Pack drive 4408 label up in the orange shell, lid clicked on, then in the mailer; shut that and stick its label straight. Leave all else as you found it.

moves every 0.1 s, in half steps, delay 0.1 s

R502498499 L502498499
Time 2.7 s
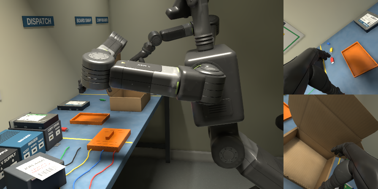C515 R490570623500600500401500517096t515488623i521606624m504606625r487607622l472604602e591508624 L448566530500600500599500483096t515512623i521394624m504394625r487393622l472396602e465532447

Lt500501499i500498499
Lt500508497i500491496m500495498r500498499
R500496497 Lt499515492i500484491m500490494r500492495l499495497
Lt500520487i500479485m500482487r500483489l499489492
Lt501516487i500484488m500482486r500482487l498483485
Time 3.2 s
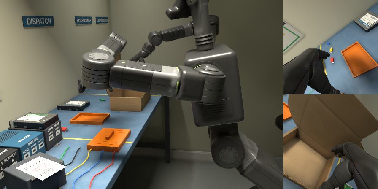C515 R490570623500600500401500517096t515488623i521606624m504606625r487607622l472604602e591508624 L448566530500600500599500483096t515520620i521388622m504389623r487390620l472394601e465532447

Lt500509491i500490490l499487488
Lm500494495r500493494
Li500498497r500495496l499496495
Li500502501m500500501r500499500l500499499
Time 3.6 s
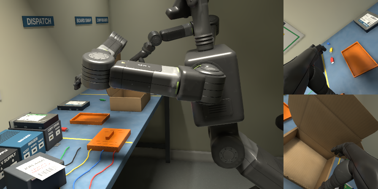C515 R489570623500600500402500517096t515488623i521606624m504606625r487607622l472604602e591508624 L448566530500600500599500483096t515536607i521371608m504371609r487372607l470378587e465532447

R508496494501496502500 L498498491500502500500t500495505i500506505m500506506r500505504l502505505
R516494491500490503500 L495498479500504500500i500505504m500505504
R531492482500478507500 L486496461500508503500i500505504m500506504r500506504l501504504
R545490474500466510500 L477496442500512503500t500497503i500505504m500505504r500505504l500502502
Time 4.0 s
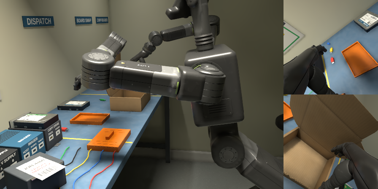C515 R490570622499600500401499515096t515488623i521606624m504606625r487607622l472604602e592508624 L447566529500600500598500482096t515532611i521375611m504375613r487374609l471381591e465532446

R564486465500456513500 L470496423500518503500t500497502l500501501
R575484460498446514500 L462498406500522503500t500497501
R575484460496444515500 L457498395498524504500t500497502i500501501e522516389
R569488462496446515500 L452498391498524504500t500499500i500502501m500501500e531516387
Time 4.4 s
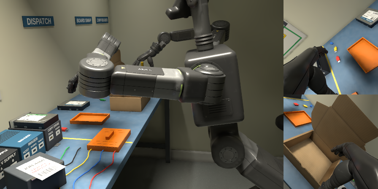C515 R501568617492600498401492489096t515488623i521606624m504606625r487607622l472604602e606516621 L442566516498600500596501471096t515529613i521380615m504379617r487379613l471383592e466535431

R553490471498458511500 L452498391498524504500t500495503i500504502m500503501e537516393
R539492479500470507500 L452498391498524504500t500499500i501500500m500501500
R522494486500482503500 L453500390498526504500t500498501i500501501m500501500
L453498390498526504500t500502499i500498499m500498499
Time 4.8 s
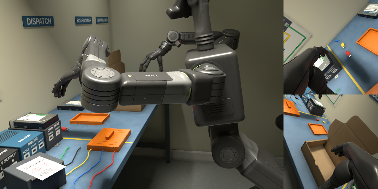C515 R511566611484599493410483461096t515488623i521606624m504606625r487607622l472604602e616527618 L433566496496600499590503457096t515524616i521383617m504381617r487379613l471383592e473538410

L453498390498526504500
L452498391498524504500m500499500
L453498393498524504500
L453498393498524504500e541508452
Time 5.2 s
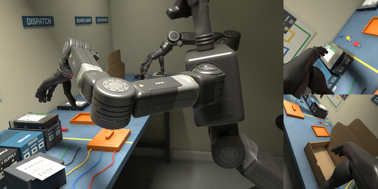C515 R512566610484598492411482458096t515488623i521606624m504606625r487607622l472604602e617528618 L423566475493600498581505442096t515526615i521381616m504380616r487379613l471383592e482542396

L458498399498524504500e534504462
L462498411498520504500
L471498434498516504500
L480500453500512503500
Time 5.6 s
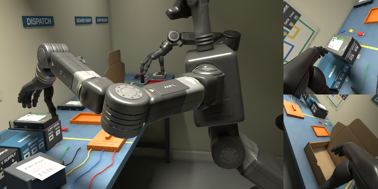C515 R512566610484598492411482458096t515488623i521606624m504606625r487607622l472604602e616528618 L415566456490600499571506430096t515526615i521381616m504380617r487379613l471383592e489544388

L488498474
L496500488
hold
hold
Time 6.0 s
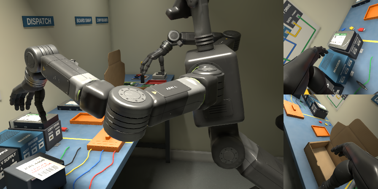C515 R512565610484598493411482458096t515488623i521606624m504606625r487607622l472604602e616528618 L412566450489599499568507427096t515526615i521381616m504380617r487379613l471383592e490545387

L500498500
B500500499
B502498493
B505494482
B508490468
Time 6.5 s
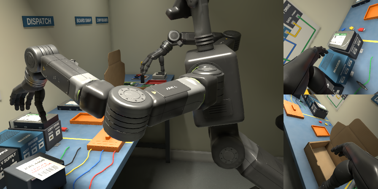C515 R513565610484598493411482458096t515488623i521606624m504606625r487607622l472604602e617528618 L412566451489599499567507426096t515526615i521381616m504380617r487379613l471383592e489545387

B511486456
B514483444
B516480436
B517478428
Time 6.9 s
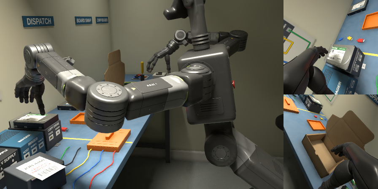C515 R523565622483598495407483469096t515488623i521606624m504606625r487607622l472604602e627528617 L404566475489599501558507419096t515526615i521381616m504380617r487379613l471383592e474545403

R501500502 B518476424
B519474419
L503498500498500501500 B519474418
L501498502 B519475419
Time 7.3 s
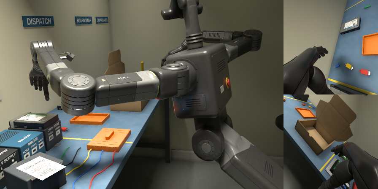C515 R545565640483598498402483490096t515488623i521606624m504606625r487607622l472604602e646528613 L398566522489599503540507408096t515526615i521381616m504380617r487379613l471383592e450545437

B518476422
B517477427
B516479435
B514483445
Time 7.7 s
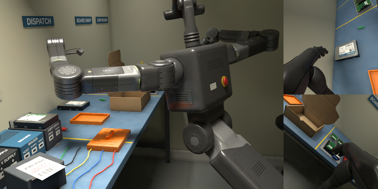C515 R571566654483598502402483511096t515488623i521606624m504606625r487607622l472604602e664528605 L402566571490599505518506402096t515526615i521381616m504380617r487379613l471383592e434545476

B511487456
B508490467
B505494480
hold
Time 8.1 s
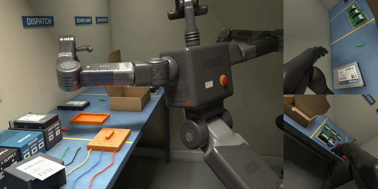C515 R589566659483598504405482525096t515488623i521606624m504606625r487607622l472604602e674528598 L410566600490599506505506400096t515526615i521381616m504380617r487379613l471383592e429545502

hold
hold
hold
hold
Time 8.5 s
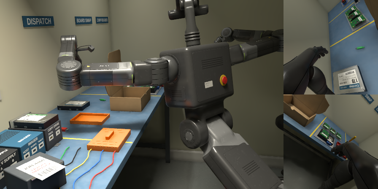C515 R590565659483598505405482526096t515488623i521606624m504606625r487607622l472604602e675528597 L410566602490599506504507400096t515526615i521381616m504380617r487379613l471383592e429545504

L495508504500504500500
L490520507501510502500
L483542510500518503500
L476556515501524504500
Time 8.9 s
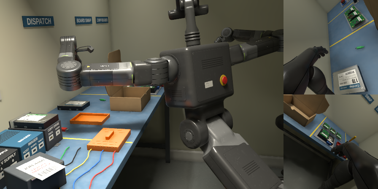C515 R591566659483598505405482526096t515488623i521606624m504606625r487607622l472604602e675528597 L410567603490599506501507400096t515526615i521381616m504380617r487379613l471383592e428545504

L473564517501528504500
L472562519502528506500
L478550514501522504500
L484536509501516502500
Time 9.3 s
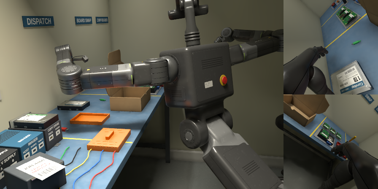C515 R590566659483598505405482526096t515488623i521606624m504606625r487607622l472604602e675528597 L405578606489599509484507401096t515526615i521381616m504380617r487379613l471383592e428550508

L492518506501508502500
L497506502
hold
L500498497500500500500
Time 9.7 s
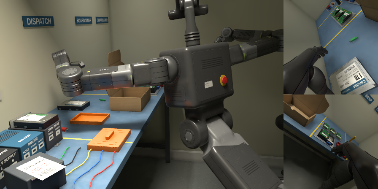C515 R590566659483598505405482526096t515488623i521606624m504606625r487607622l472604602e675528597 L403584608488599510477507403096t515526615i521381616m504380617r487379613l471383592e428553511

hold
L499504498
L499514498
L500530500
L500548500
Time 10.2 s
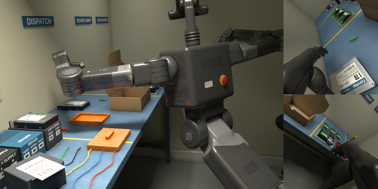C515 R591566659483598505405482526096t515488623i521606624m504606625r487607622l472604602e675528597 L403585608488599510477507403096t515526615i521381616m504380617r487379613l471383592e428553510

L500560500e502516493
L500566497
L502560499
L502554499
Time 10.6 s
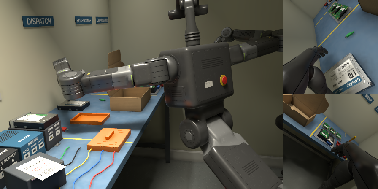C515 R590566659483598505405482526096t515488623i521606624m504606625r487607622l472604602e675528597 L403595608488599510477507403096t515526615i521381616m504380617r487379613l471383592e429556509

L500540500t500496503i500505504m500505504r500505503l500503503
L500528500t500495503
L500514500i500506504m500505504r500504503l500504503
L500506500t500499501i500508504m500506503r500503503l500505504
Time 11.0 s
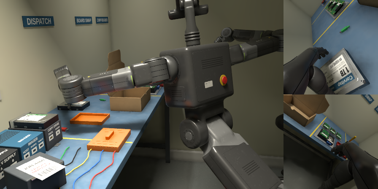C515 R590566659483598505405482526096t515488623i521606624m504606625r487607622l472604602e675528597 L403604608488599510477507403096t515524617i521384619m504384620r488383615l471385594e429560509

Lt500502499i500507504m500506503r500504503l500505503
Li500506503m500506503r500505503l500505504
Li500506502m500505502r500506503l500505504
Li500505502m500505501r500505503l500505504
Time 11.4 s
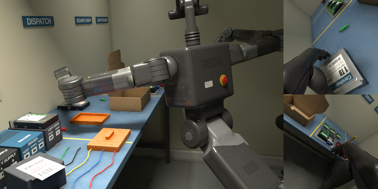C515 R590566659483598505405482526096t515488623i521606624m504606625r487607622l472604602e675528597 L403605608488599510477507403096t515525616i521392623m504391624r488388619l472391599e429560509

Lm500505501r500505502l501505503
Li500503501r500505501l501504502
Li500506500m500506500r500505500
Li500505500m500505500r500505500l500500501
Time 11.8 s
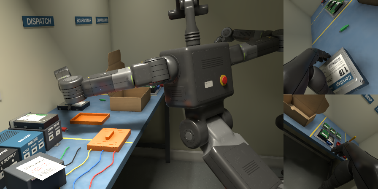C515 R590566659483598505405482526096t515488623i521606624m504606625r487607622l472604602e675528597 L403605608488599510477507403096t515526616i521397625m504397625r488395622l472398603e429560509

Li500504500m500505500r500505500l500499500
Lt500501498i500505500m500505500r500505500
Lt500503497i500505500m500505500r500505500l500504502
Lt501504497i500505500m500505500r500505500l500503502
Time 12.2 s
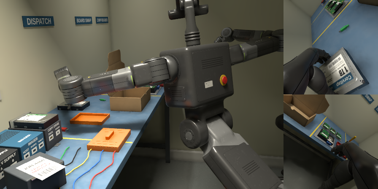C515 R591566659483598505405482526096t515488623i521606624m504606625r487607622l472604602e675528597 L403604608488599510477507403096t515528614i521405625m504403625r488401622l472398604e429560509

Lt501504498i500505500m500505500r500505500
Li501500500m500505500r500505500l500503501
Lt500500499i500501500m500501500r500506500l500505502
Lt500490505i500507501m500503500r500506500l500508503
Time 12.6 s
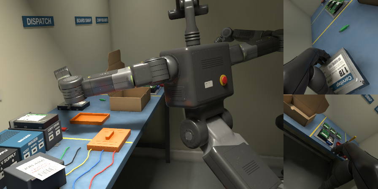C515 R591566659483598505405482526096t515488623i521606624m504606625r487607622l472604602e675528597 L403605608488599510477507403096t515532611i521409625m504409625r488408621l473403606e429560509

Lt500480510i499515500m500506499r500504500
Lt501474512i499518499m500509499r500505500
Lr500506500
Lt500474509i500519499m500510499l499499499
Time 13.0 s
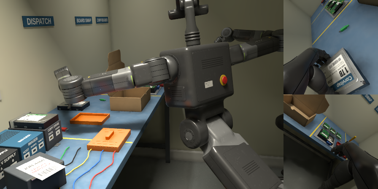C515 R591566659483598505405482526096t515488623i521606624m504606625r487607622l472604602e675528597 L403604608488599510477507403096t515527615i521411626m504410625r488410621l473413610e429560509

Li500523499m500513499l499500499
Lt497481504l499499499
Lt495482504
hold
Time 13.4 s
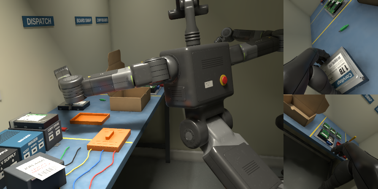C515 R591566659483598505405482526096t515488623i521606624m504606625r487607622l472604602e675528597 L403604608488599509477506403096t518520620i521407625m504407625r487408621l473417611e429560510

Lt494484504
Lt493485503
L499494498
L499486498t493486503i500525499
L502472496
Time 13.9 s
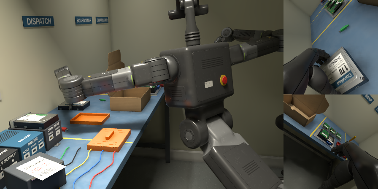C515 R591566659483598505405482526096t515488623i521606624m504606625r487607622l472604602e675528597 L403604608488599509477506403096t517520620i521407625m504407625r487408621l473417611e429560510

L508454497503504500500t492487502r501508501
L517434492503508500500t491488502
L527422490500512500500
L532422486500514500500
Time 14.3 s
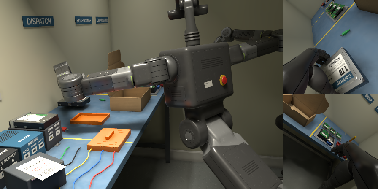C515 R590566659483598505405483526096t515488623i521606624m504606625r487607622l472604602e675528597 L405597607488599510474507404096t515520619i521408625m504408625r488408622l473417611e429558509

L535432487500516500500
L528450487500514500500e498480491
L523464491500512500500t495488503m501514499r500507500e500484493
L512480493
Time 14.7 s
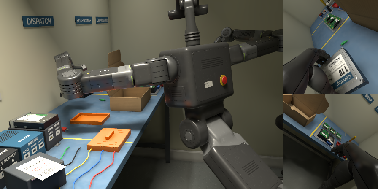C515 R590566659483598505405483526096t515488623i521606624m504606625r487607622l472604602e675528597 L410586605489599511465507407096t514521619i521409626m504408625r488408622l473417611e429554507

hold
Lt496488503i499524499
L502494499
hold
B500498504
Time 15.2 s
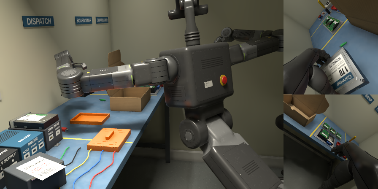C515 R590566659483598505405483526096t515488623i521606624m504606625r487607622l472604602e675528597 L411585604490599511463507407096t515521619i521409626m505409626r488408622l473416611e429553506

Lt497487503m500513499 B500493515
B499486531
B499478548
B499471561
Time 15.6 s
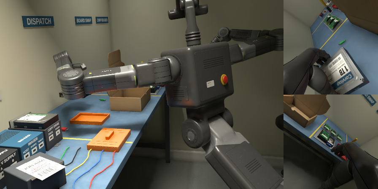C515 R586565662483598504404483520096t515488623i521606624m504606625r487607622l472604602e674528603 L410585598489599511468507405096t516520619i521409626m504409626r488408622l473416611e432553503

B500467569
B500465573
B500466573
B500468569
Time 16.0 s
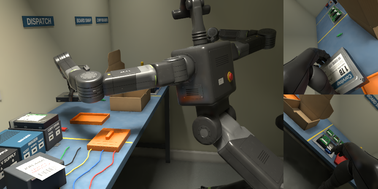C515 R572566674482598500402482501096t515488623i521606624m504606625r487607622l472604602e670528631 L412584576487599509487507401096t517520619i521409626m504409626r488409622l473416611e450553487

B500473560
B500479546
B500486531
B500493515
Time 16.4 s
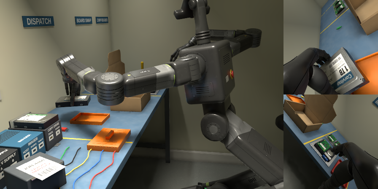C515 R558566681483598497403482485096t515488623i521606624m504606625r487607622l472604602e661528656 L416584559486599506503507400096t517520619i521409626m504409626r488409622l473416611e470553476

hold
Lt495487504m500512500r501506500
hold
hold
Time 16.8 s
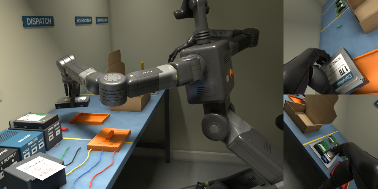C515 R556566681483598497403483484096t515488623i521606624m504606625r487607622l472604602e659528660 L416585557486599506505507400096t517521619i521409626m504409626r488409622l473416611e473553475

hold
L512498499500504500500
L523502498500510500500
L542512496500518500500
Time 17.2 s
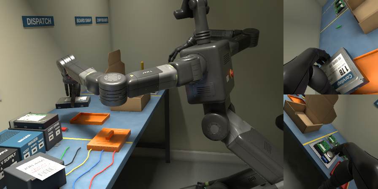C515 R556566681483598497403483484096t515488623i521606624m504606625r487607622l472604602e659528660 L417585557486599507503507400096t517522619i521409626m504408626r488408622l473416611e473553474

L555516497498524501500
L563520498500528500500
L563518498500528500500
L550514497500522500500
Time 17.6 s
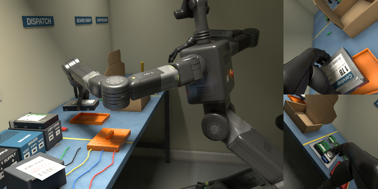C515 R556566681483598497403483484096t515488623i521606624m504606625r487607622l472604602e659528660 L427589557487599509488507401096t517522619i521409626m504408626r488408622l473415610e475555471

L536508498500516500500
L519502498
L509498498500504500500
hold
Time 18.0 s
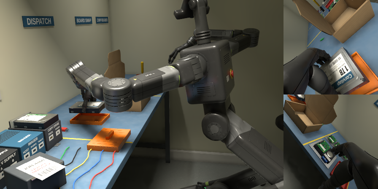C515 R556566681483598497403483484096t515488623i521606624m504606625r487607622l472604602e659528660 L433591556488599510479507403096t517522619i521409626m504408626r488408622l473415610e477556469

L500494500
hold
L502496499497500500500
L505498496493500498500
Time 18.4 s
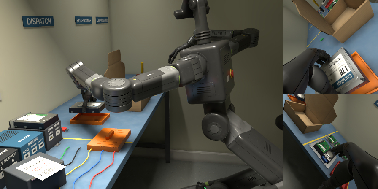C515 R556566681483598497403483484096t515488623i521606624m504606625r487607622l472604602e659528660 L433591556488599510478507403096t517522619i521409626m504408626r488408622l473415610e477556469

L510500493488502494500
L512504489484504489500
L513508488482504489500
L512510489483504490500
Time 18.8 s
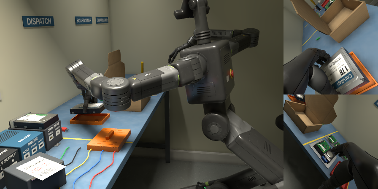C515 R556566681483598497403483484096t515488623i521606624m504606625r487607622l472604602e659528660 L435593555493600502477501403096t517522619i521409626m504408626r488408622l473415610e476556470

L510512493488504494500
L505514496
L501516502
L495510506
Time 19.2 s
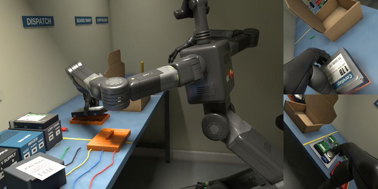C515 R556566681483598497403483484096t515488623i521606624m504606625r487607622l472604602e659528660 L436596553497600496474495403096t517522619i521409626m504408626r488408622l473415610e474556472

L493502510
L491498514
L492498513e494494509
L492500509504498502500
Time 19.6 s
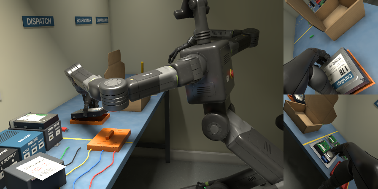C515 R556566681483598497403483484096t515488623i521606624m504606625r487607622l472604602e659528660 L435598555497600496474495403096t517522619i521409626m504408626r488408622l473415610e473557474

L495500504508498501500
L499504498514498502500
L502506493515500504500
L502506493515500506500
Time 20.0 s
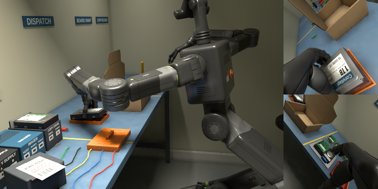C515 R556566681483598497403483484096t515488623i521606624m504606625r487607622l472604602e659528660 L434599556496600502476501403096t517522619i521409626m504408626r488408622l473415610e474558474

L504502495510500507500
L505500496506500508500
L503498498
hold
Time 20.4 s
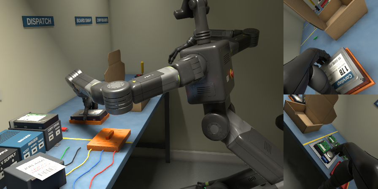C515 R556566681483598497403483484096t515488623i521606624m504606625r487607622l472604602e659528660 L434601556491599508475506403096t517522619i521409626m504408626r488408622l473415610e476559469

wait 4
L502492499
hold
hold
hold
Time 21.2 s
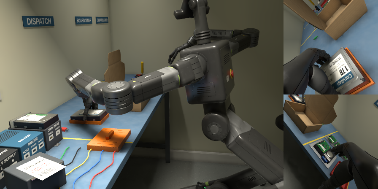C515 R556566681483598497403483484096t515488623i521606624m504606625r487607622l472604602e659528660 L434601556491599508475506403096t517522619i521409626m504408626r488408622l473415610e477559469

L502500499t500488504i500518500m500509499r500504500l500498499
Lt497496501i500506500m500503500r500501500l500499500
Lt499500500i500499500m500499500r500499500
hold
Lt500501499i500499500m500499500r500499500l500499500
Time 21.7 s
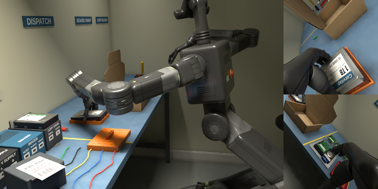C515 R556566681483598497403483484096t515488623i521606624m504606625r487607622l472604602e659528660 L434601556491599508475506403096t517522619i521408626m504408627r488408622l473414610e477559469

L502500499502500499500t500502499i500499500m500498500r500498500l500498499
Lt500504496i500495500m500494500r500494500l500495498
L499498498t499505495i500484496m500483497r500485498l499486494
L499496498t500508493i500478492m500482494r500481495l499473486
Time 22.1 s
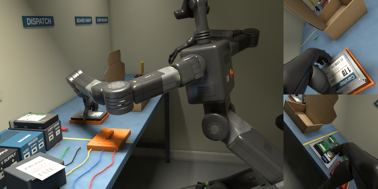C515 R556566681483598497403482484096t515488623i521606624m504606625r487607622l472604602e659528660 L435601556491599509475507403096t516525617i521405626m504405627r488405622l473414610e477559469

L500494500t499506495i500482492m500482492
L500492500t499502499r500490495
L499488498t499497502r500493496l500495496
L500476497l500496497
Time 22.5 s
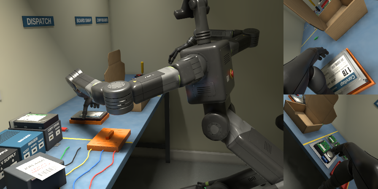C515 R556566681483598497403482484096t515488623i521606624m504606625r487607622l472604602e659528660 L434600556491599509475507403096t515532611i521382617m504383619r488385617l472388597e477559469

L500464497t500496502
L500454497t500496503
L499452498t500497502
L500458500t500498501
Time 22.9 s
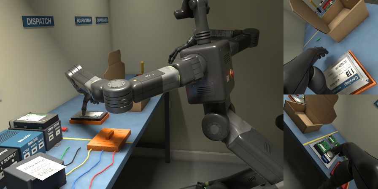C515 R556566681483598497403482484096t515488623i521606624m504606625r487607622l472604602e659528660 L434594555491599509475507403096t515527615i521382617m504381618r488381614l472384594e477557469

L500468500
L500484500
hold
hold
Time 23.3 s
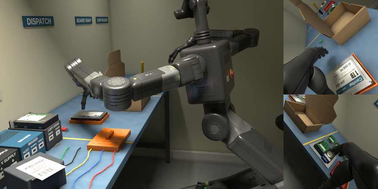C515 R556566681483598497403482484096t515488623i521606624m504606625r487607622l472604602e659528660 L434588555491599509475507403096t515525616i521381617m504381618r488381614l472384594e476556469

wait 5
Li500501500
Lt500498502i501504502m500502501r499508503l500501501
Lt500494505i501508506m501506504r499543502l501521511
Lt502490506i502507505m502510506r501572478l504556508
Lt502490505i501510505m502510506r503563452l506571479
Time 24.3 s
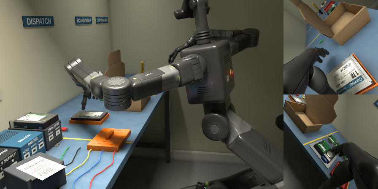C515 R556566681483598497403482484096t515488623i521606624m504606625r487607622l472604602e659528660 L434588555491599509475507403096t515521619i522386621m505385621r487412618l473399603e476556469

Lt499493503i501507503l505549456
Ll502518463
Lr501500492l501502485
Lr500500495l501500494
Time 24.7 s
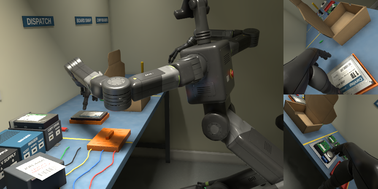C515 R556566681483598497403482484096t515488623i521606624m504606625r487607622l472604602e659528660 L434588555491599509475507403096t515512623i524395625m506393626r490460571l478461564e476556469

L501498494500496500500t500490502i500506501m500506500
L505498484500490500500t500485502i500512501m500512500
L513496468500478500500t500486501i500512501m500511500
L523494451500466497500t500490500i500511500m500511500
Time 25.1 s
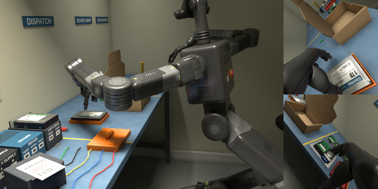C515 R556566681483598497403482484096t515488623i521606624m504606625r487607622l472604602e659528660 L435588554491599509479507402082t515500625i524405626m506402626r490460566l479461560e477555468

L533492431499452496500t500492500i500510500m500512500
L540490416501442494500t500490500i500509500m500512500
L544488405501434494500t500490500i500510500m500512500
L546488401501432494500t500491500i500511500m500512500
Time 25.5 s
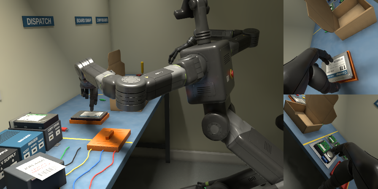C515 R556566681483598497403482484096t515488623i521606624m504606625r487607622l472604602e659528660 L441587540491599506512507401057t515488625i524417626m506417626r490460566l479461560e488552454

L546488401500430493500t500492500i500505500m500505500
L544488402500430493500t500498500i500505500m500505500
L544490402501430492500i500502499m500501499e619462452
L543490403501432492500t501496499i500505499m500504499r500499499
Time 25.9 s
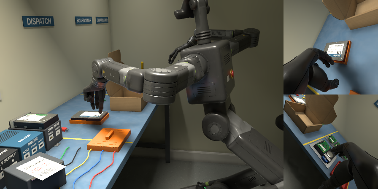C515 R557565681483598497403482484096t515488623i521606624m504606625r487607622l472604602e659528660 L450585521493600502555506416040t515481625i524426626m506426626r490460566l479461560e510543440

L543490403500430493500t500497500i500501500m500501500r500499500
L543490403500430493500t500495499i500502500m500502500r500500499
L542490409500436493500t499500500i500499500m500500501r500500501
L535492419501444494500t500501500
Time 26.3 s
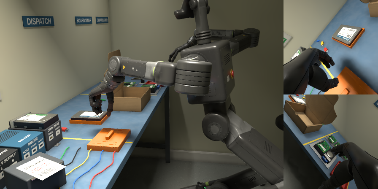C515 R557565680483598497403482484096t515488623i521606624m504606625r487607622l472604602e659528660 L459583502497600501586503449034t515477624i524429625m506428625r490460566l479461560e533536434

L525494437499456496500m500499500e566488501
L518496457499468496500
L509496476498480497500
L504498489499492498500
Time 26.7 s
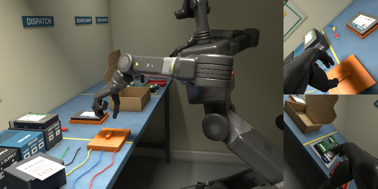C515 R557565681483598497403482484096t515488623i521606624m504606625r487607622l472604602e659528660 L464582491499600500597501475036t515479624i524428625m506427625r490460567l479461560e547533434

hold
Lr500500499
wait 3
L496500501
hold
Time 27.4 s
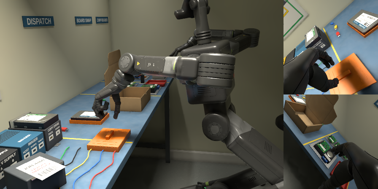C515 R557565681483598497403482484096t515488623i521606624m504606625r487607622l472604602e659528660 L465582490500600500597500476036t515479625i524428625m506427625r490460566l479461559e548533434

L497500502
hold
hold
hold
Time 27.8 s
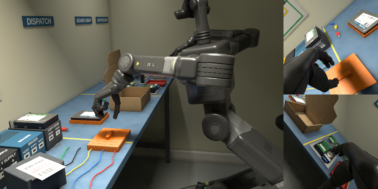C515 R557565681483598497403482484096t515488623i521606624m504606625r487607622l472604602e659528660 L464582490500600500597500476036t515479625i524428625m506427625r490460566l479461559e548533434

L497508500t500497500i500502500m500503500
L497516500t500495500i500504500m500505500
L498532501i500504500
L500544503t500496499i500501500m500501499
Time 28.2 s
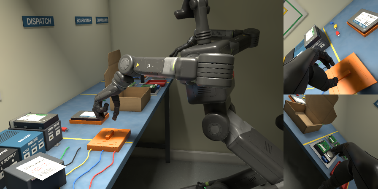C515 R557565681483598497403482484096t515488623i521606624m504606625r487607622l472604602e659528660 L464584490500600500597500476030t515475625i524431625m506431625r490460566l479461559e548533434

L498554501t501492498i500503499m500503499r500500498l500499498
L498556501t500499500i500501500m500501500r500500501l500499500
L498552501t500497500i500502500m500502500r500500499l500500499
L498542501t499502501i500500501m500501501r500500501l500500501
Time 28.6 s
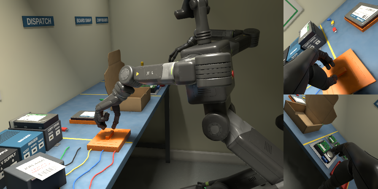C515 R557565681483598497403482484096t515488623i521606624m504606625r487607622l472604602e659528660 L464594490500600500597500476023t516471624i524433625m506433625r490460566l479460559e547532434

L498528501t500497501i500504501m500504501
L498518501i500504500m500504500e496510498
L498510501t500496500i500506500m500505500
Lt500494500i500506500m500505500
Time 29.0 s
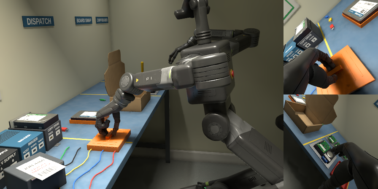C515 R557565681483598497403482484096t515488623i521606624m504606625r487607622l472604602e659528660 L464599491500600500597500476016t515468625i524437626m506437625r490460566l478461559e545533434

Li500506500m500505500
Lt499500500m500501500
Lt500494497i499503498m500503498r500500499
Lt501488496i499505498m500505498r500500497l501500498
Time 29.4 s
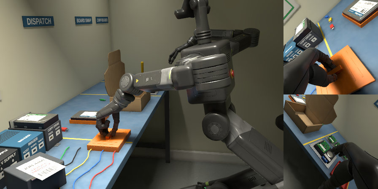C515 R557565681483598497403482484096t515488623i521606624m504606625r487607622l472604602e659528660 L464599491500600500597500476012t515467625i524441626m506440626r490460566l478461559e545534433

Lt502483494i499506497m500506497
Lt502485495i499507498r500500497l501500497
Lm499507497r500500497
L498494501r500500497l501500498
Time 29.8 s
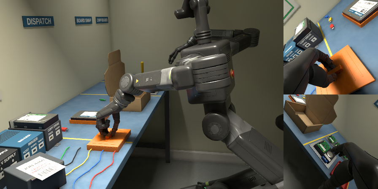C515 R557565680483598497403482484096t515488623i521606624m504606625r487607622l472604602e659528660 L464600491500600500597500476009t515465624i524441626m507441625r490460563l479461557e545534433

L498488501r500500497l500500498
L498478504500502500500
L494468509500506500500i499508497r500499497l500500498
L486462525500516500500
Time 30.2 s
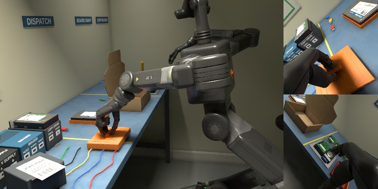C515 R557565680483598497403482484096t515488623i521606624m504606625r487607622l472604602e659528660 L464597491499600500597501475009t515465624i524441626m506441625r490460559l479460554e545533433

L475462543500528500500l500499498
L463468567500542500500
L451478589500554500500r500499499
L445486603499564498500
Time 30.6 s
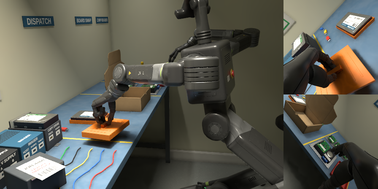C515 R557565681483598497403482484096t515488623i521606624m504606625r487607622l472604602e659528660 L459590500499600500590501457009t515465624i524441625m506441625r490459557l478460552e538534434

L442490610500568500500r499499499l500499499
L442492610500570500500
L443492612500570500500
L443490612500570500500r500498499
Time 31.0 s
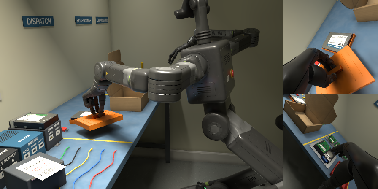C515 R557565681483598497403482484096t515488623i521606624m504606625r487607622l472604602e659528660 L449589520500600500562500422009t515465624i524441625m506441625r490458556l478459551e514542438

L442490610501570502500
L441492611501570502500e376540602
L442492610501570502500e386530612
L446492605500566500500
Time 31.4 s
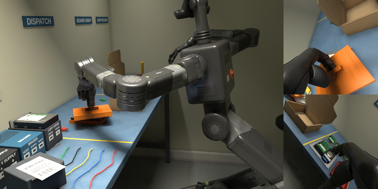C515 R556565681483598497403482484096t515488623i521606624m504606625r487607622l472604602e659528660 L438587541500600500521500402009t515465624i524441625m506441625r490457556l478458551e489551454

L454492592500558500500
L462492573500546503500
L474494552500534503500
L484496529501520502500
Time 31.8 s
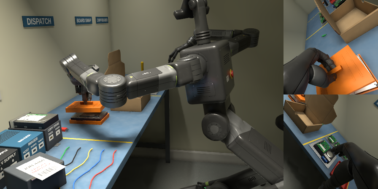C515 R556566681483598497403483484096t515488623i521606624m504606625r487607622l472604602e659528660 L429586558500600500485500401009t515465624i524441625m506441625r490457556l478458551e472555476

L494498512
L498498501
hold
hold
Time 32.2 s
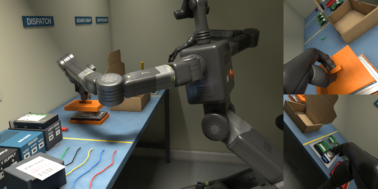C515 R556566681483598497403482484096t515488623i521606624m504606625r487607622l472604602e659528660 L428586561500600501479501402009t515465624i524441625m506441625r490457556l478458551e469555482

hold
hold
L500498497
L502498496
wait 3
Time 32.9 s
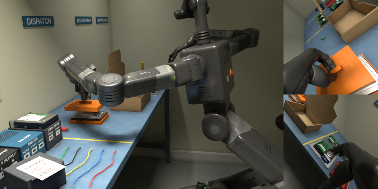C515 R556566681483598497403482484096t515488623i521606624m504606625r487607622l472604602e659528660 L428586560500600501479500402009t515465624i524441625m506441625r490457556l478458551e469555481

L504500495
L507502490
L515508479
L519512471
L519516468
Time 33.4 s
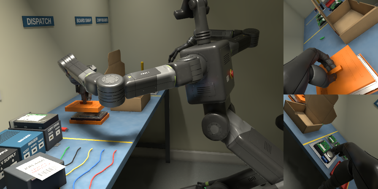C515 R556566681483598497403482484096t515488623i521606624m504606625r487607622l472604602e659528660 L429587559500600500479500402009t515465624i524441625m506441625r490457556l478458551e470555479

L517518472
L511520482
L506524491
L502524496
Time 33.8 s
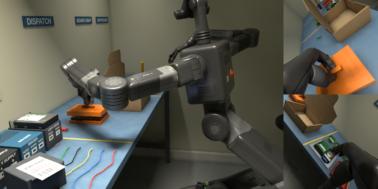C515 R556566681483598497403482484096t515488623i521606624m504606625r487607622l472604602e659528660 L432591554500600501479500402009t515465624i524441625m506441625r490457556l478458551e473557474

L502526499
L502526499
L500524500
L499522498e502502499
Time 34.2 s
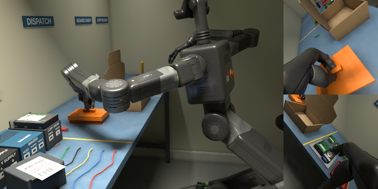C515 R556566681483598497403482484096t515488623i521606624m504606625r487607622l472604602e659528660 L433596553500600501479500402009t515465624i524441625m506441625r490457556l478458551e474559473

L499522498e502500499
L499526498
L499528498499502498500
L499530498
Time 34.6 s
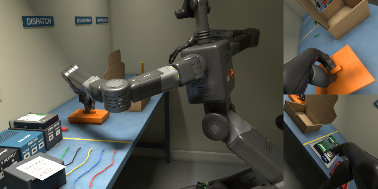C515 R557565681482598497403482484096t515488623i521606624m504606625r487607622l472604602e659528660 L433597553499600501479501402009t515465624i524442625m506441625r490457556l478458551e475558473

hold
hold
hold
L499524498t502478492i498510496m500509496r500500501
L499518498t503473489i497513495m500512494
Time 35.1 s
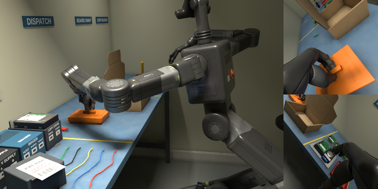C515 R557566681483598497403482484096t515488623i521606624m504606625r487607622l472604602e659528660 L433597553499600501479501402009t515465624i524442625m506442625r490457556l478458551e474559473

L500508497t503472488
L500498497r500500499
L500488497
L499478498
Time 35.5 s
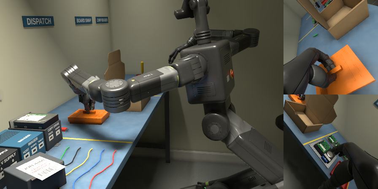C515 R557566681483598497403482484096t515488623i521606624m504606625r487607622l472604602e659528660 L433597553500600501479501402008t515465624i523442625m507442624r490457556l478458551e474558473

L500468500
L500458500
L503456500
L503460500
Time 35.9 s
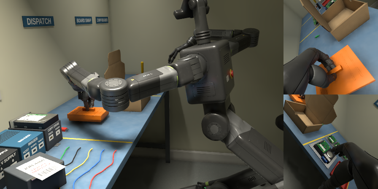C515 R556565681483598497403483484096t515488623i521606624m504606625r487607622l472604602e659528660 L432592553500600501478501402008t515465624i523441625m507441625r490457556l478459551e474557473

L501462502
L500470500
hold
hold
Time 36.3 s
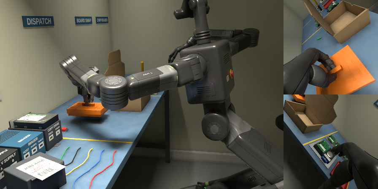C515 R556565681483598497403483484096t515488623i521606624m504606625r487607622l472604602e659528660 L433587553500600501478501402008t515465624i523441625m507441625r490457556l478459551e473555474

hold
hold
L508484494500492500500
L518472487500484500500
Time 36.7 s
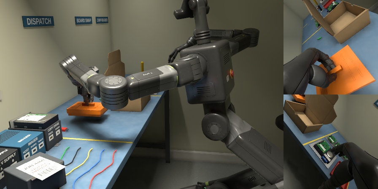C515 R556566681483598497403483484096t515488623i521606624m504606625r487607622l472604602e659528660 L433587553500600501479501402008t515465624i523441625m507441625r490457556l478459551e473555474

L531452475500472500500
L542440466500464500500
L547430460500458500500
L549430461500458500500
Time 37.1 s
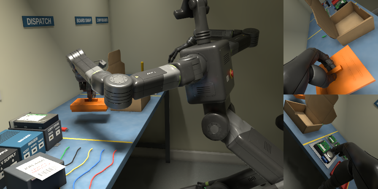C515 R556566681483598497403483484096t515488623i521606624m504606625r487607622l472604602e659528660 L438579548500600500498500400008t515465624i523441625m507441625r490457556l478459551e478553466

L537442470500466500500
L525458479500476500500t503473489i498514495m498513494
L512478489
L505488496500494500500
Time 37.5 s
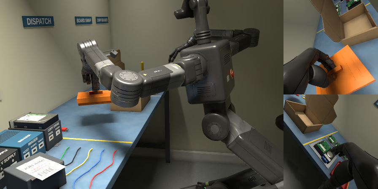C515 R556565681483598497403482484096t515488623i521606624m504606625r487607622l472604602e659528660 L445570543499600501518501402008t515464624i524441626m506441625r490457556l478459551e485549458

hold
hold
hold
hold
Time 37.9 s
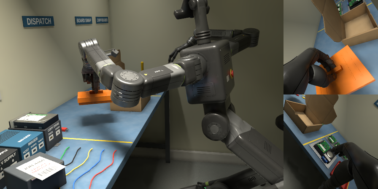C515 R556566681483598497403483484096t515488623i521606624m504606625r487607622l472604602e659528660 L445570543499600501520501402008t515464624i524441626m505441625r490457556l478459551e485548457

hold
L501494502
hold
L501494502
hold
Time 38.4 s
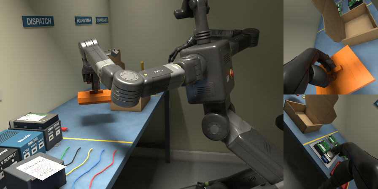C515 R556566681483598497403483484096t515488623i521606624m504606625r487607622l472604602e659528660 L445570543499600501520501402008t515464624i524441626m505441625r490457556l478459551e485548457

hold
Li497515494m500514493 B497498502
B488492509
B476483519
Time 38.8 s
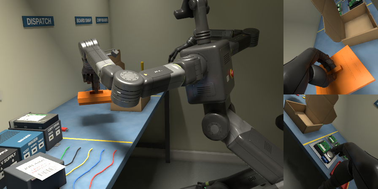C515 R556566681483599497403483484096t515488623i521606624m504606625r487607622l472604602e659528660 L445570543500600501520501402008t515464624i524441626m505441625r490457556l478459551e486548457

L510488500500500500500 B464474529
B455467535
B450463539
L502494503 B450463539
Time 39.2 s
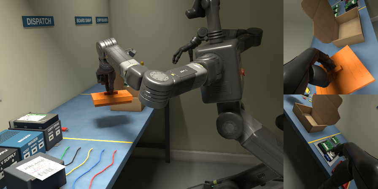C515 R565565681483598496405483476096t515488623i521606624m504606625r487607622l472604602e668528667 L466570535500600501528501404008t515465624i524441626m505441625r490457556l478459551e509548453

B455467536
B462473530
B473480522
B485489512
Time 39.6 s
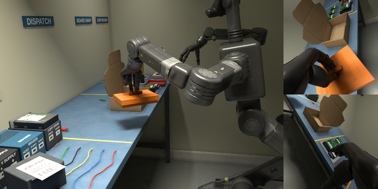C515 R575566684483598494407482467096t515488623i521606624m504606625r487607622l472604602e678528681 L491569529499600500537501407008t515465624i524441626m505441625r490457556l478459551e543548451

hold
hold
hold
hold
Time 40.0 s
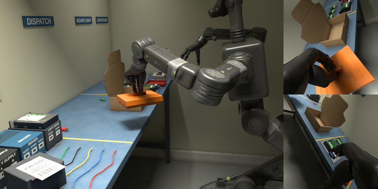C515 R575566684484598494408483465096t515488623i521606624m504606625r487607622l472604602e680528684 L493570528500600501538501408008t515465624i524441626m505441625r490457556l478459551e549548451

hold
hold
hold
hold
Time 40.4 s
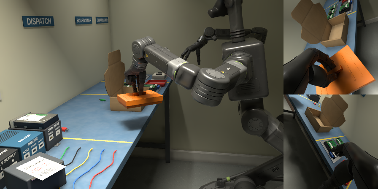C515 R576566684484598494408482465096t515488623i521606624m504606625r487607622l472604602e680528684 L494570528500600501538501408008t515465624i524441626m505441625r490457556l478459551e549548451

hold
Lt502474489
hold
L500494507500498500500
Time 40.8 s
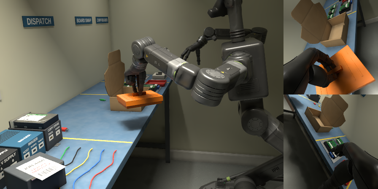C515 R576566684484598494408483465096t515488623i521606624m504606625r487607622l472604602e680528684 L493570528500600501538501408008t515465624i524441626m505441625r490457556l478459551e549548451

L498494521500494500500
L497494542500486500500
L493494565500478500500
L488496588500470500500
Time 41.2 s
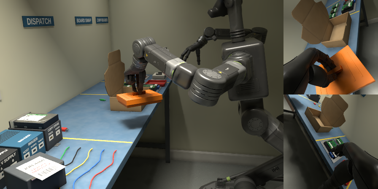C515 R576565684484598494408483465096t515488623i521606624m504606625r487607622l472604602e680528684 L493570533500600501544500410008t515465624i524441626m505441625r490457556l478459551e547549453

L485496608500464500500
L484496619500460500500
L485496621500460500500
L486496622500458503500e426486598
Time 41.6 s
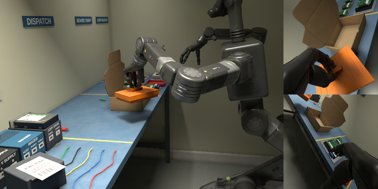C515 R576566684484598494408483465096t515488623i521606624m504606625r487607622l472604602e680528684 L490570553501600500563500423008t515465624i524441626m505441625r490457556l478459551e535549464

L487496620501458502500e431482608
L487494620501458502500e437480619
L485496621500458500500e444480629
L485496621500458500500e455478633
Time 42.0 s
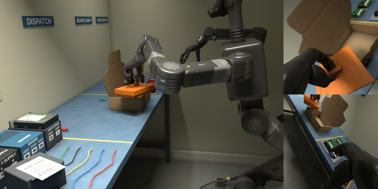C515 R576566684484598494408483465096t515488623i521606624m504606625r487607622l472604602e680528684 L487571576500600500582500442008t515465624i524441626m505441625r490457556l478459551e522546484

L485496618500458500500e465478638
L488494608501462502500e478482631
L490496597501466502500i497516493m500514492e488484618
L492494573501474502500e498486594
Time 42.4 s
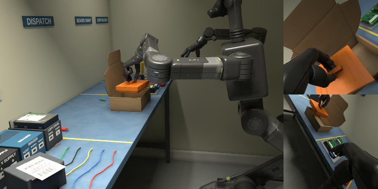C515 R576566685484598494408483465096t515488623i521606624m504606625r487607622l472604602e680528684 L484572598500600500594500465008t515465624i524441626m505441625r490457556l478459551e514543510

L494494549500480500500e501490569
L496492525e503492540
L500494510e502496519
L500492500501498502500e501496504
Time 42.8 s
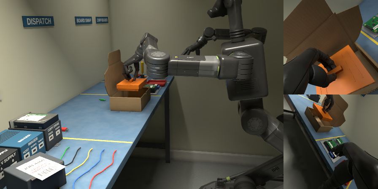C515 R576566685484598494408483465096t515488623i521606624m504606625r487607622l472604602e680528684 L483572608501600500597499476008t515465624i525442625m506442625r490457556l478459551e514541524

Le500498500
hold
L503492498
hold
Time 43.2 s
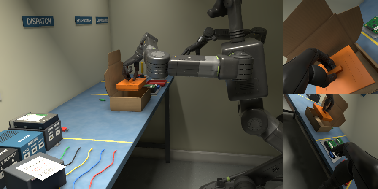C515 R576566684484598494408483465096t515488623i521606624m504606625r487607622l472604602e680528684 L483572608500600500597500477008t515465624i525442625m506442625r490457556l478459551e514541524

hold
L499498498
L494506499500498500500
L490522500498496501500
L488536501498496501500
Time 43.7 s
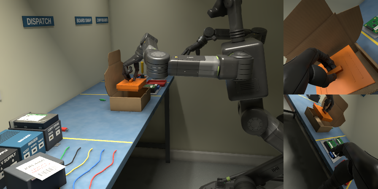C515 R576566685484598494408482465096t515488623i521606624m504606625r487607622l472604602e680528684 L482573608500600500597500477008t515465624i525442625m506442625r490457556l478459551e514542525

L490552500
L494560499500498500500t504473489
L498562497
L500560497e500530497
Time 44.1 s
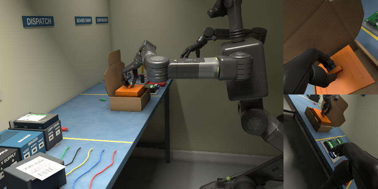C515 R576566685484598494408483465096t515488623i521606624m504606625r487607622l472604602e680528684 L480583608500600499598500479008t515465624i525442625m506442625r490457556l478459551e514547525

L502550496e500522497
L503536498e502516499
L503520498e501512502
L502508499e501506502
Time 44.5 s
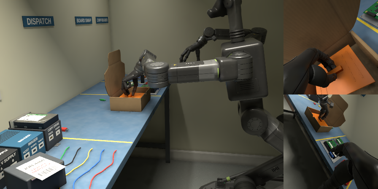C515 R576566685484598494408483465096t515488623i521606624m504606625r487607622l472604602e680528683 L480594608500600499598500480008t515465625i525442625m506442625r490457556l478459551e514552524

L502502499e501502502
Le501500502
hold
hold
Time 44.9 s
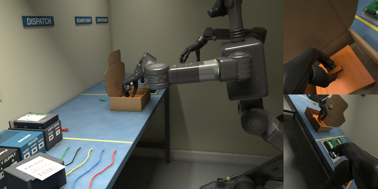C515 R576566685484598494408483465096t515488623i521606624m504606625r487607622l472604602e680528684 L480596608500600499598500480008t515465625i525442625m506442625r490457556l478459551e514553524

hold
hold
L502492496
L504492495
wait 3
R492496503498502501500t500502501i500498501m500497500r500497500l500498501 L502496499t503479492i497511496m499510495
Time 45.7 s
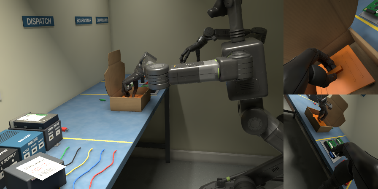C515 R576566685484598494408483465096t515488623i521606624m504606625r487607622l472604602e680528684 L480596608500600499598500480008t515465625i525442625m506442625r490457556l478459551e514553524

R482496509496502501500t500508501i500492501m500492500r500492500l500494503 L502494499t501493498i499504499m500503499
R462494519491504502500t500511501i500489501m500488500r500488500l500492504 L502492499t500501500i500499500m500499500
R443492525487506500500t500512500i500488500m500488500r500488500 L500490497t500501500
R424490532484510499500t500512500i500489500m500488500r500488500l501495502 L503482498t500501500i500499500m500499500
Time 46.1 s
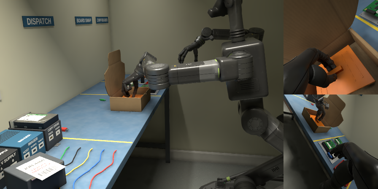C515 R571565687483598490407481468083t515498624i521595626m504596625r488596622l472597606e677528687 L480595608500600499598500480012t515467625i525441626m506440625r490457556l478459551e514553524

R411490531482512499500t500513500i500489500m500488500r500488500l501492503 L506474495t500502500i500498500m500498500
R400490530479512498500t500514500i500488500m500488500r500488500l500488503 L509454496t500506500i500494500m500494500r500501501l500501501
R396490525480512497500t500512500i500489500m500488500r500488500l500485502 L512436493t500508500i500492500m500492500r500501502
R393488517480512497500t500510500i500488500m500488500r500488500l500487500 L510416490505500504500t500505500m500494500r500502506l501502505e497458492
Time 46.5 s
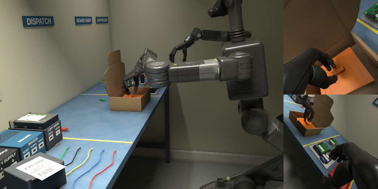C515 R553564693484596479405479477051t515514624i521580626m504581625r488580622l472586610e662532698 L481589608500600499598500480020t515471625i524436625m506436625r490457556l478459551e514551524

R392488508481512494500t500509500i500493500m500490500r500495500l500490499 L508406487509502506500i499497500r500501504l501501504e498454481
R389486498481512494500t500503500i500494500m500495500r500495500l500497500 L500394483517504510500r500501506e499456468
R384486489481512492500t500502500m500497500r500496500l500496500 L495388479521504512500r500501505l500499503e501462462
R386486480483512490500m500499500r500497500 L491388474525504514500r500501503e502468456
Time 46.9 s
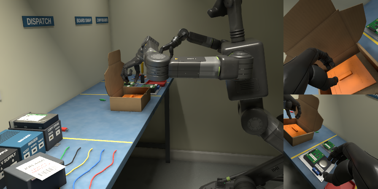C515 R532562694486593467403480487032t515523624i521570626m504570625r488571622l472574609e639546707 L482572606495600507597506478028t515475625i524432626m506432625r490459563l478460556e514543521

R384484471484512489500t500508498i500496499m500497499 L489384476526506515500r500500502l500500502e504472455
R388482463486512488500t500501500i500499500m500499500 L488386474525506517500l500500501e506468461
R391482454488512487500t500505499i500497499m500498499 L485386476524506515500
R396480447489512486500t500498501i500501500m500501500 L478388477518504511500l501500501
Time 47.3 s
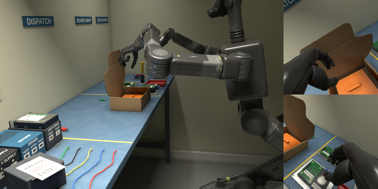C515 R510560689490590458401488496026t515526624i521567625m504567625r488569622l472571609e611556707 L479550602486596523595519477028t515475625i524432626m506432625r490460566l478460558e515537512

R399482441489512486500 L468392481513502508500
R401480434491512484500 L454404485508502504500l500501501
R405480429494514485500 L446422491l500501501
R410476422494514485500e404464444 L436450495501500502500
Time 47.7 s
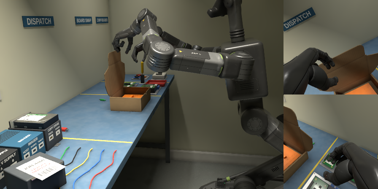C515 R491556678496588452400498504028t515525624i521568625m504568625r488569622l472571609e588554700 L471531600482593531594525477028t515475625i524432626m506432625r490460566l479461559e516531510

R416476418495514486500e411460441 L434474499
R430478422498512487500 L443492500
R442482431499512488500 L460500500
R460486450498508491500 L482502499
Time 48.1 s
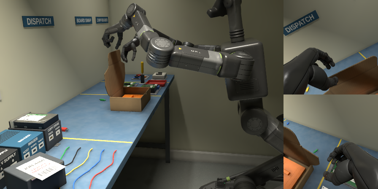C515 R476553663501586449401509513028t515525624i521568625m504568625r488569622l472571609e571547689 L460527600482594531594525477028t515475625i524432626m506432625r490460566l479461560e516528515

R474488465499506496500
R488492481
R497494492500502500500
R502498499
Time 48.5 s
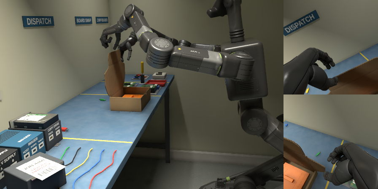C515 R471551657502586449402512516028t515525624i521568625m504568625r488569622l472571609e564543682 L458527600482593531594526477028t515475625i524432626m506432625r490460566l479461560e516528515

L502498499
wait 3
R505494496
hold
hold
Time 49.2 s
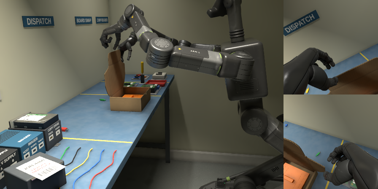C515 R471551657502586449402512516028t515525624i521568625m504568625r488569622l472571609e564543682 L458527600482593531594526477028t515475625i524432626m506432625r490460566l479461560e516528515

hold
L503500498
L503506498501500502500
L505518496
L505528496501500502500t500495500i500503500m500503500
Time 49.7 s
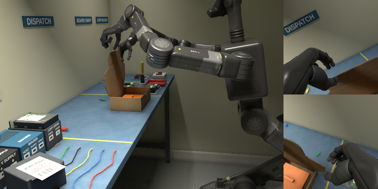C515 R471551657502586449402512516028t515525624i521568625m504568625r488569622l472571609e564543683 L458528600481593531594526477028t515475625i524432626m506432625r490460566l479461560e516529515

L505536496t500493500i500505500m500505500e496518488
L503538498i500505500m500505500e498518487
L502530499t500494500i500506500m500505500
L502518499t500494500i500506500m500505500
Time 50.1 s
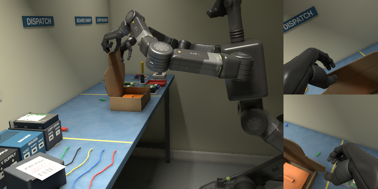C515 R471551657502586449402512516028t515525624i521568625m504568625r488569622l472571609e564544683 L459534600481593531594527478018t515469625i524436626m506436625r490460566l479461560e515532512

Lt500494500i500506500m500505500
Lt500494500i500506500m500505500
R502498499 L500498497t500494500i500506500m500505500
L502498496500500503500t500495500i500506500m500505500
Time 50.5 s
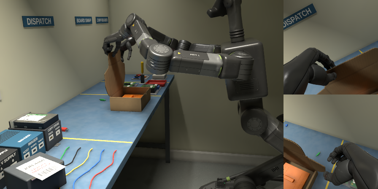C515 R471551657502586449402512516028t515525624i521568625m504568625r488569622l472571609e564543683 L459537600481593531594527478004t515462625i524443626m506442625r490460566l479461560e515534512

L505498496502500506500t500498499i500501499m500505500
L508500497503500510500t500493497i499505498m500502499
L512502496505500521500t501484494i498509496m499504497r500500497l500500498
L518502494507500530500t502477490i497512495m499508495l501500497
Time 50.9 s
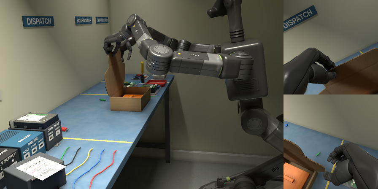C515 R471551657502586449402512516028t515525624i521568625m504568625r488569622l472571609e564543683 L459537600478592532593530478000t515461625i524445626m507446626r490460566l479461560e515534510

L524504492509500536500t502477490i496513495m499509495r500500497
L524506492509500538500t502478491r500500497l501499497
L524508492510500540500i497514494r500500497
L524510492510500540500t502479491r500500497l500500498e505536469
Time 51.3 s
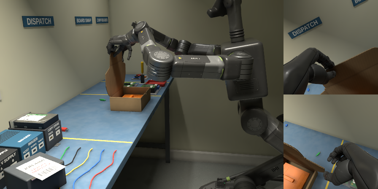C515 R471551657502586449402512516028t515525624i521568625m504568625r488569622l472571609e564543683 L462537599459583536584550480000t515458624i523445626m506446625r490460562l479461556e515540504

L524514492509500538500i497515494r500500497l500500498
L522518493509500538500
L520522493510500540500r500499497l500499498
L520526493510500540500t501480492l500499498
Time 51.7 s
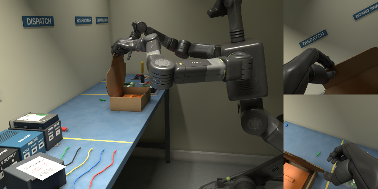C515 R471551657502586449402512516028t515525624i521568625m504568625r488569622l472571609e564543682 L466539598439568541568571484000t516458624i524444627m506446625r490460559l479460554e516547498

L515532494510500540500
L512538496509500538500t500481492i497517493r499499499l500499499e510560487
L505544496507500540500e513562490
L503546498507498540500e514562495
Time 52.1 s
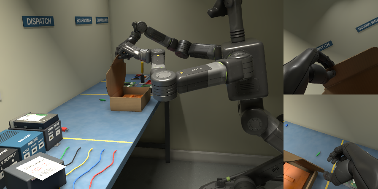C515 R471551657502586449402512516028t515525624i521568625m504568625r488569622l472571609e564543682 L469541597424546545547588489000t516457624i525443627m506445626r490459557l478459552e518558495

L497550500509498538500t500483493m499511494r500499499e516566501
L493550500509500538500e516562505
L488552501507500537500e516558508
L487548502507500532500e512548513
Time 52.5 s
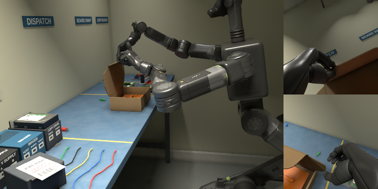C515 R471551657502586449402512516028t515525624i521568625m504568625r488569622l472571609e564543682 L469548597415522547523597495000t516458624i526445626m505445625r490458556l478458551e521569495

L487538502506500525500t501480492r500499500
L488528501503500518500
L492516499
L494508499t501484494i496509497m500507497
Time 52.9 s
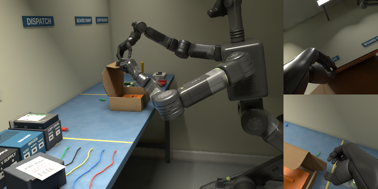C515 R471551657502586449402512516028t515525624i521568625m504568625r488569622l472571609e564543682 L467554598412504548504600499000t515459625i525447625m505446625r490457556l478458551e523576496

L500496497497498490500t500494498i499503499m500503499
L506486495495498479500t500501500i501500500m500499500
L514466492491498462500t500501500i501499500m500499500e489462486
L518450491488498447500t500501500i500498500m500498500e482438486
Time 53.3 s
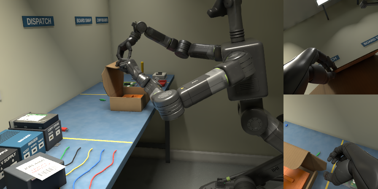C515 R471551657502586449402512516028t515525624i521568625m504568625r488569622l472571609e564543682 L467553598412508548508600498000t515460625i526446626m505445625r490457556l478458551e523575496

L520436487485500436500t500502499i500498499m500498499e479414488
L518436481483500433500t500507500i500495499m500495500r500501501l500501501e482402489
L510436463483502430500t500511499i500488499m500489500r500500503l500501504e490394480
L504442445484502428500t500512500i499489500m501489501r500501504l500501503e501396467
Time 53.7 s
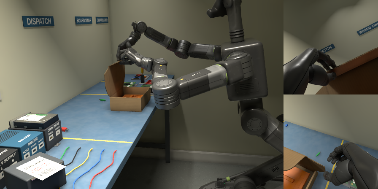C515 R471551657502586449402512516028t515525624i521568625m504568625r488569622l472571609e564543682 L471545596422543545544589490007t515463625i526442625m505441625r490457556l478459551e519561493

L489452428488504427500t500508500i498493500m501494500r500503505l501501505e511412454
L478468419492508426500r500502505l501501504e519432451
L463488420498510427500t500501500r500501505l501501504e519454458
L454498425502512426500l500500502
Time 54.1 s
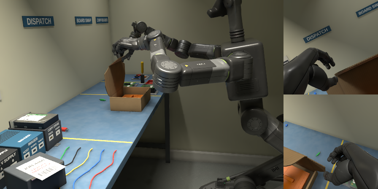C515 R471551657502586449402512516028t515525624i521568625m504568625r488569622l472571609e564544683 L470537584451577541578559482028t515475624i524432625m506431625r490460562l479460557e521545486

L445518439503512430500r500500502
L435536453503512433500l500500501
L432554468502510439500
L434560482502510446500
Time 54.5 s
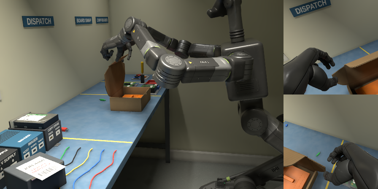C515 R471551657502586449402512517028t515525624i521568625m504568625r488569622l472571609e564544682 L461540571494589544595519476028t515475624i524432625m506431625r490460566l478461559e522541484

L447552489502508459500
L462538493501504472500
L482518496499502486500
L495506496
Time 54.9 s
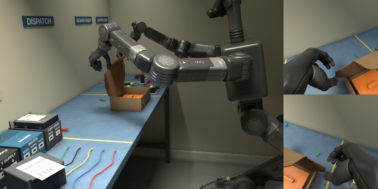C515 R471551657502586449402512517028t515525624i521568625m504568625r488569622l472571609e564544683 L451550569523586545595490470028t515475624i524432625m506431625r490460566l478461560e518542494

L502498499500500500500
hold
hold
hold
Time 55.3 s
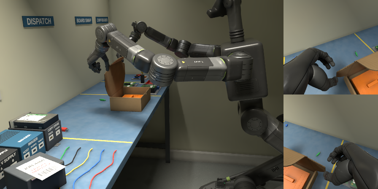C515 R471551657502586449402512516028t515525624i521568625m504568625r488569622l472571609e564544683 L450551568525586545595488470028t515475624i524432625m506431625r490460566l478461560e517541495

hold
hold
L502498499
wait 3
R503502498 L502502503
R502506493500502500500 L505508506500498500500
R503518488 L506518511
R501526482500504500500 L508528514500498500500
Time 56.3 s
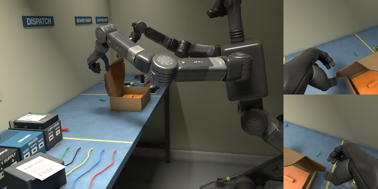C515 R471552656502586449402512517028t515525624i521568625m504568625r488569622l472571609e564544683 L450552569525586545595488470028t515475624i524432625m506431625r490460566l478461560e517542495

R501536477 L507538520
R498542474t500503500i500498500m500498500r500497500l500497500 L508542524500498500500t500497500i500502500m500502500
R497542475t500505500i500496500m500496500r500495500l500495500 L508542524t500495500i500504500m500504500
R496538478t500505500r500495500l500495500 L508536521t500495500i500504500m500504500
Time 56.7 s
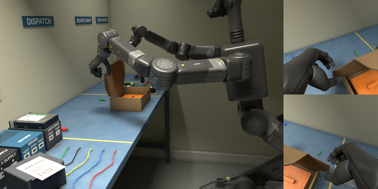C515 R471558653501586449403512519027t515526624i521567625m504568625r488568622l472570609e565549683 L451559573524586545595488471027t515474624i524432625m506432625r490460566l478461560e517546495

R497524482t500505500i500496500m500496500r500495500l500495500 L506526515t500495500i500504500m500504500
R499516488t500504500i500496500m500496500r500495500l500495500 L506514511t500496500i500504500m500504500
R501506494t500504500i500496500m500496500r500495500l500495500 L504506505t500496500i500504500m500504500
Rt500505500i500496500m500496500r500495500l500495500e500496500 Lt500496500i500504500m500504500
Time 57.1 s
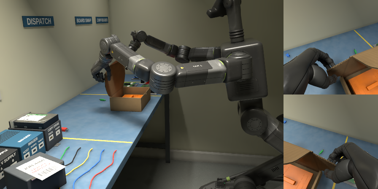C515 R470564649501586449403512519015t515532624i521562625m504562625r488562622l472564609e564552683 L452564576524586545595488472016t515468624i524437625m506437625r490460566l478461560e517549496

Rt500505500i500496500m500496500r500495500l500495500 Lt500496500i500504500m500504500
R503496500500502500500t500505500i500496500m500496500r500494500l500495500 Lt500495500i500505500m500504500
R506496498499506498500t500505500i500496500m500496500r500494500l500495500 L504498499499496498500t500495500i500505500m500504500
R508498497499512498500t500505500i500495500m500496500l501496500 L509498498500488497500t500495500i500505500m500505500e501494494
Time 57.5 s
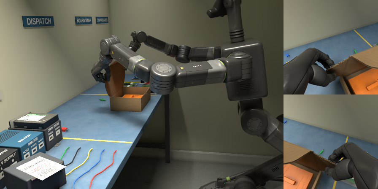C515 R470565649501586449403512519005t515538625i521557625m504557625r488555622l472557609e565551683 L452565576524586545595488472005t515463625i524443625m506442625r490460566l478461560e517549496

R514498495498520497500t500503500i500495500m500495500r500499499 L513496498500478497500t500495500i500505500m500505500e503494488
R517498492499528496500t500504499i500499500m500500499r500498499l500498500 L518496497499470496500t500496498i499501499m500501499e505492484
R520498490498536494500t501509497i500499499m500500499 L522498499500464493500t501491497i499502499m500502498r500500499l500500498e505494486
R519498488496540495500t501513495i500497498m500498498l500499500 L523498501500462493500t502487495i498503498m500505497r500500497l501500497
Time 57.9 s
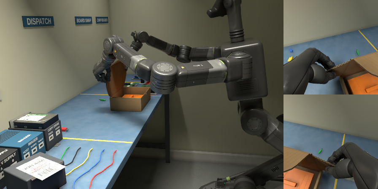C515 R471565649496585448406515530001t515539625i521554626m504555626r487552622l472553609e567552685 L454565576520585548598486484000t514461625i524447626m506445626r490460566l478461560e518548493

R519498486495540494500t502514495i500496498r501497499 L524496502502460493500i499505498m500507497
R518498484495540494500r501496498 L525496504502460493500r500500497l501499497
R518496481494540495500m500496499 L525496507502460493500r500500497
R517496480494540495500 L526496511502460493500t503490496r500500497l500500498
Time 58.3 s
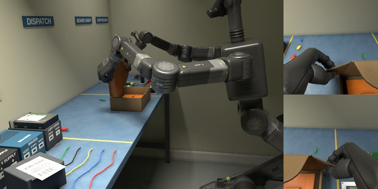C515 R474565647486585449417519553000t514540625i521554625m504556625r487554623l472552609e569552687 L457565576511584553598481509000t514459624i524446625m507443626r490460563l479460556e519547491

R517498480492540496500t502512496 L526496515502460493500m499508496r500500497l500500498
R516498478492540496500i499495498 L526496515505460494500
R515498476493540498500 L525498517505460494500t504490497r500499497l500499498e493490520
R514498475493540498500e484494485 L525498517506460495500
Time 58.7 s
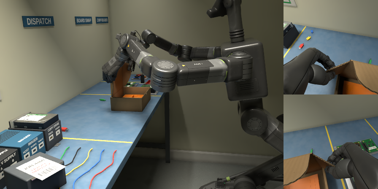C515 R477565644475583450434523572000t515541624i521555625m504556625r487553622l472552609e568551687 L460565577500583555591477535000t514459624i524446625m506444625r490460559l479460554e518546492

R513500473493540500500e484494485 L524498519506462498500
R513500473491540502500 L524498519506462498500m500506497r499499499l500499499
R513502470490540503500i500492497m501496498r501498499 L523500521509460498500
R511502472491538504500 L524500522509462498500
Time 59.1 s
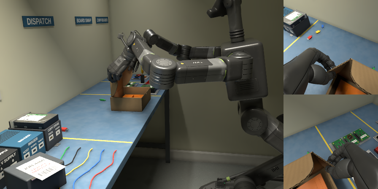C515 R478565641462581456456526586000t516541624i521556626m504556625r487552622l472552609e566550685 L463565579486581557578474556000t515459624i524445625m506444625r490459557l478459552e517545496

R511504472490538507500 L524502522511462502500m499506498r500499499l500500499
R513506470489536508500t499511496i499492497r500499500 L524504522511464504500
R515508469490536513500 L524506522513464508500
R515512469490532517500 L525510521514468512500
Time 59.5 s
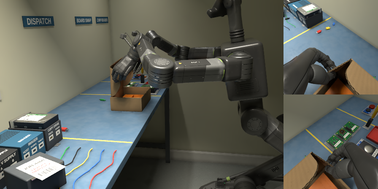C515 R480565638448578464479529593001t517541625i522557626m504557625r488553622l472552609e563552681 L467566582470577556562471573000t516459624i524444626m506443625r490458556l478458551e516545502

R517516470493526525500 L529514519516472518500
R521522472494520529500e506530501 L532520516516480525500e499522506
R527526475496512535500 L533524511517488530500
R526530478499504538500 L532528506515494534500
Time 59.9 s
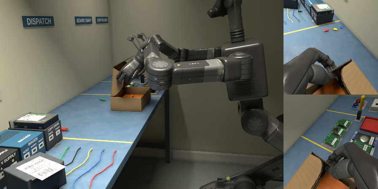C515 R483567634432569475494529596003t517540625i521558626m504558625r487554622l472552609e561555679 L471568583450568554549471582001t516459624i525444626m506443625r490458556l478458551e515548505

R527534483504496539500 L531532502512502536500
R526536485507492540500 L530534503509506538500
R523536488510490537500 L527534500507510537500t500490496r500499500e512560476
R520534490511488534500t498512496r500497499e538558517 L522532499505512534500e515566476
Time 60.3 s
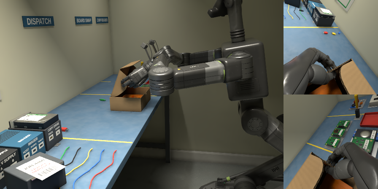C515 R488572633416551480490522597003t517540624i521558626m504558625r487554622l472552609e566563682 L475572583434551556552477582001t517459624i525443626m506442625r490458556l478458551e516554502

R514528489507488527500e534556512 L517524500503512528500e516556478
R508520491504488519500e528546507 L514516502502510519500e511536484
R504510492e518526504 L508508504
hold
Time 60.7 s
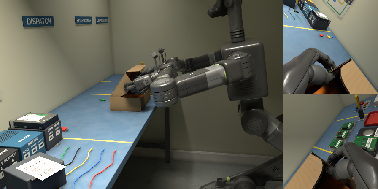C515 R491576632409537480483513598003t516540624i521558626m504558625r487554622l472552609e571571684 L478577582428537559559487579001t516459624i525443626m506443625r490457556l478458551e518564498

hold
hold
R500500493t499508497i499493498m500495498r501497499 Lt500488496i497510496m500509496
R500500497t499503499i500498499m500498499r500499500e508514501 Lt501482493i497513495m499512494
R502498499t500499500i500501500m500501500r500501500e511518502 Lt501481493m499513494
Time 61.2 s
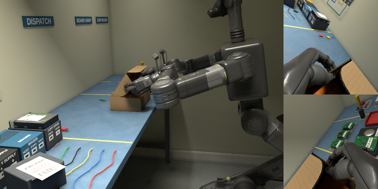C515 R491576633409536479482512598003t516540624i521558626m504558625r487554622l472552609e572573685 L479577581428536560560487579001t516459624i524444626m506443625r490457556l478458551e519565498

R501498502t500499500i500501500m500502500r500502500l500502500e513520500 L503498508500506500500
R501496504t500499500i500502500m500502500r500502500l500503500e513516500
R502498506t500498500i500502500m500502500r500503500l500504500e513518500 L503500508
R508498504t500493500i500505500m500506500r500508500l500506500e510520497
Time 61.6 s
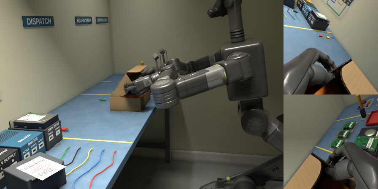C515 R491576633409536477480513597008t516538625i521560626m504560625r487556622l472554609e574576685 L478577582428535560560487579000t516459624i525444626m506443625r490457556l478458551e519565498

R514498499t500488500i500511500m500510500r500513499l500511500e509522496
R529496496503498500500i500508500m500510500r500512499e511526494
R542492493504496499500t499498500i500499500m500499500r501502500l500506500e516526498
R546484498516490498500t499497500i500500499m500501500r501503500l500508500e521508512
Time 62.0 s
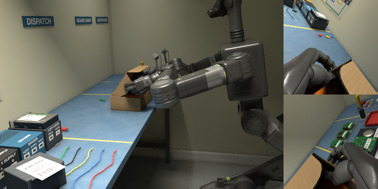C515 R494576633410536476479512597028t516527625i521570626m504570625r487569621l472565609e576580684 L479577582429536561561487579000t516459624i525445625m506444625r490457556l478458551e519565498

R538476507526482495500t500492500i500507500m500507500r500507500l500511500e527480530
R523470518542472493500t500486500i500514500m500514500r500511500l501513500e533452548
R512464526553466491500t500488500m500510500r500510500l501510500e543438558
R505462531559462489500l500507500e550430560
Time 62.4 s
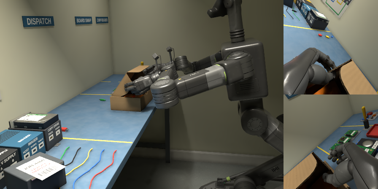C515 R501572634414544473467494594046t515517625i521578626m504579625r487577622l473578609e581578689 L479577582429536561561487578000t516459624i525445625m506444625r490457556l478458551e519565498

R505460531559460489500r500503500
R505462531559460489500
R504460529559458489500
R501458524558460484500
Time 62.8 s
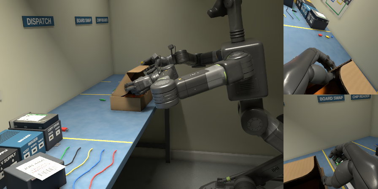C515 R502566640426561472443464574053t515513625i521581626m504581625r487581622l472583609e591565699 L479577582429536561561487578000t516459624i525445625m506444625r490457556l478458551e519565498

R496454518556462481500
R486446501550466473500e487430502
R476438481543472463500
R466432458537478453500
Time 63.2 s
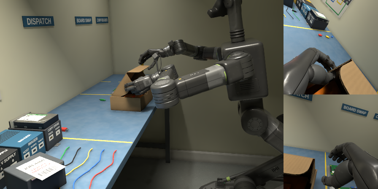C515 R501558643442579480423454543053t515513625i521581626m504581625r487581622l472583609e596553704 L479577583429536561561488578000t516459624i525445625m506444625r490457556l478458551e519565498

R463438440533484448500
R466454423528488454500
R473476413523492463500
R478500407518496474500e412454416
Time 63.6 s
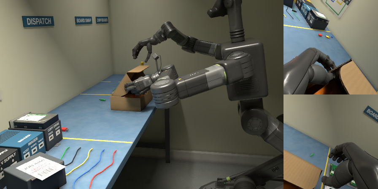C515 R495548632471595494407473526053t515513625i521581626m504581625r487581622l472583609e576538693 L479577582429536561561487578000t516459624i525445625m506444625r490457556l478458551e519565498

R479512408516498481500e425462416
R483522420512500486500
R486526438506500488500t500502500r500499500l500499500 Lt500486495i497509497m499509496
R489534461502500489500t500501500i500499500m500499500 L503498498t500495499i499503499m500503499e504510495
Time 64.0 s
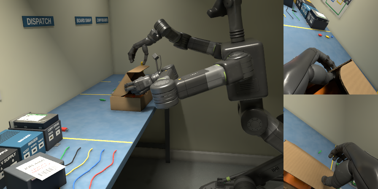C515 R491551616484599503404483523053t515513625i521581626m504581625r487581622l472583609e562530677 L479577582429536561561487578000t516459624i525445625m506444625r490457556l478458551e519565498

R486538481499500488500t500503500i500497500m500497500r500497500l500499500 L502496496t500501500i500499500m500499500e507516492
R484540495496500485500t500504500i500498500m500499500r500498500l500498500 L501496494i501499500e507518490
R481538502496500485500t501500500r500501500l500500499 L500494493t500501500i500498500m500498500e507516490
R482530503495500486500r500501500 L500494490t500501500i500498500m500497500e507516492
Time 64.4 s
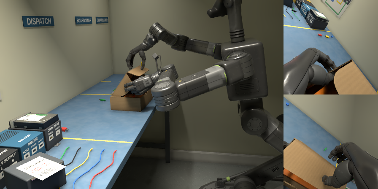C515 R489559613493600502403493523050t514514625i521579626m504579625r488579622l472581609e557532672 L479577582430536561561487578004t516462625i525444626m506443625r490457556l478458551e519567498

R485520504496500488500l500501500 L500494490t500505499i500495500m500494500r500501501l500501501e507516492
R491512502497500490500t501501500 L506496491t500511499i500490500m500489500r500500503e508518494
R494508502498500491500t501501500i500497500m500497500r500497500l500497500 L514496492t500512498i499490500m500492500r500501504l501502505e509520496
R497508500499500498500t501506500m500498500r500494500l500493500 L529496489498500501500t500509499i499494500r500503504l501501504e510526497
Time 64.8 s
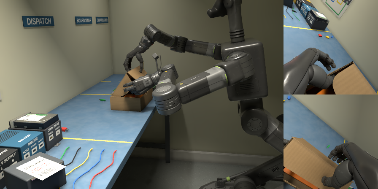C515 R486562613501600500403501523053t514512624i521579626m504580625r487580622l472582609e555534670 L479577581430536561561487578021t515471624i524436626m506434625r490457558l478459552e521570497

R498508501501500504500t502509499i500496499 L539492486494502502500t500502500m500500501r500502505e512530496
R503508500502500513500l500497500 L541486475484506505500t500500501i500499500m500499500r500500504l500500502e514522485
R503508500503500518500i500499500 L533478463470512507500i500499500r500500504e512504469
R504508499503500518500t502506500 L517470452456518511500r500500502l500500502
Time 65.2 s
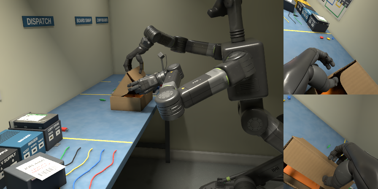C515 R486563613498600500403498523046t514515624i521574625m504578625r488574622l472575609e555535670 L486575577431538561564493577030t515476624i524432626m506432625r490459564l478460556e523575495

R502508499502500513500 L503464448444522512500r500500502
Rt501501501i500502500m500499500r500503500l500504500 L495460444438524514500r500500501l500500502
Rt502501501 L494460442435526513500e522428419
R501502502501502502500 L496462441435526513500l501500501e531430417
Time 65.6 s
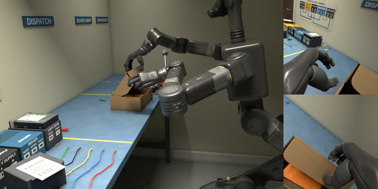C515 R486564613492600502403491523046t514515624i521576625m504577625r487576622l472578609e556536672 L487569567435554553573525564030t515476624i524431626m506431625r490460566l478461558e525568484

L496462441435526513500e539432419
Rt502504500 L497464445438526514500l501500501
Rt502504500 L496466451442524513500
L497474462456518511500
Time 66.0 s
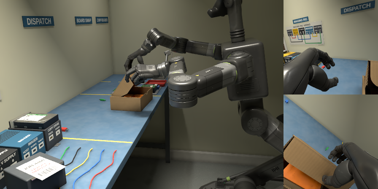C515 R486564613492600502403491523047t514515625i521577625m504577625r487577622l472579609e556536672 L486563555438568539578552534030t515476624i524431626m506431625r490460566l479461559e532555469

Rt502505500 L498482474468512507500
L500490487
L502494496494502502500
Rt503505499 L501498502
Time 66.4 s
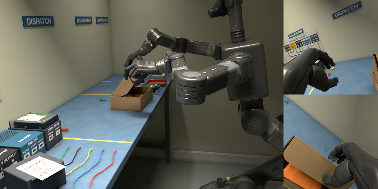C515 R486565613492600502403491523046t514516625i521577625m504577625r487577622l472579609e556536672 L485561550437572530578560518030t515476624i524431626m506431625r490460566l479461560e537551462

hold
Rt503506499
hold
hold
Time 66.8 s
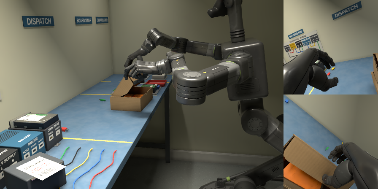C515 R486565613492600502403491523045t515517624i521577625m504577625r487577622l472579609e556536672 L485561550437572530578561518030t515476624i524431626m506431625r490460566l479461560e537551462

R504504499502500506500
R510508497504500512500
R519518496505500521500t502504500
R526526495509500528500t502504501
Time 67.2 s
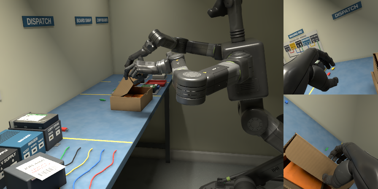C515 R487565613487599504404487523044t516518624i521577625m504577625r487577622l472579609e557536672 L485561550437572530578561518030t515476624i524431626m506431625r490460566l479461560e537551462

R531534495509500533500t501503501i500499500
R531538492512500536500
R530542493510500537500t501502500
R528544494510500537500t500501500i500498500e502532506
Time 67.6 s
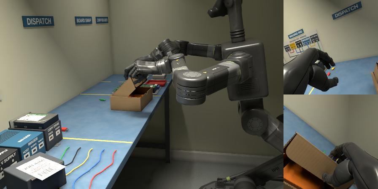C515 R491571611467594510409465521043t516519625i521577625m504577625r487577622l472579609e558541675 L485561550437572530578561518030t515476624i524431626m506431625r490460566l479461560e537551462

R525544494510500537500m500499500e500532503
R524544495511500534500t500498500i500501501m500502500r500502500l500502500
R519536496505502524500t500496500i500503501m500504500r500504500l500504500
R516528495t500496500i500503500l500503500
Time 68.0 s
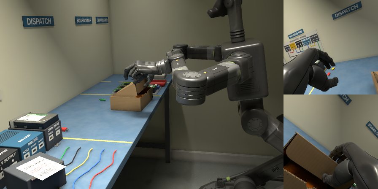C515 R495579610447583516419444518046t516517625i521578626m504578625r487578622l472580609e558547676 L485561550437572530578561518030t515476624i524431626m506431625r490460566l479461560e537551462

R511514494495504494500t499497500
R511506494491506482500t499497500i500502500m500501500r500502500l500501500
R509500496489508471500t500496500i500503500m500503500r500503500l500503500
R509500496486506468500t500497499i500503499e496490495
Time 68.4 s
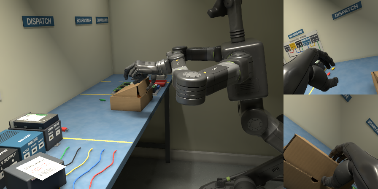C515 R497581609451586515417449523057t515511625i521583626m504583626r487582622l472583609e557550674 L485561550437572530578561518030t515476624i524431626m506431625r490460566l479461560e537551462

R508504497488504467500t500499499
R509506498488502467500t500499500m500501500r500502500l500502500
R510514497489500466500
R510518497489500466500m500498500
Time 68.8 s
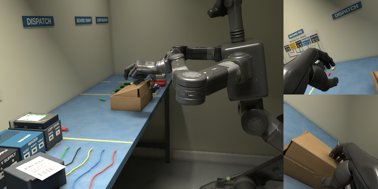C515 R499582608471595509409470529063t515509624i521586625m504587625r487584622l472587609e557548673 L485561550437572530578561518030t515476624i524431626m506431625r490460566l479461560e537551462

R509522498491500472500t500501500i500499501
R507524500492500479500m501495500
R506520501496498488500m501494499
R504516502497500492500
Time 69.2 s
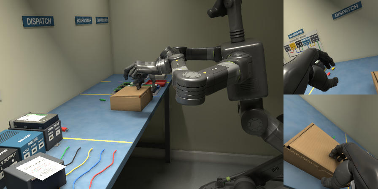C515 R500587608488599504405487530062t515509624i521585626m504587625r487585622l472587609e556550673 L485561550437572530578560518030t515476624i524431626m506431625r490460566l479461560e537551462

Rm500495500
R501506502
R501502502i500498499
Rm500499500
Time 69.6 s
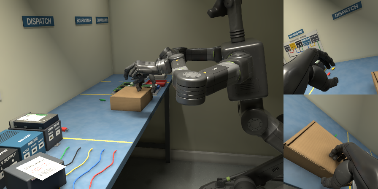C515 R501588608490599503405490530059t515509624i521585626m504583625r487585622l472587609e557551673 L485561550437572530578561518030t515476624i524431626m506431625r490460566l479461560e537551462

hold
Ri500501500
Rm500500501
R503496500 L501498504498504501500
R501488502m499501501 L494502509497510502500
R502478503500498500500e501482502 L482508516492518503500
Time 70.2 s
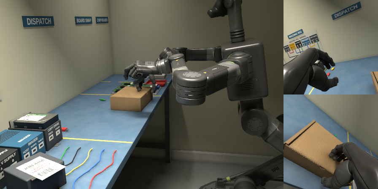C515 R501588607490599503405490530059t515510624i521584625m504583625r487585622l472587609e557551673 L485561551437572531578561516030t515476624i524431626m506431625r490460566l479461560e537551462

R505462506m500501500 L470512527491528504500
R514452515500492503500 L459516538488540507500
R524444529500482503500 L449522545484550509500
R537444550500470503500 L441526551481558512500e502498499
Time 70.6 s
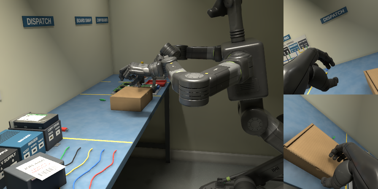C515 R502582609490599503404489526060t515510624i521584625m504584626r487585622l472587609e557547674 L478564556442572538577564497030t515476624i524431626m506431625r490460566l479461560e539552460

R550446567499458506500 L437528556480562513500e490492507
R562452581499450506500 L436528558481562514500e475484523
R570454588499446506500 L437528556482562513500
R568458584499446506500 L442526553484558512500
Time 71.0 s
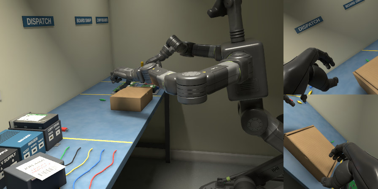C515 R511572621486599500401486499060t515510624i521584625m504584626r487585622l472587609e572545690 L467570567454574549563566460030t515476624i524431626m506431625r490460566l479461560e538550461

R560464575499452506500 L449518545486550511500
R547472560501462504500 L459512535489538508500
R534478542500472503500 L469506523492526506500
R521486525500482500500 L484504512495514504500
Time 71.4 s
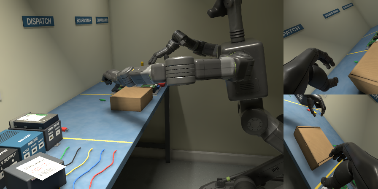C515 R522566635483599495406483471060t515510624i521584625m504584626r487585622l472587609e597546704 L458574575465576555543565437030t515476624i524431626m506431625r490460566l479461560e530539471

L494500505
hold
L502498499500500500500
hold
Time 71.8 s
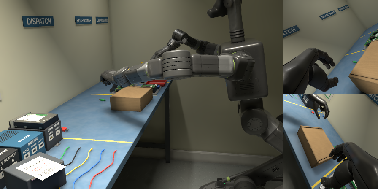C515 R523565637484599494408483465060t515510624i521584625m504584626r487585622l472587609e602546706 L456574576466577555540564435030t515476624i524431626m506431625r490460566l479461560e528534475

hold
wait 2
B500502501
B501508505
R502498499 B503518510
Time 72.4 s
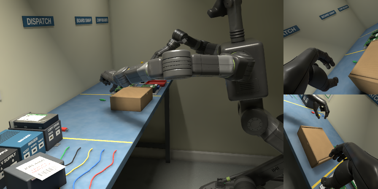C515 R523565636484599494408483465060t515510624i521584625m504584626r487585622l472587609e602546705 L456575576466577555540564435030t515476624i524431626m506431625r490460566l479461560e528534475

B504528516
B505538522
B505546527
L502496496 B506553531
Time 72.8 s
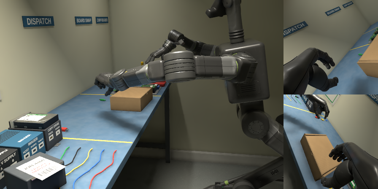C515 R515565620485599493410483461060t515510624i521584625m504584626r487585622l472587609e592546695 L451575556464577553543564437030t515476624i524431626m506431625r490460566l479461560e528534461

B507559534
B507565537
B507569539
B507573542
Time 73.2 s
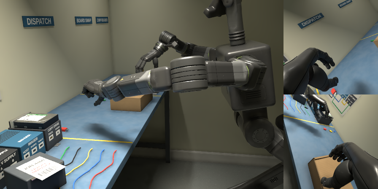C515 R502565586485599491414483452060t515510624i521584625m504584626r487585622l472587609e572546669 L445575516459577549549564441030t515476624i524431626m506431625r490460566l479461560e530534430

B508573543
B508574543
B508572541
B507570540
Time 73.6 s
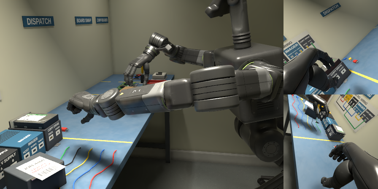C515 R491565542486599490420483442060t515510624i521584625m504584626r487585622l472587609e551546634 L443575466453577544556564448030t515476624i524431626m506431625r490460566l479461560e538534392

B507565538
B506560535
B506553531
B505546526
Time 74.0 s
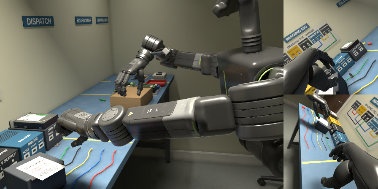C515 R486565502488599489427483434060t515510624i521584625m504584626r487585622l472587609e535546600 L446575422449577539561564454030t515476624i524431626m506431625r490460566l479461560e549534357

B505538522
B504529517
B503519512
B501510506
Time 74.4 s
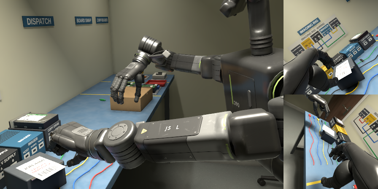C515 R485565481488599488431483430060t515510624i521584625m504584626r487585622l472587609e527546579 L449575398446576536564564458030t515476624i524431626m506431625r490460566l479461560e557534338

hold
hold
hold
hold
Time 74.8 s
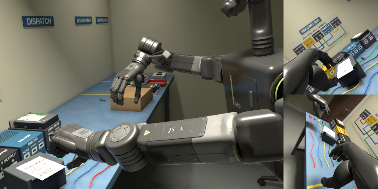C515 R485565479488599488431483429060t515510624i521584625m504584626r487585622l472587609e526546575 L450574396446577535564564458030t515476624i524431626m506431625r490460566l479461560e558534335

hold
hold
hold
hold
L498504504502500503500t500499500i500501500m500501500
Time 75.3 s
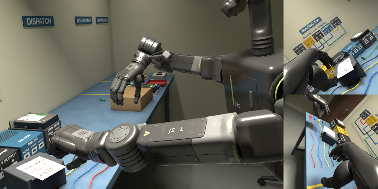C515 R485565479488599488431483429060t515510624i521584625m504584626r487585622l472587609e526546575 L450575396446577535564564458030t515476624i524431626m506431625r490460566l479461560e558534335

L494514509504500505500
L486532515507500510500t500499500
L479542523508502514500
L476550525510500517500
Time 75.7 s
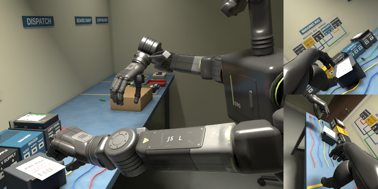C515 R485565479488599488432483429060t515510624i521584625m504584626r487585622l472587609e526546575 L449577397444574537562567459028t515475624i524432626m506432625r490460566l479461560e557541334

L473544527510500517500
L471536524508500514500
L469522525506500508500
L468510524
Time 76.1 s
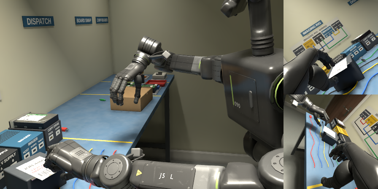C515 R485565479488599488431483429060t515510624i521584625m504584626r487585622l472587609e526546575 L443586402437566541555575463028t515475624i524432626m506432625r490460566l479461560e554561338

L471500524501500502500t500497500i500504500m500502500
L478494517t500495500i500506500m500505500
L487490510i500506500
L495488504t500495500m500504500
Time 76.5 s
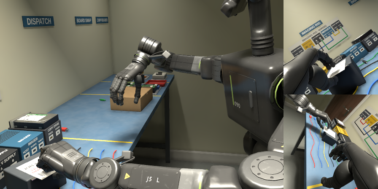C515 R485565479488599488431483429060t515510624i521584625m504584626r487585622l472587609e526546575 L437587407436564542554576464023t515472624i524435626m506434625r490460566l479461560e549564343

L500488500t500494499i500504499m500502499l500500499
Lt499499500i500500499m500502500l500501500
Lt499500500i500499500
hold
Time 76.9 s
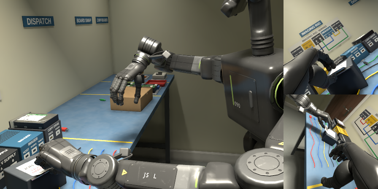C515 R485565479488599488431483429060t515510624i521584625m504584626r487585622l472587609e526546575 L436586407436564542554577464013t515467624i524440625m506438625r490460566l479461559e548563343

hold
hold
Lt500495500i500505500m500505500
hold
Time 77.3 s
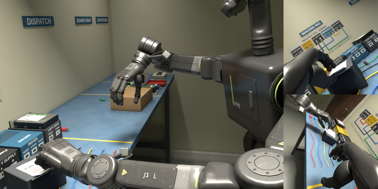C515 R485565479488599488431483429060t515510624i521584625m504584626r487585622l472587609e526546575 L436586407436564542554577464014t515468624i524438625m506439625r490460566l479461560e548563343

Lt500495500i500506500m500505500
Lt500496500i500506500m500505500
Lt500496500i500506500m500505500
Lt500496500m500504500
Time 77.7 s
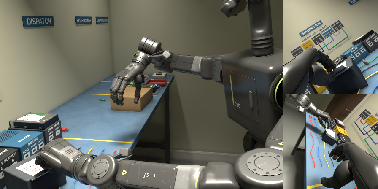C515 R485565479488599488431483429060t515510624i521584625m504584626r487585622l472587609e526546575 L436586407436564542554577464002t515462624i524445626m506445625r490460566l479461560e548563343

Lt500499499m500501499
Lt501496498i499503498m500502498r500500498l500499498
Lr500500497
Lt501494499i499503499m500502500r500500497l500500497
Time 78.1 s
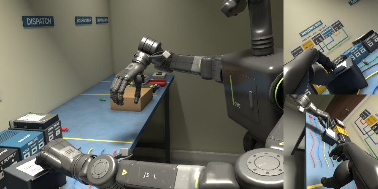C515 R485565479488599488431483429060t515510624i521584625m504584626r487585622l472587609e526546575 L436586407436564542554576464000t515462624i524448626m506448625r490460566l479461559e548563343

Lr500500497l500500498
Lt500495499r500499498l500499498
hold
L503494500r500499499
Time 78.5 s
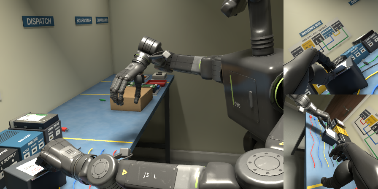C515 R485565479488599488432483429060t515510624i521584625m504584626r487585622l472587609e526546575 L436586407436564542554577464000t515461625i524448626m506448626r490459562l478460556e548563343

L501490502m500502499
L498480501
L497468502
L495458504
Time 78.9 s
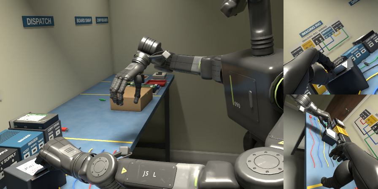C515 R485565479488599488431483429060t515510624i521584625m504584626r487585622l472587609e526546575 L436584407436564542554577464000t515460625i524448626m507448626r490459561l478460555e548562343

L492450506
L492444506
L493442508
L498442507
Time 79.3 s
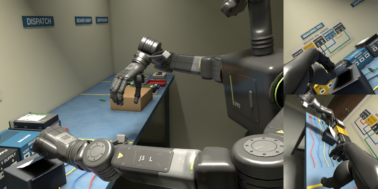C515 R485565479488599488431483429060t515510624i521584625m504584626r487585622l472587609e526546575 L434576408436564542554577464000t515460624i524448626m507448626r490459561l478460555e546555343

L502442506500498500500
L511442512501492502500
L527440523500482503500
L539442533500474503500
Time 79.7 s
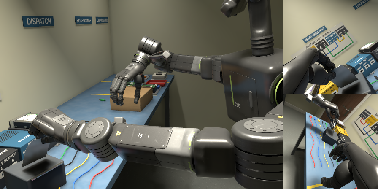C515 R485565479488599488431483429060t515510624i521584625m504584626r487585622l472587609e526546575 L434565410435564541554577466000t515460624i524448626m507448626r490459561l478460555e545548343

L546444538500468503500
L543454535501470504500
L534464529501476504500
L522478516502484503500
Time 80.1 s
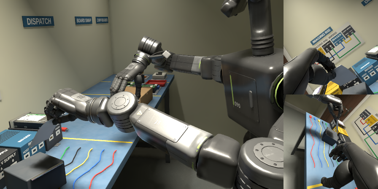C515 R485565479488599488431483429060t515510624i521584625m504584626r487585622l472587609e526546575 L441555416428563529558578475000t515460624i524448626m507448626r490459561l478460555e547559344

L510490507501492502500
hold
hold
hold
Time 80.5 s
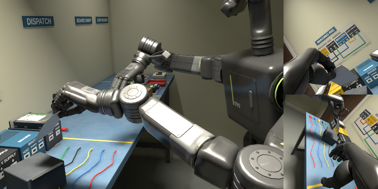C515 R485565479488599488431483429060t515510624i521584625m504584626r487585622l472587609e526546575 L444553418425562524559579481000t515460624i524448626m507448626r490459561l478460555e546562345

B500498499
B499492495
B497483489
B495473482
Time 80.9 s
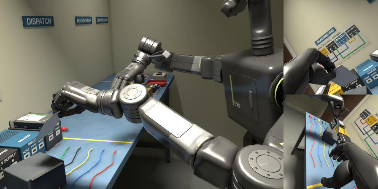C515 R485565480488599488431483429060t515510624i521584625m504584626r487585622l472587609e527546576 L443553419425562524559579480000t515460624i524448626m507448626r490459561l478460555e545562346

B494464476
Li500502499m499503498 B493456471
B491449466
B489443462
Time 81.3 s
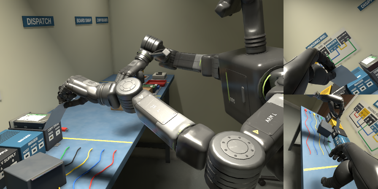C515 R486565502487599489427483434060t515510624i521584625m504584626r487585622l472587609e534546595 L441553443427562529557579476000t515460624i524448626m506448625r490459561l478460555e538562364

B488438459
B487434456
B487431454
B487430453
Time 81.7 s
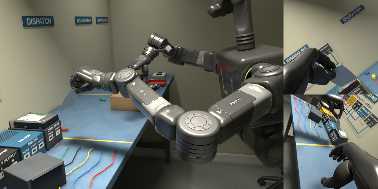C515 R492565540486599490420483443060t515510624i521584625m504584626r487585622l472587609e550546627 L440553487431562537554579470000t515460624i524448626m506448625r490459561l478460555e528562397

B487430454
B486430454
B487433456
B488437458
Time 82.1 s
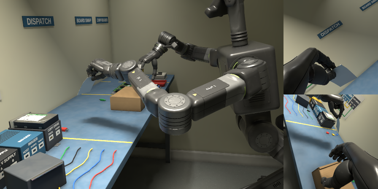C515 R504565584485599492413483454060t515510624i521584625m504584626r487585622l472587609e574546662 L446553539436562546550578463000t515460624i524448626m506448625r490459561l478460555e521562438

B489442461
B490447465
B492454470
B494462475
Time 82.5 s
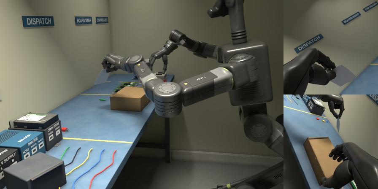C515 R519565620484599493408483464060t515510624i521584625m504584626r487585622l472587609e597546689 L457553581442562553545579458000t515460624i524448626m506448625r490459561l478460555e519562472

B495470480
B497480486
B498489493
hold
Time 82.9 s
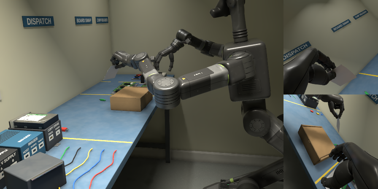C515 R529565638484599494406483470060t515510624i521584625m504584626r487585622l472587609e610546703 L464553603445562556542578455000t515460624i524448626m506448625r490459561l478460555e520562490

hold
hold
hold
Lm500502499
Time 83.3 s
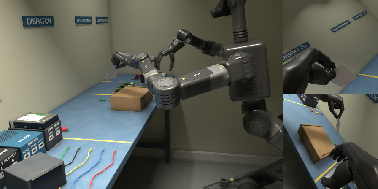C515 R529565638484599495406483470060t515510624i521584625m504584626r487585622l472587609e611546703 L464553603445562556543579455000t515460624i524448626m506448625r490459561l478460555e520562491

hold
hold
hold
L510502500500494500500
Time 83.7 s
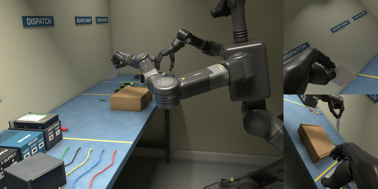C515 R529565639484599495406483470060t515510624i521584625m504584626r487585622l472587609e611546704 L464553604445562556542579455000t515460624i524448626m506448625r490459561l478460555e520562492

L522508503501488502500
L540518507501478502500
L554524509502470503500
L570532513502458503500
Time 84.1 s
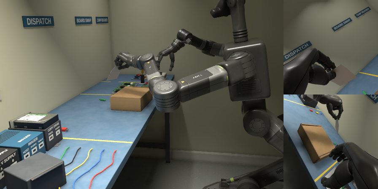C515 R529565639484599495406483470060t515510624i521584625m504584626r487585622l472587609e611546704 L469555605440561551546579459000t515460624i524448626m506448625r490459561l478460555e520566494

L579534516504452505500
L578534514504454505500e506554592
L568528512504460505500e509540586
L549522506502470503500e507526567
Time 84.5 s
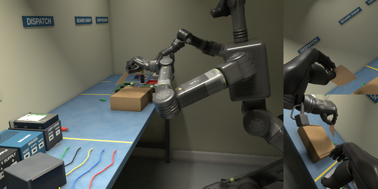C515 R529565639484599495406483470060t515510624i521584625m504584626r487585622l472587609e611546704 L482562607426558533553581475000t515460624i524448626m506448625r490459561l478460555e521578508

L535516504501478502500
L518508501
hold
hold
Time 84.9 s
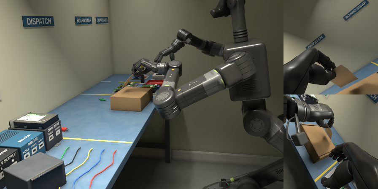C515 R529565639484599495406483470060t515510624i521584625m504584626r487585622l472587609e611546704 L488564608422557524555582483000t515460624i524448626m506448625r490459561l478460555e522582518

hold
hold
L500496497
hold
hold
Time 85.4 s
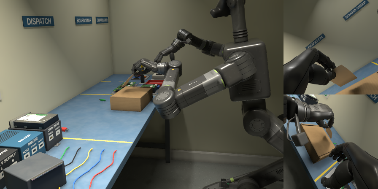C515 R529565639484599495406483470060t515510624i521584625m504584626r487585622l472587609e611546704 L487564608422557524555582483000t515460624i524448626m506448625r490459561l478460555e522582518

R489498498t500505500i500494500m500495499r500495500l501494500 L502504496501500502500
R473500500500500497500 L502512496501500504500
R444502502502500493500t500505500i500494500m500495500r500495500l500495500 L500526497503500508500
R421502504504500492500t500504500i500495500m500496500r500495500l500495500 L500534497504500509500
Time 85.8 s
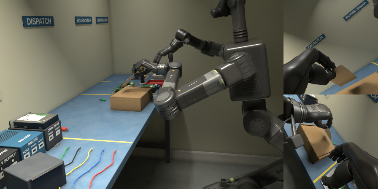C515 R526565639485599495406484470051t515514624i521579625m504580625r487581622l473581609e609546703 L488566608421556524553583483000t515460624i524448626m506448625r490459561l478460555e523583518

R398502506504500489500t500504500i500495500m500496500r500495500l500495500 L502540496504500509500
R386504507504500489500t500504500i500496500m500495500r500495500l500495500 L506538495502500509500e512518489
R379504508504500489500t500504500i500496500m500496500r500495500l500495500 L514536495502500506500e510516490
R379506505504500489500t500504500i500496500m500496500r500495500l500495500 L518534494
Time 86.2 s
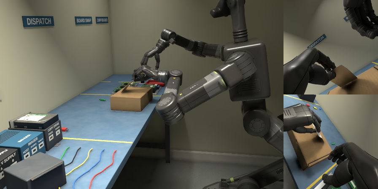C515 R507567641493600497405492469041t515518624i521573625m504574625r487574622l473575609e594546697 L488573607418551525548586485000t515460624i524448626m506448625r490459561l478460555e525587515

R389506495504500489500t500504500i500496500m500496500r500495500l500495500 L520532493
R403508480504500492500t500504500i500496500m500496500r500495500l500495500e417484435 L517530492
R423508463t500504500i500497500m500496500r500495500l500495500 L515528494
R439510448503502500500t500504500i500496500m500496500r500495500l500495500 L514524495
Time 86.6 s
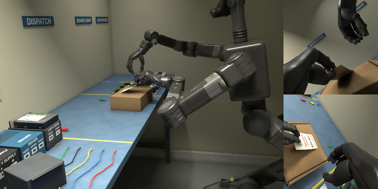C515 R486569639500600499405500469031t515523624i521568625m504569625r487568622l472569609e576544686 L491580607417550526548587486000t515460624i524448626m506448625r490459561l478460555e527591514

R455512436t500504500m500496500r500495500l500495500 L512518496
R463514430t500505500i500496500m500496500r500495500l500495500 L508512497
R470514433t500505500i500496500m500496500r500495500l500495500
R473512440500500500500t500505500i500496500m500496500r500495500l500495500
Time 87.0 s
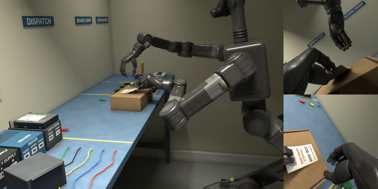C515 R477571628500600500405500470021t515528624i521564625m504564625r487561622l472562609e566543676 L493583606417550526548587486000t515460624i524448626m506448625r490459561l478460555e529593513

R481508457t500505500i500496500m500496500r500495500l500495500
R489504471t499505500i500496500m500495500r500495500l500495500
R496500485t499505500i500496500m500495500r500495500l500495500
Rt500505500i500496500m500495500r500495500
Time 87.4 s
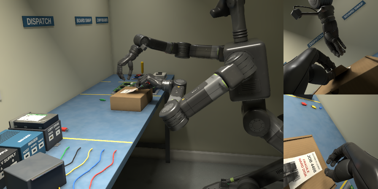C515 R474573620500600500405500470009t515534624i521559625m504559625r487555622l472556609e561544669 L492583606417550526548586486000t515460624i524448626m506448625r490459561l478460555e529593513

Rt500505500i500496500m500495500
Rt500505500i500496500m500495500 L502498499
Rt500505500i500495500m500496500
Rt500502500i500498500m499500500
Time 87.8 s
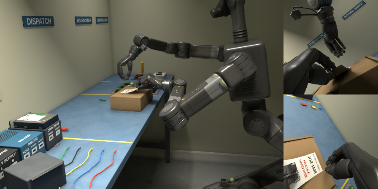C515 R474573620500600500405500470000t515540625i521554625m504552625r487551622l472553609e561544668 L493583606417550526548586486000t515460624i524448626m506448625r490459561l478460555e529593513

R502498499t501508497i500497498m500498499
R502504493t502516494i499493497m500496498
R502514486i499492497
R501528474t501505499i500496499m500499500
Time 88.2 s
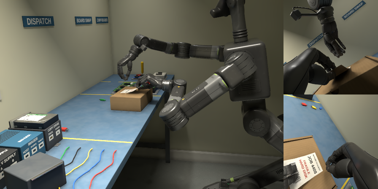C515 R474574619500600500405500470000t515545624i521554625m504551625r487551622l472553609e561544668 L493583606417550526548586486000t515460624i524448626m506448625r490459561l478460555e529593513

R499538466t501502499i500497499e492512486 Lt500496499m500501500
R500542463t500502499i500498499 Lt500499500i500501500
R502542469t500502499 Lt500501500i500499500m500499500
R503538480 L502498499t500502500i500498500
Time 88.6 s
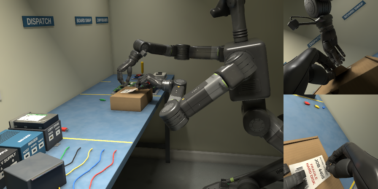C515 R473581613500600500405500470000t515543624i521554625m504551625r487551622l472553609e560546666 L492583606417550526548586486000t515461625i525448626m506447626r490459561l478460555e529593513

R501534492 L500496500t500502500i500497500m500498500
R500524497 L500494500t500503500i500497500m500497500
R502516499 L498492501t500506500i500493500m500494500r500500501l500500501
Rt501507498i499496499 L498490501t500512500i500489500m500489500r500500502l500500502
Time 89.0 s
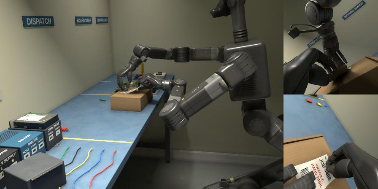C515 R473587612500600500405500470000t515543624i521553625m504550625r487551622l472553609e559550665 L492583606417550526548586485004t515463625i524445626m506445625r490459561l478460555e529593513

Rt502515494i499492497m501497498 L498490501t501513499i500490500m500490500l500501503
Rt503521491i499489495m501495497 L498492501t501511499r500500502
Ri499489496 L500492500i499498500r500500502l501501502
hold
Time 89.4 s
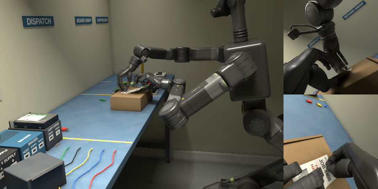C515 R473587611500600500405500470000t514545623i521552625m505550624r487551622l472553609e559550665 L491582606417550526548586486029t515478624i524434625m506434625r490459564l478461558e529592513

Lt500500499r500501502
Lt500498500
Lt500497500
hold
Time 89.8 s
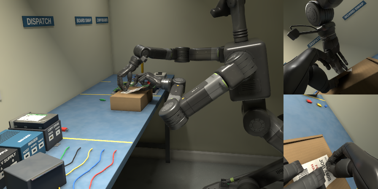C515 R473587611500600500405500470000t514545623i521552625m505550624r487551622l472553609e559550665 L491581606417550526548587486029t515478624i523434625m506434625r491460566l479461559e529592513

Lt500497500
hold
Rt503515493i500491496m500496498 Lt500497501
Rt501506498i500497499m499499500
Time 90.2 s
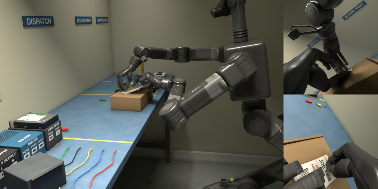C515 R473587611500600500405499470000t514545623i521552625m505550624r487551622l472553609e559550665 L492581606417550526548587486026t515475624i523434625m506434625r491460566l479461559e529592513

Rt501500500i501500500m499501501
Rt500500499 Lt500499500
hold
Rt501510496i499496498m500498499 L502498499
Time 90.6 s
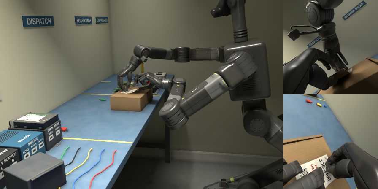C515 R473587612499600500405499470000t514543624i522552625m504550625r487551622l472553609e559550665 L492581606417550526548586486024t515473625i523434625m506434625r491460566l479461559e529592513

Rt502518492i499492496m501496498 L506498498
Rt503519492i499490496 L515498496
L522498493e499500498
Rt503517493m500496498 L528498491
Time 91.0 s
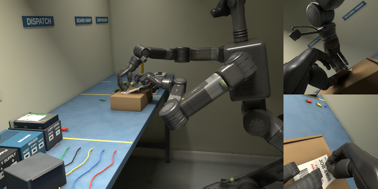C515 R473587612499600500405499470000t514546622i522552625m504550625r487551622l472553609e559550665 L493581606417550526548587486024t515473625i523434625m506434625r491460566l479461559e529593513

Rt503517493i498490496 L529498489
Rt502513494i498492497m500497498 L530498490
Rt501504498i499497499m500499500 L530498490
Rt501498500i499500500m500501500 L527498493
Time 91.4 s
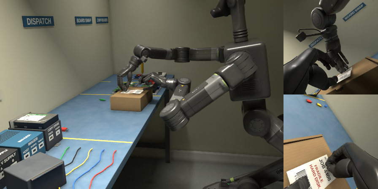C515 R473587611499600500405499470000t514546623i522552625m503550625r487551622l472553609e559550665 L498581604417550526548587486024t515473625i523434625m506434625r491460566l479461559e529594513

Ri500501500 L520500493
L512498496
L506498498
Rm500500501
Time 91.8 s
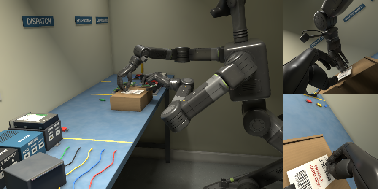C515 R473587611500600500405500470000t514544623i522552625m503551625r487551622l472553609e559550665 L502581603417550526548586485024t515473625i523434625m506434625r491460566l479461559e530595513

hold
Rt500501499m500499500
R503504500 Lt500502500i500497500m500498500
R504494502 L500492490t500508500i500492500m500492500
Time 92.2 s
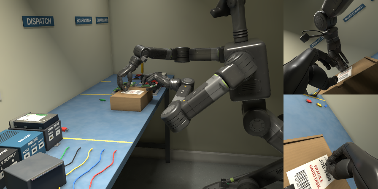C515 R473587611500600500405500470000t514543623i522553625m503550625r487551622l472553609e559550665 L502581603417550526548586485024t515473625i523434625m506434625r491460566l479461559e530595513

R510482500 L497486480e493488480
R528478494 L492474459e489478458
R546480485i500499500m501500500 L486466441499502498500t500501500i500499500m500499500
R551496485 L474464425497506492500t500505500i500495500m500495500
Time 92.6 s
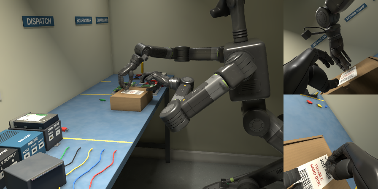C515 R476585611500600500405500470000t514544622i522554625m503550625r487551622l472553609e560549666 L500579598417550526548586485039t515480625i523426625m506426625r491460566l479461559e529593509

R540508487 L462466416493508488500t500510500i500490500m500490500
R522520493t500502500i500498500 L450470410492512483500t500515500i500486500m500486500e503434376
R510522497 L442474406490514480500t500511500e514418365
R503516500i499498499 L440476405492516479500e527410363
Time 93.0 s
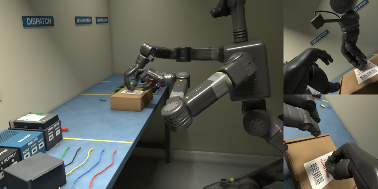C515 R482587609500600500405500470000t514544623i522553626m504551625r487551622l472553609e562550670 L493573582424558528554581479063t515492625i524414626m506414626r491460566l479461559e529585490

L441476407492516479500e543412376
L446478413492514479500i500499500e547418393
L449478421491514482500
L460482440494510485500
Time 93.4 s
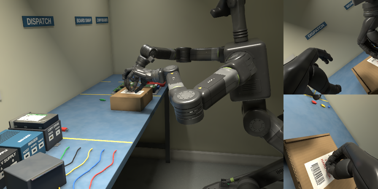C515 R482587609500600500405500470000t514543623i521553625m504551625r487551622l472553609e562551670 L482570565436570532562572468070t515496625i524411626m506411625r491460566l479461559e536568466

Ri500499500 L473488460497508490500
L488492481
R502504503
R504492502
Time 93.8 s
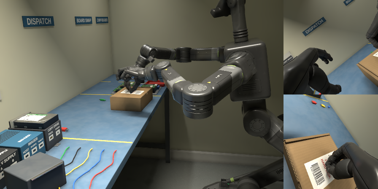C515 R482587609500600500405500470000t514543623i521552625m504551625r487551622l472553609e562551670 L477568558442574533565567464070t515496625i524411626m506411625r491460566l479461559e542561457

R507482500 L502498503
R525476494e507482510
R545480487
R550494487
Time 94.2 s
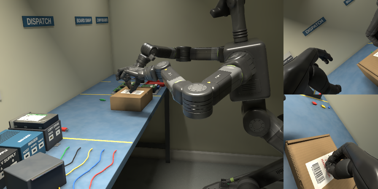C515 R485585608500600500405500470000t514544623i522553626m504551625r487551622l472553609e563550671 L477568558441574533565567464070t515496625i524411626m506411625r491460566l479461559e542560457

R542508489
R522520496
R509522498
R503516500
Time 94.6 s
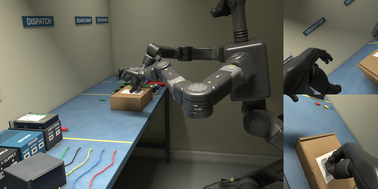C515 R491587606500600500405500470000t514544623i522553626m504551625r487551622l472553609e565550674 L477568558441574533565567464070t515496625i524411626m506411625r491460566l479461559e542560457

hold
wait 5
R503502500
R503496500
R504484502
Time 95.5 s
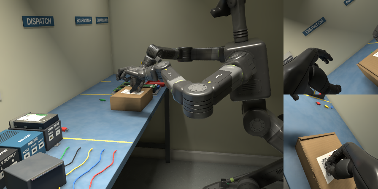C515 R491588606500600500405500470000t514544623i521553626m504551625r487551622l472553609e565551674 L477568558441574533565567464070t515496625i524411626m506411625r491460566l479461559e542560457

R508466511
R515448524500502503500t500501500
R526440545498506507500t500492502i500508501m499509502r499509502l499508502
R536438565497508510500t499473503i501519502m499525503r499526502l497522503
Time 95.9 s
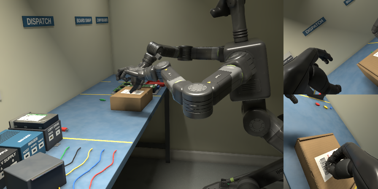C515 R492583608500600500405500470000t514544623i522553626m504551625r487551622l472553609e566548675 L477568558441574533565567464070t515496625i524411626m506411625r491460566l479461559e542560457

R548440584498510511500t500465501i500534500m500534500r499535500l499530500e563478565
R551440592498512511500t500470499i499526499m500524498r501526498l502526497e576478568
R553440595498512511500i499516498m501513498l503516497e582480566
R552442593496512511500t501493499m500507499r501505499l502506499
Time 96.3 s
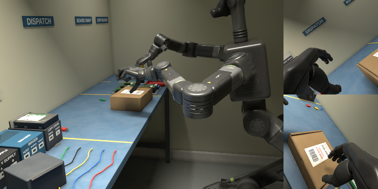C515 R500572622492600499403492476057t514511625i522584627m504583626r486585623l471584610e577544687 L477568558442574533565567464070t515496625i524411626m506411625r491460566l479461559e542561457

R552446591497512510500t501498500l501502499
R548450581497510510500m500502500l500501500
R536460563499508508500
R525472544499506506500
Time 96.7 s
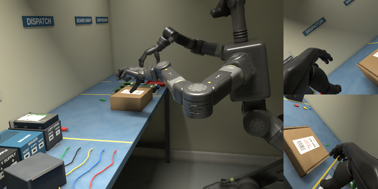C515 R509561639485599498402485484070t515504624i521589626m504589625r487589622l473588609e593543697 L477568558441574533565567464070t515496625i524411626m506411625r491460566l479461559e542561457

R513484520l500502499
hold
R503498500
hold
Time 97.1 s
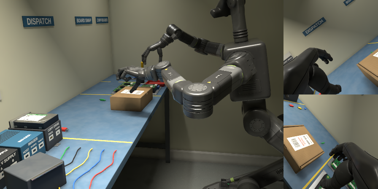C515 R512558645483598498402482487070t515504625i521589626m504589625r487589622l473588609e598542699 L477568558441574533565567464070t515496625i524411626m506411625r491460566l479461559e542561457

hold
hold
hold
R501498502 L503498500
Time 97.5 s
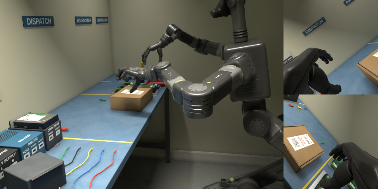C515 R512558645483598498402483487070t515504625i521589626m504589625r487589622l473588610e598542699 L477568558441574533565567464070t515496625i524411626m506411625r491460566l479461559e542561457

hold
hold
hold
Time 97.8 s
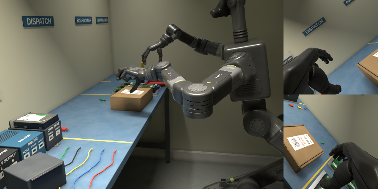C515 R512558645483598498402483487070t515504625i521589626m504589625r487589622l473588610e598542699 L477568558441574533565567464070t515496625i524411626m506411625r491460566l479461559e542561457

hold
hold
hold
hold
hold
L503498500
done
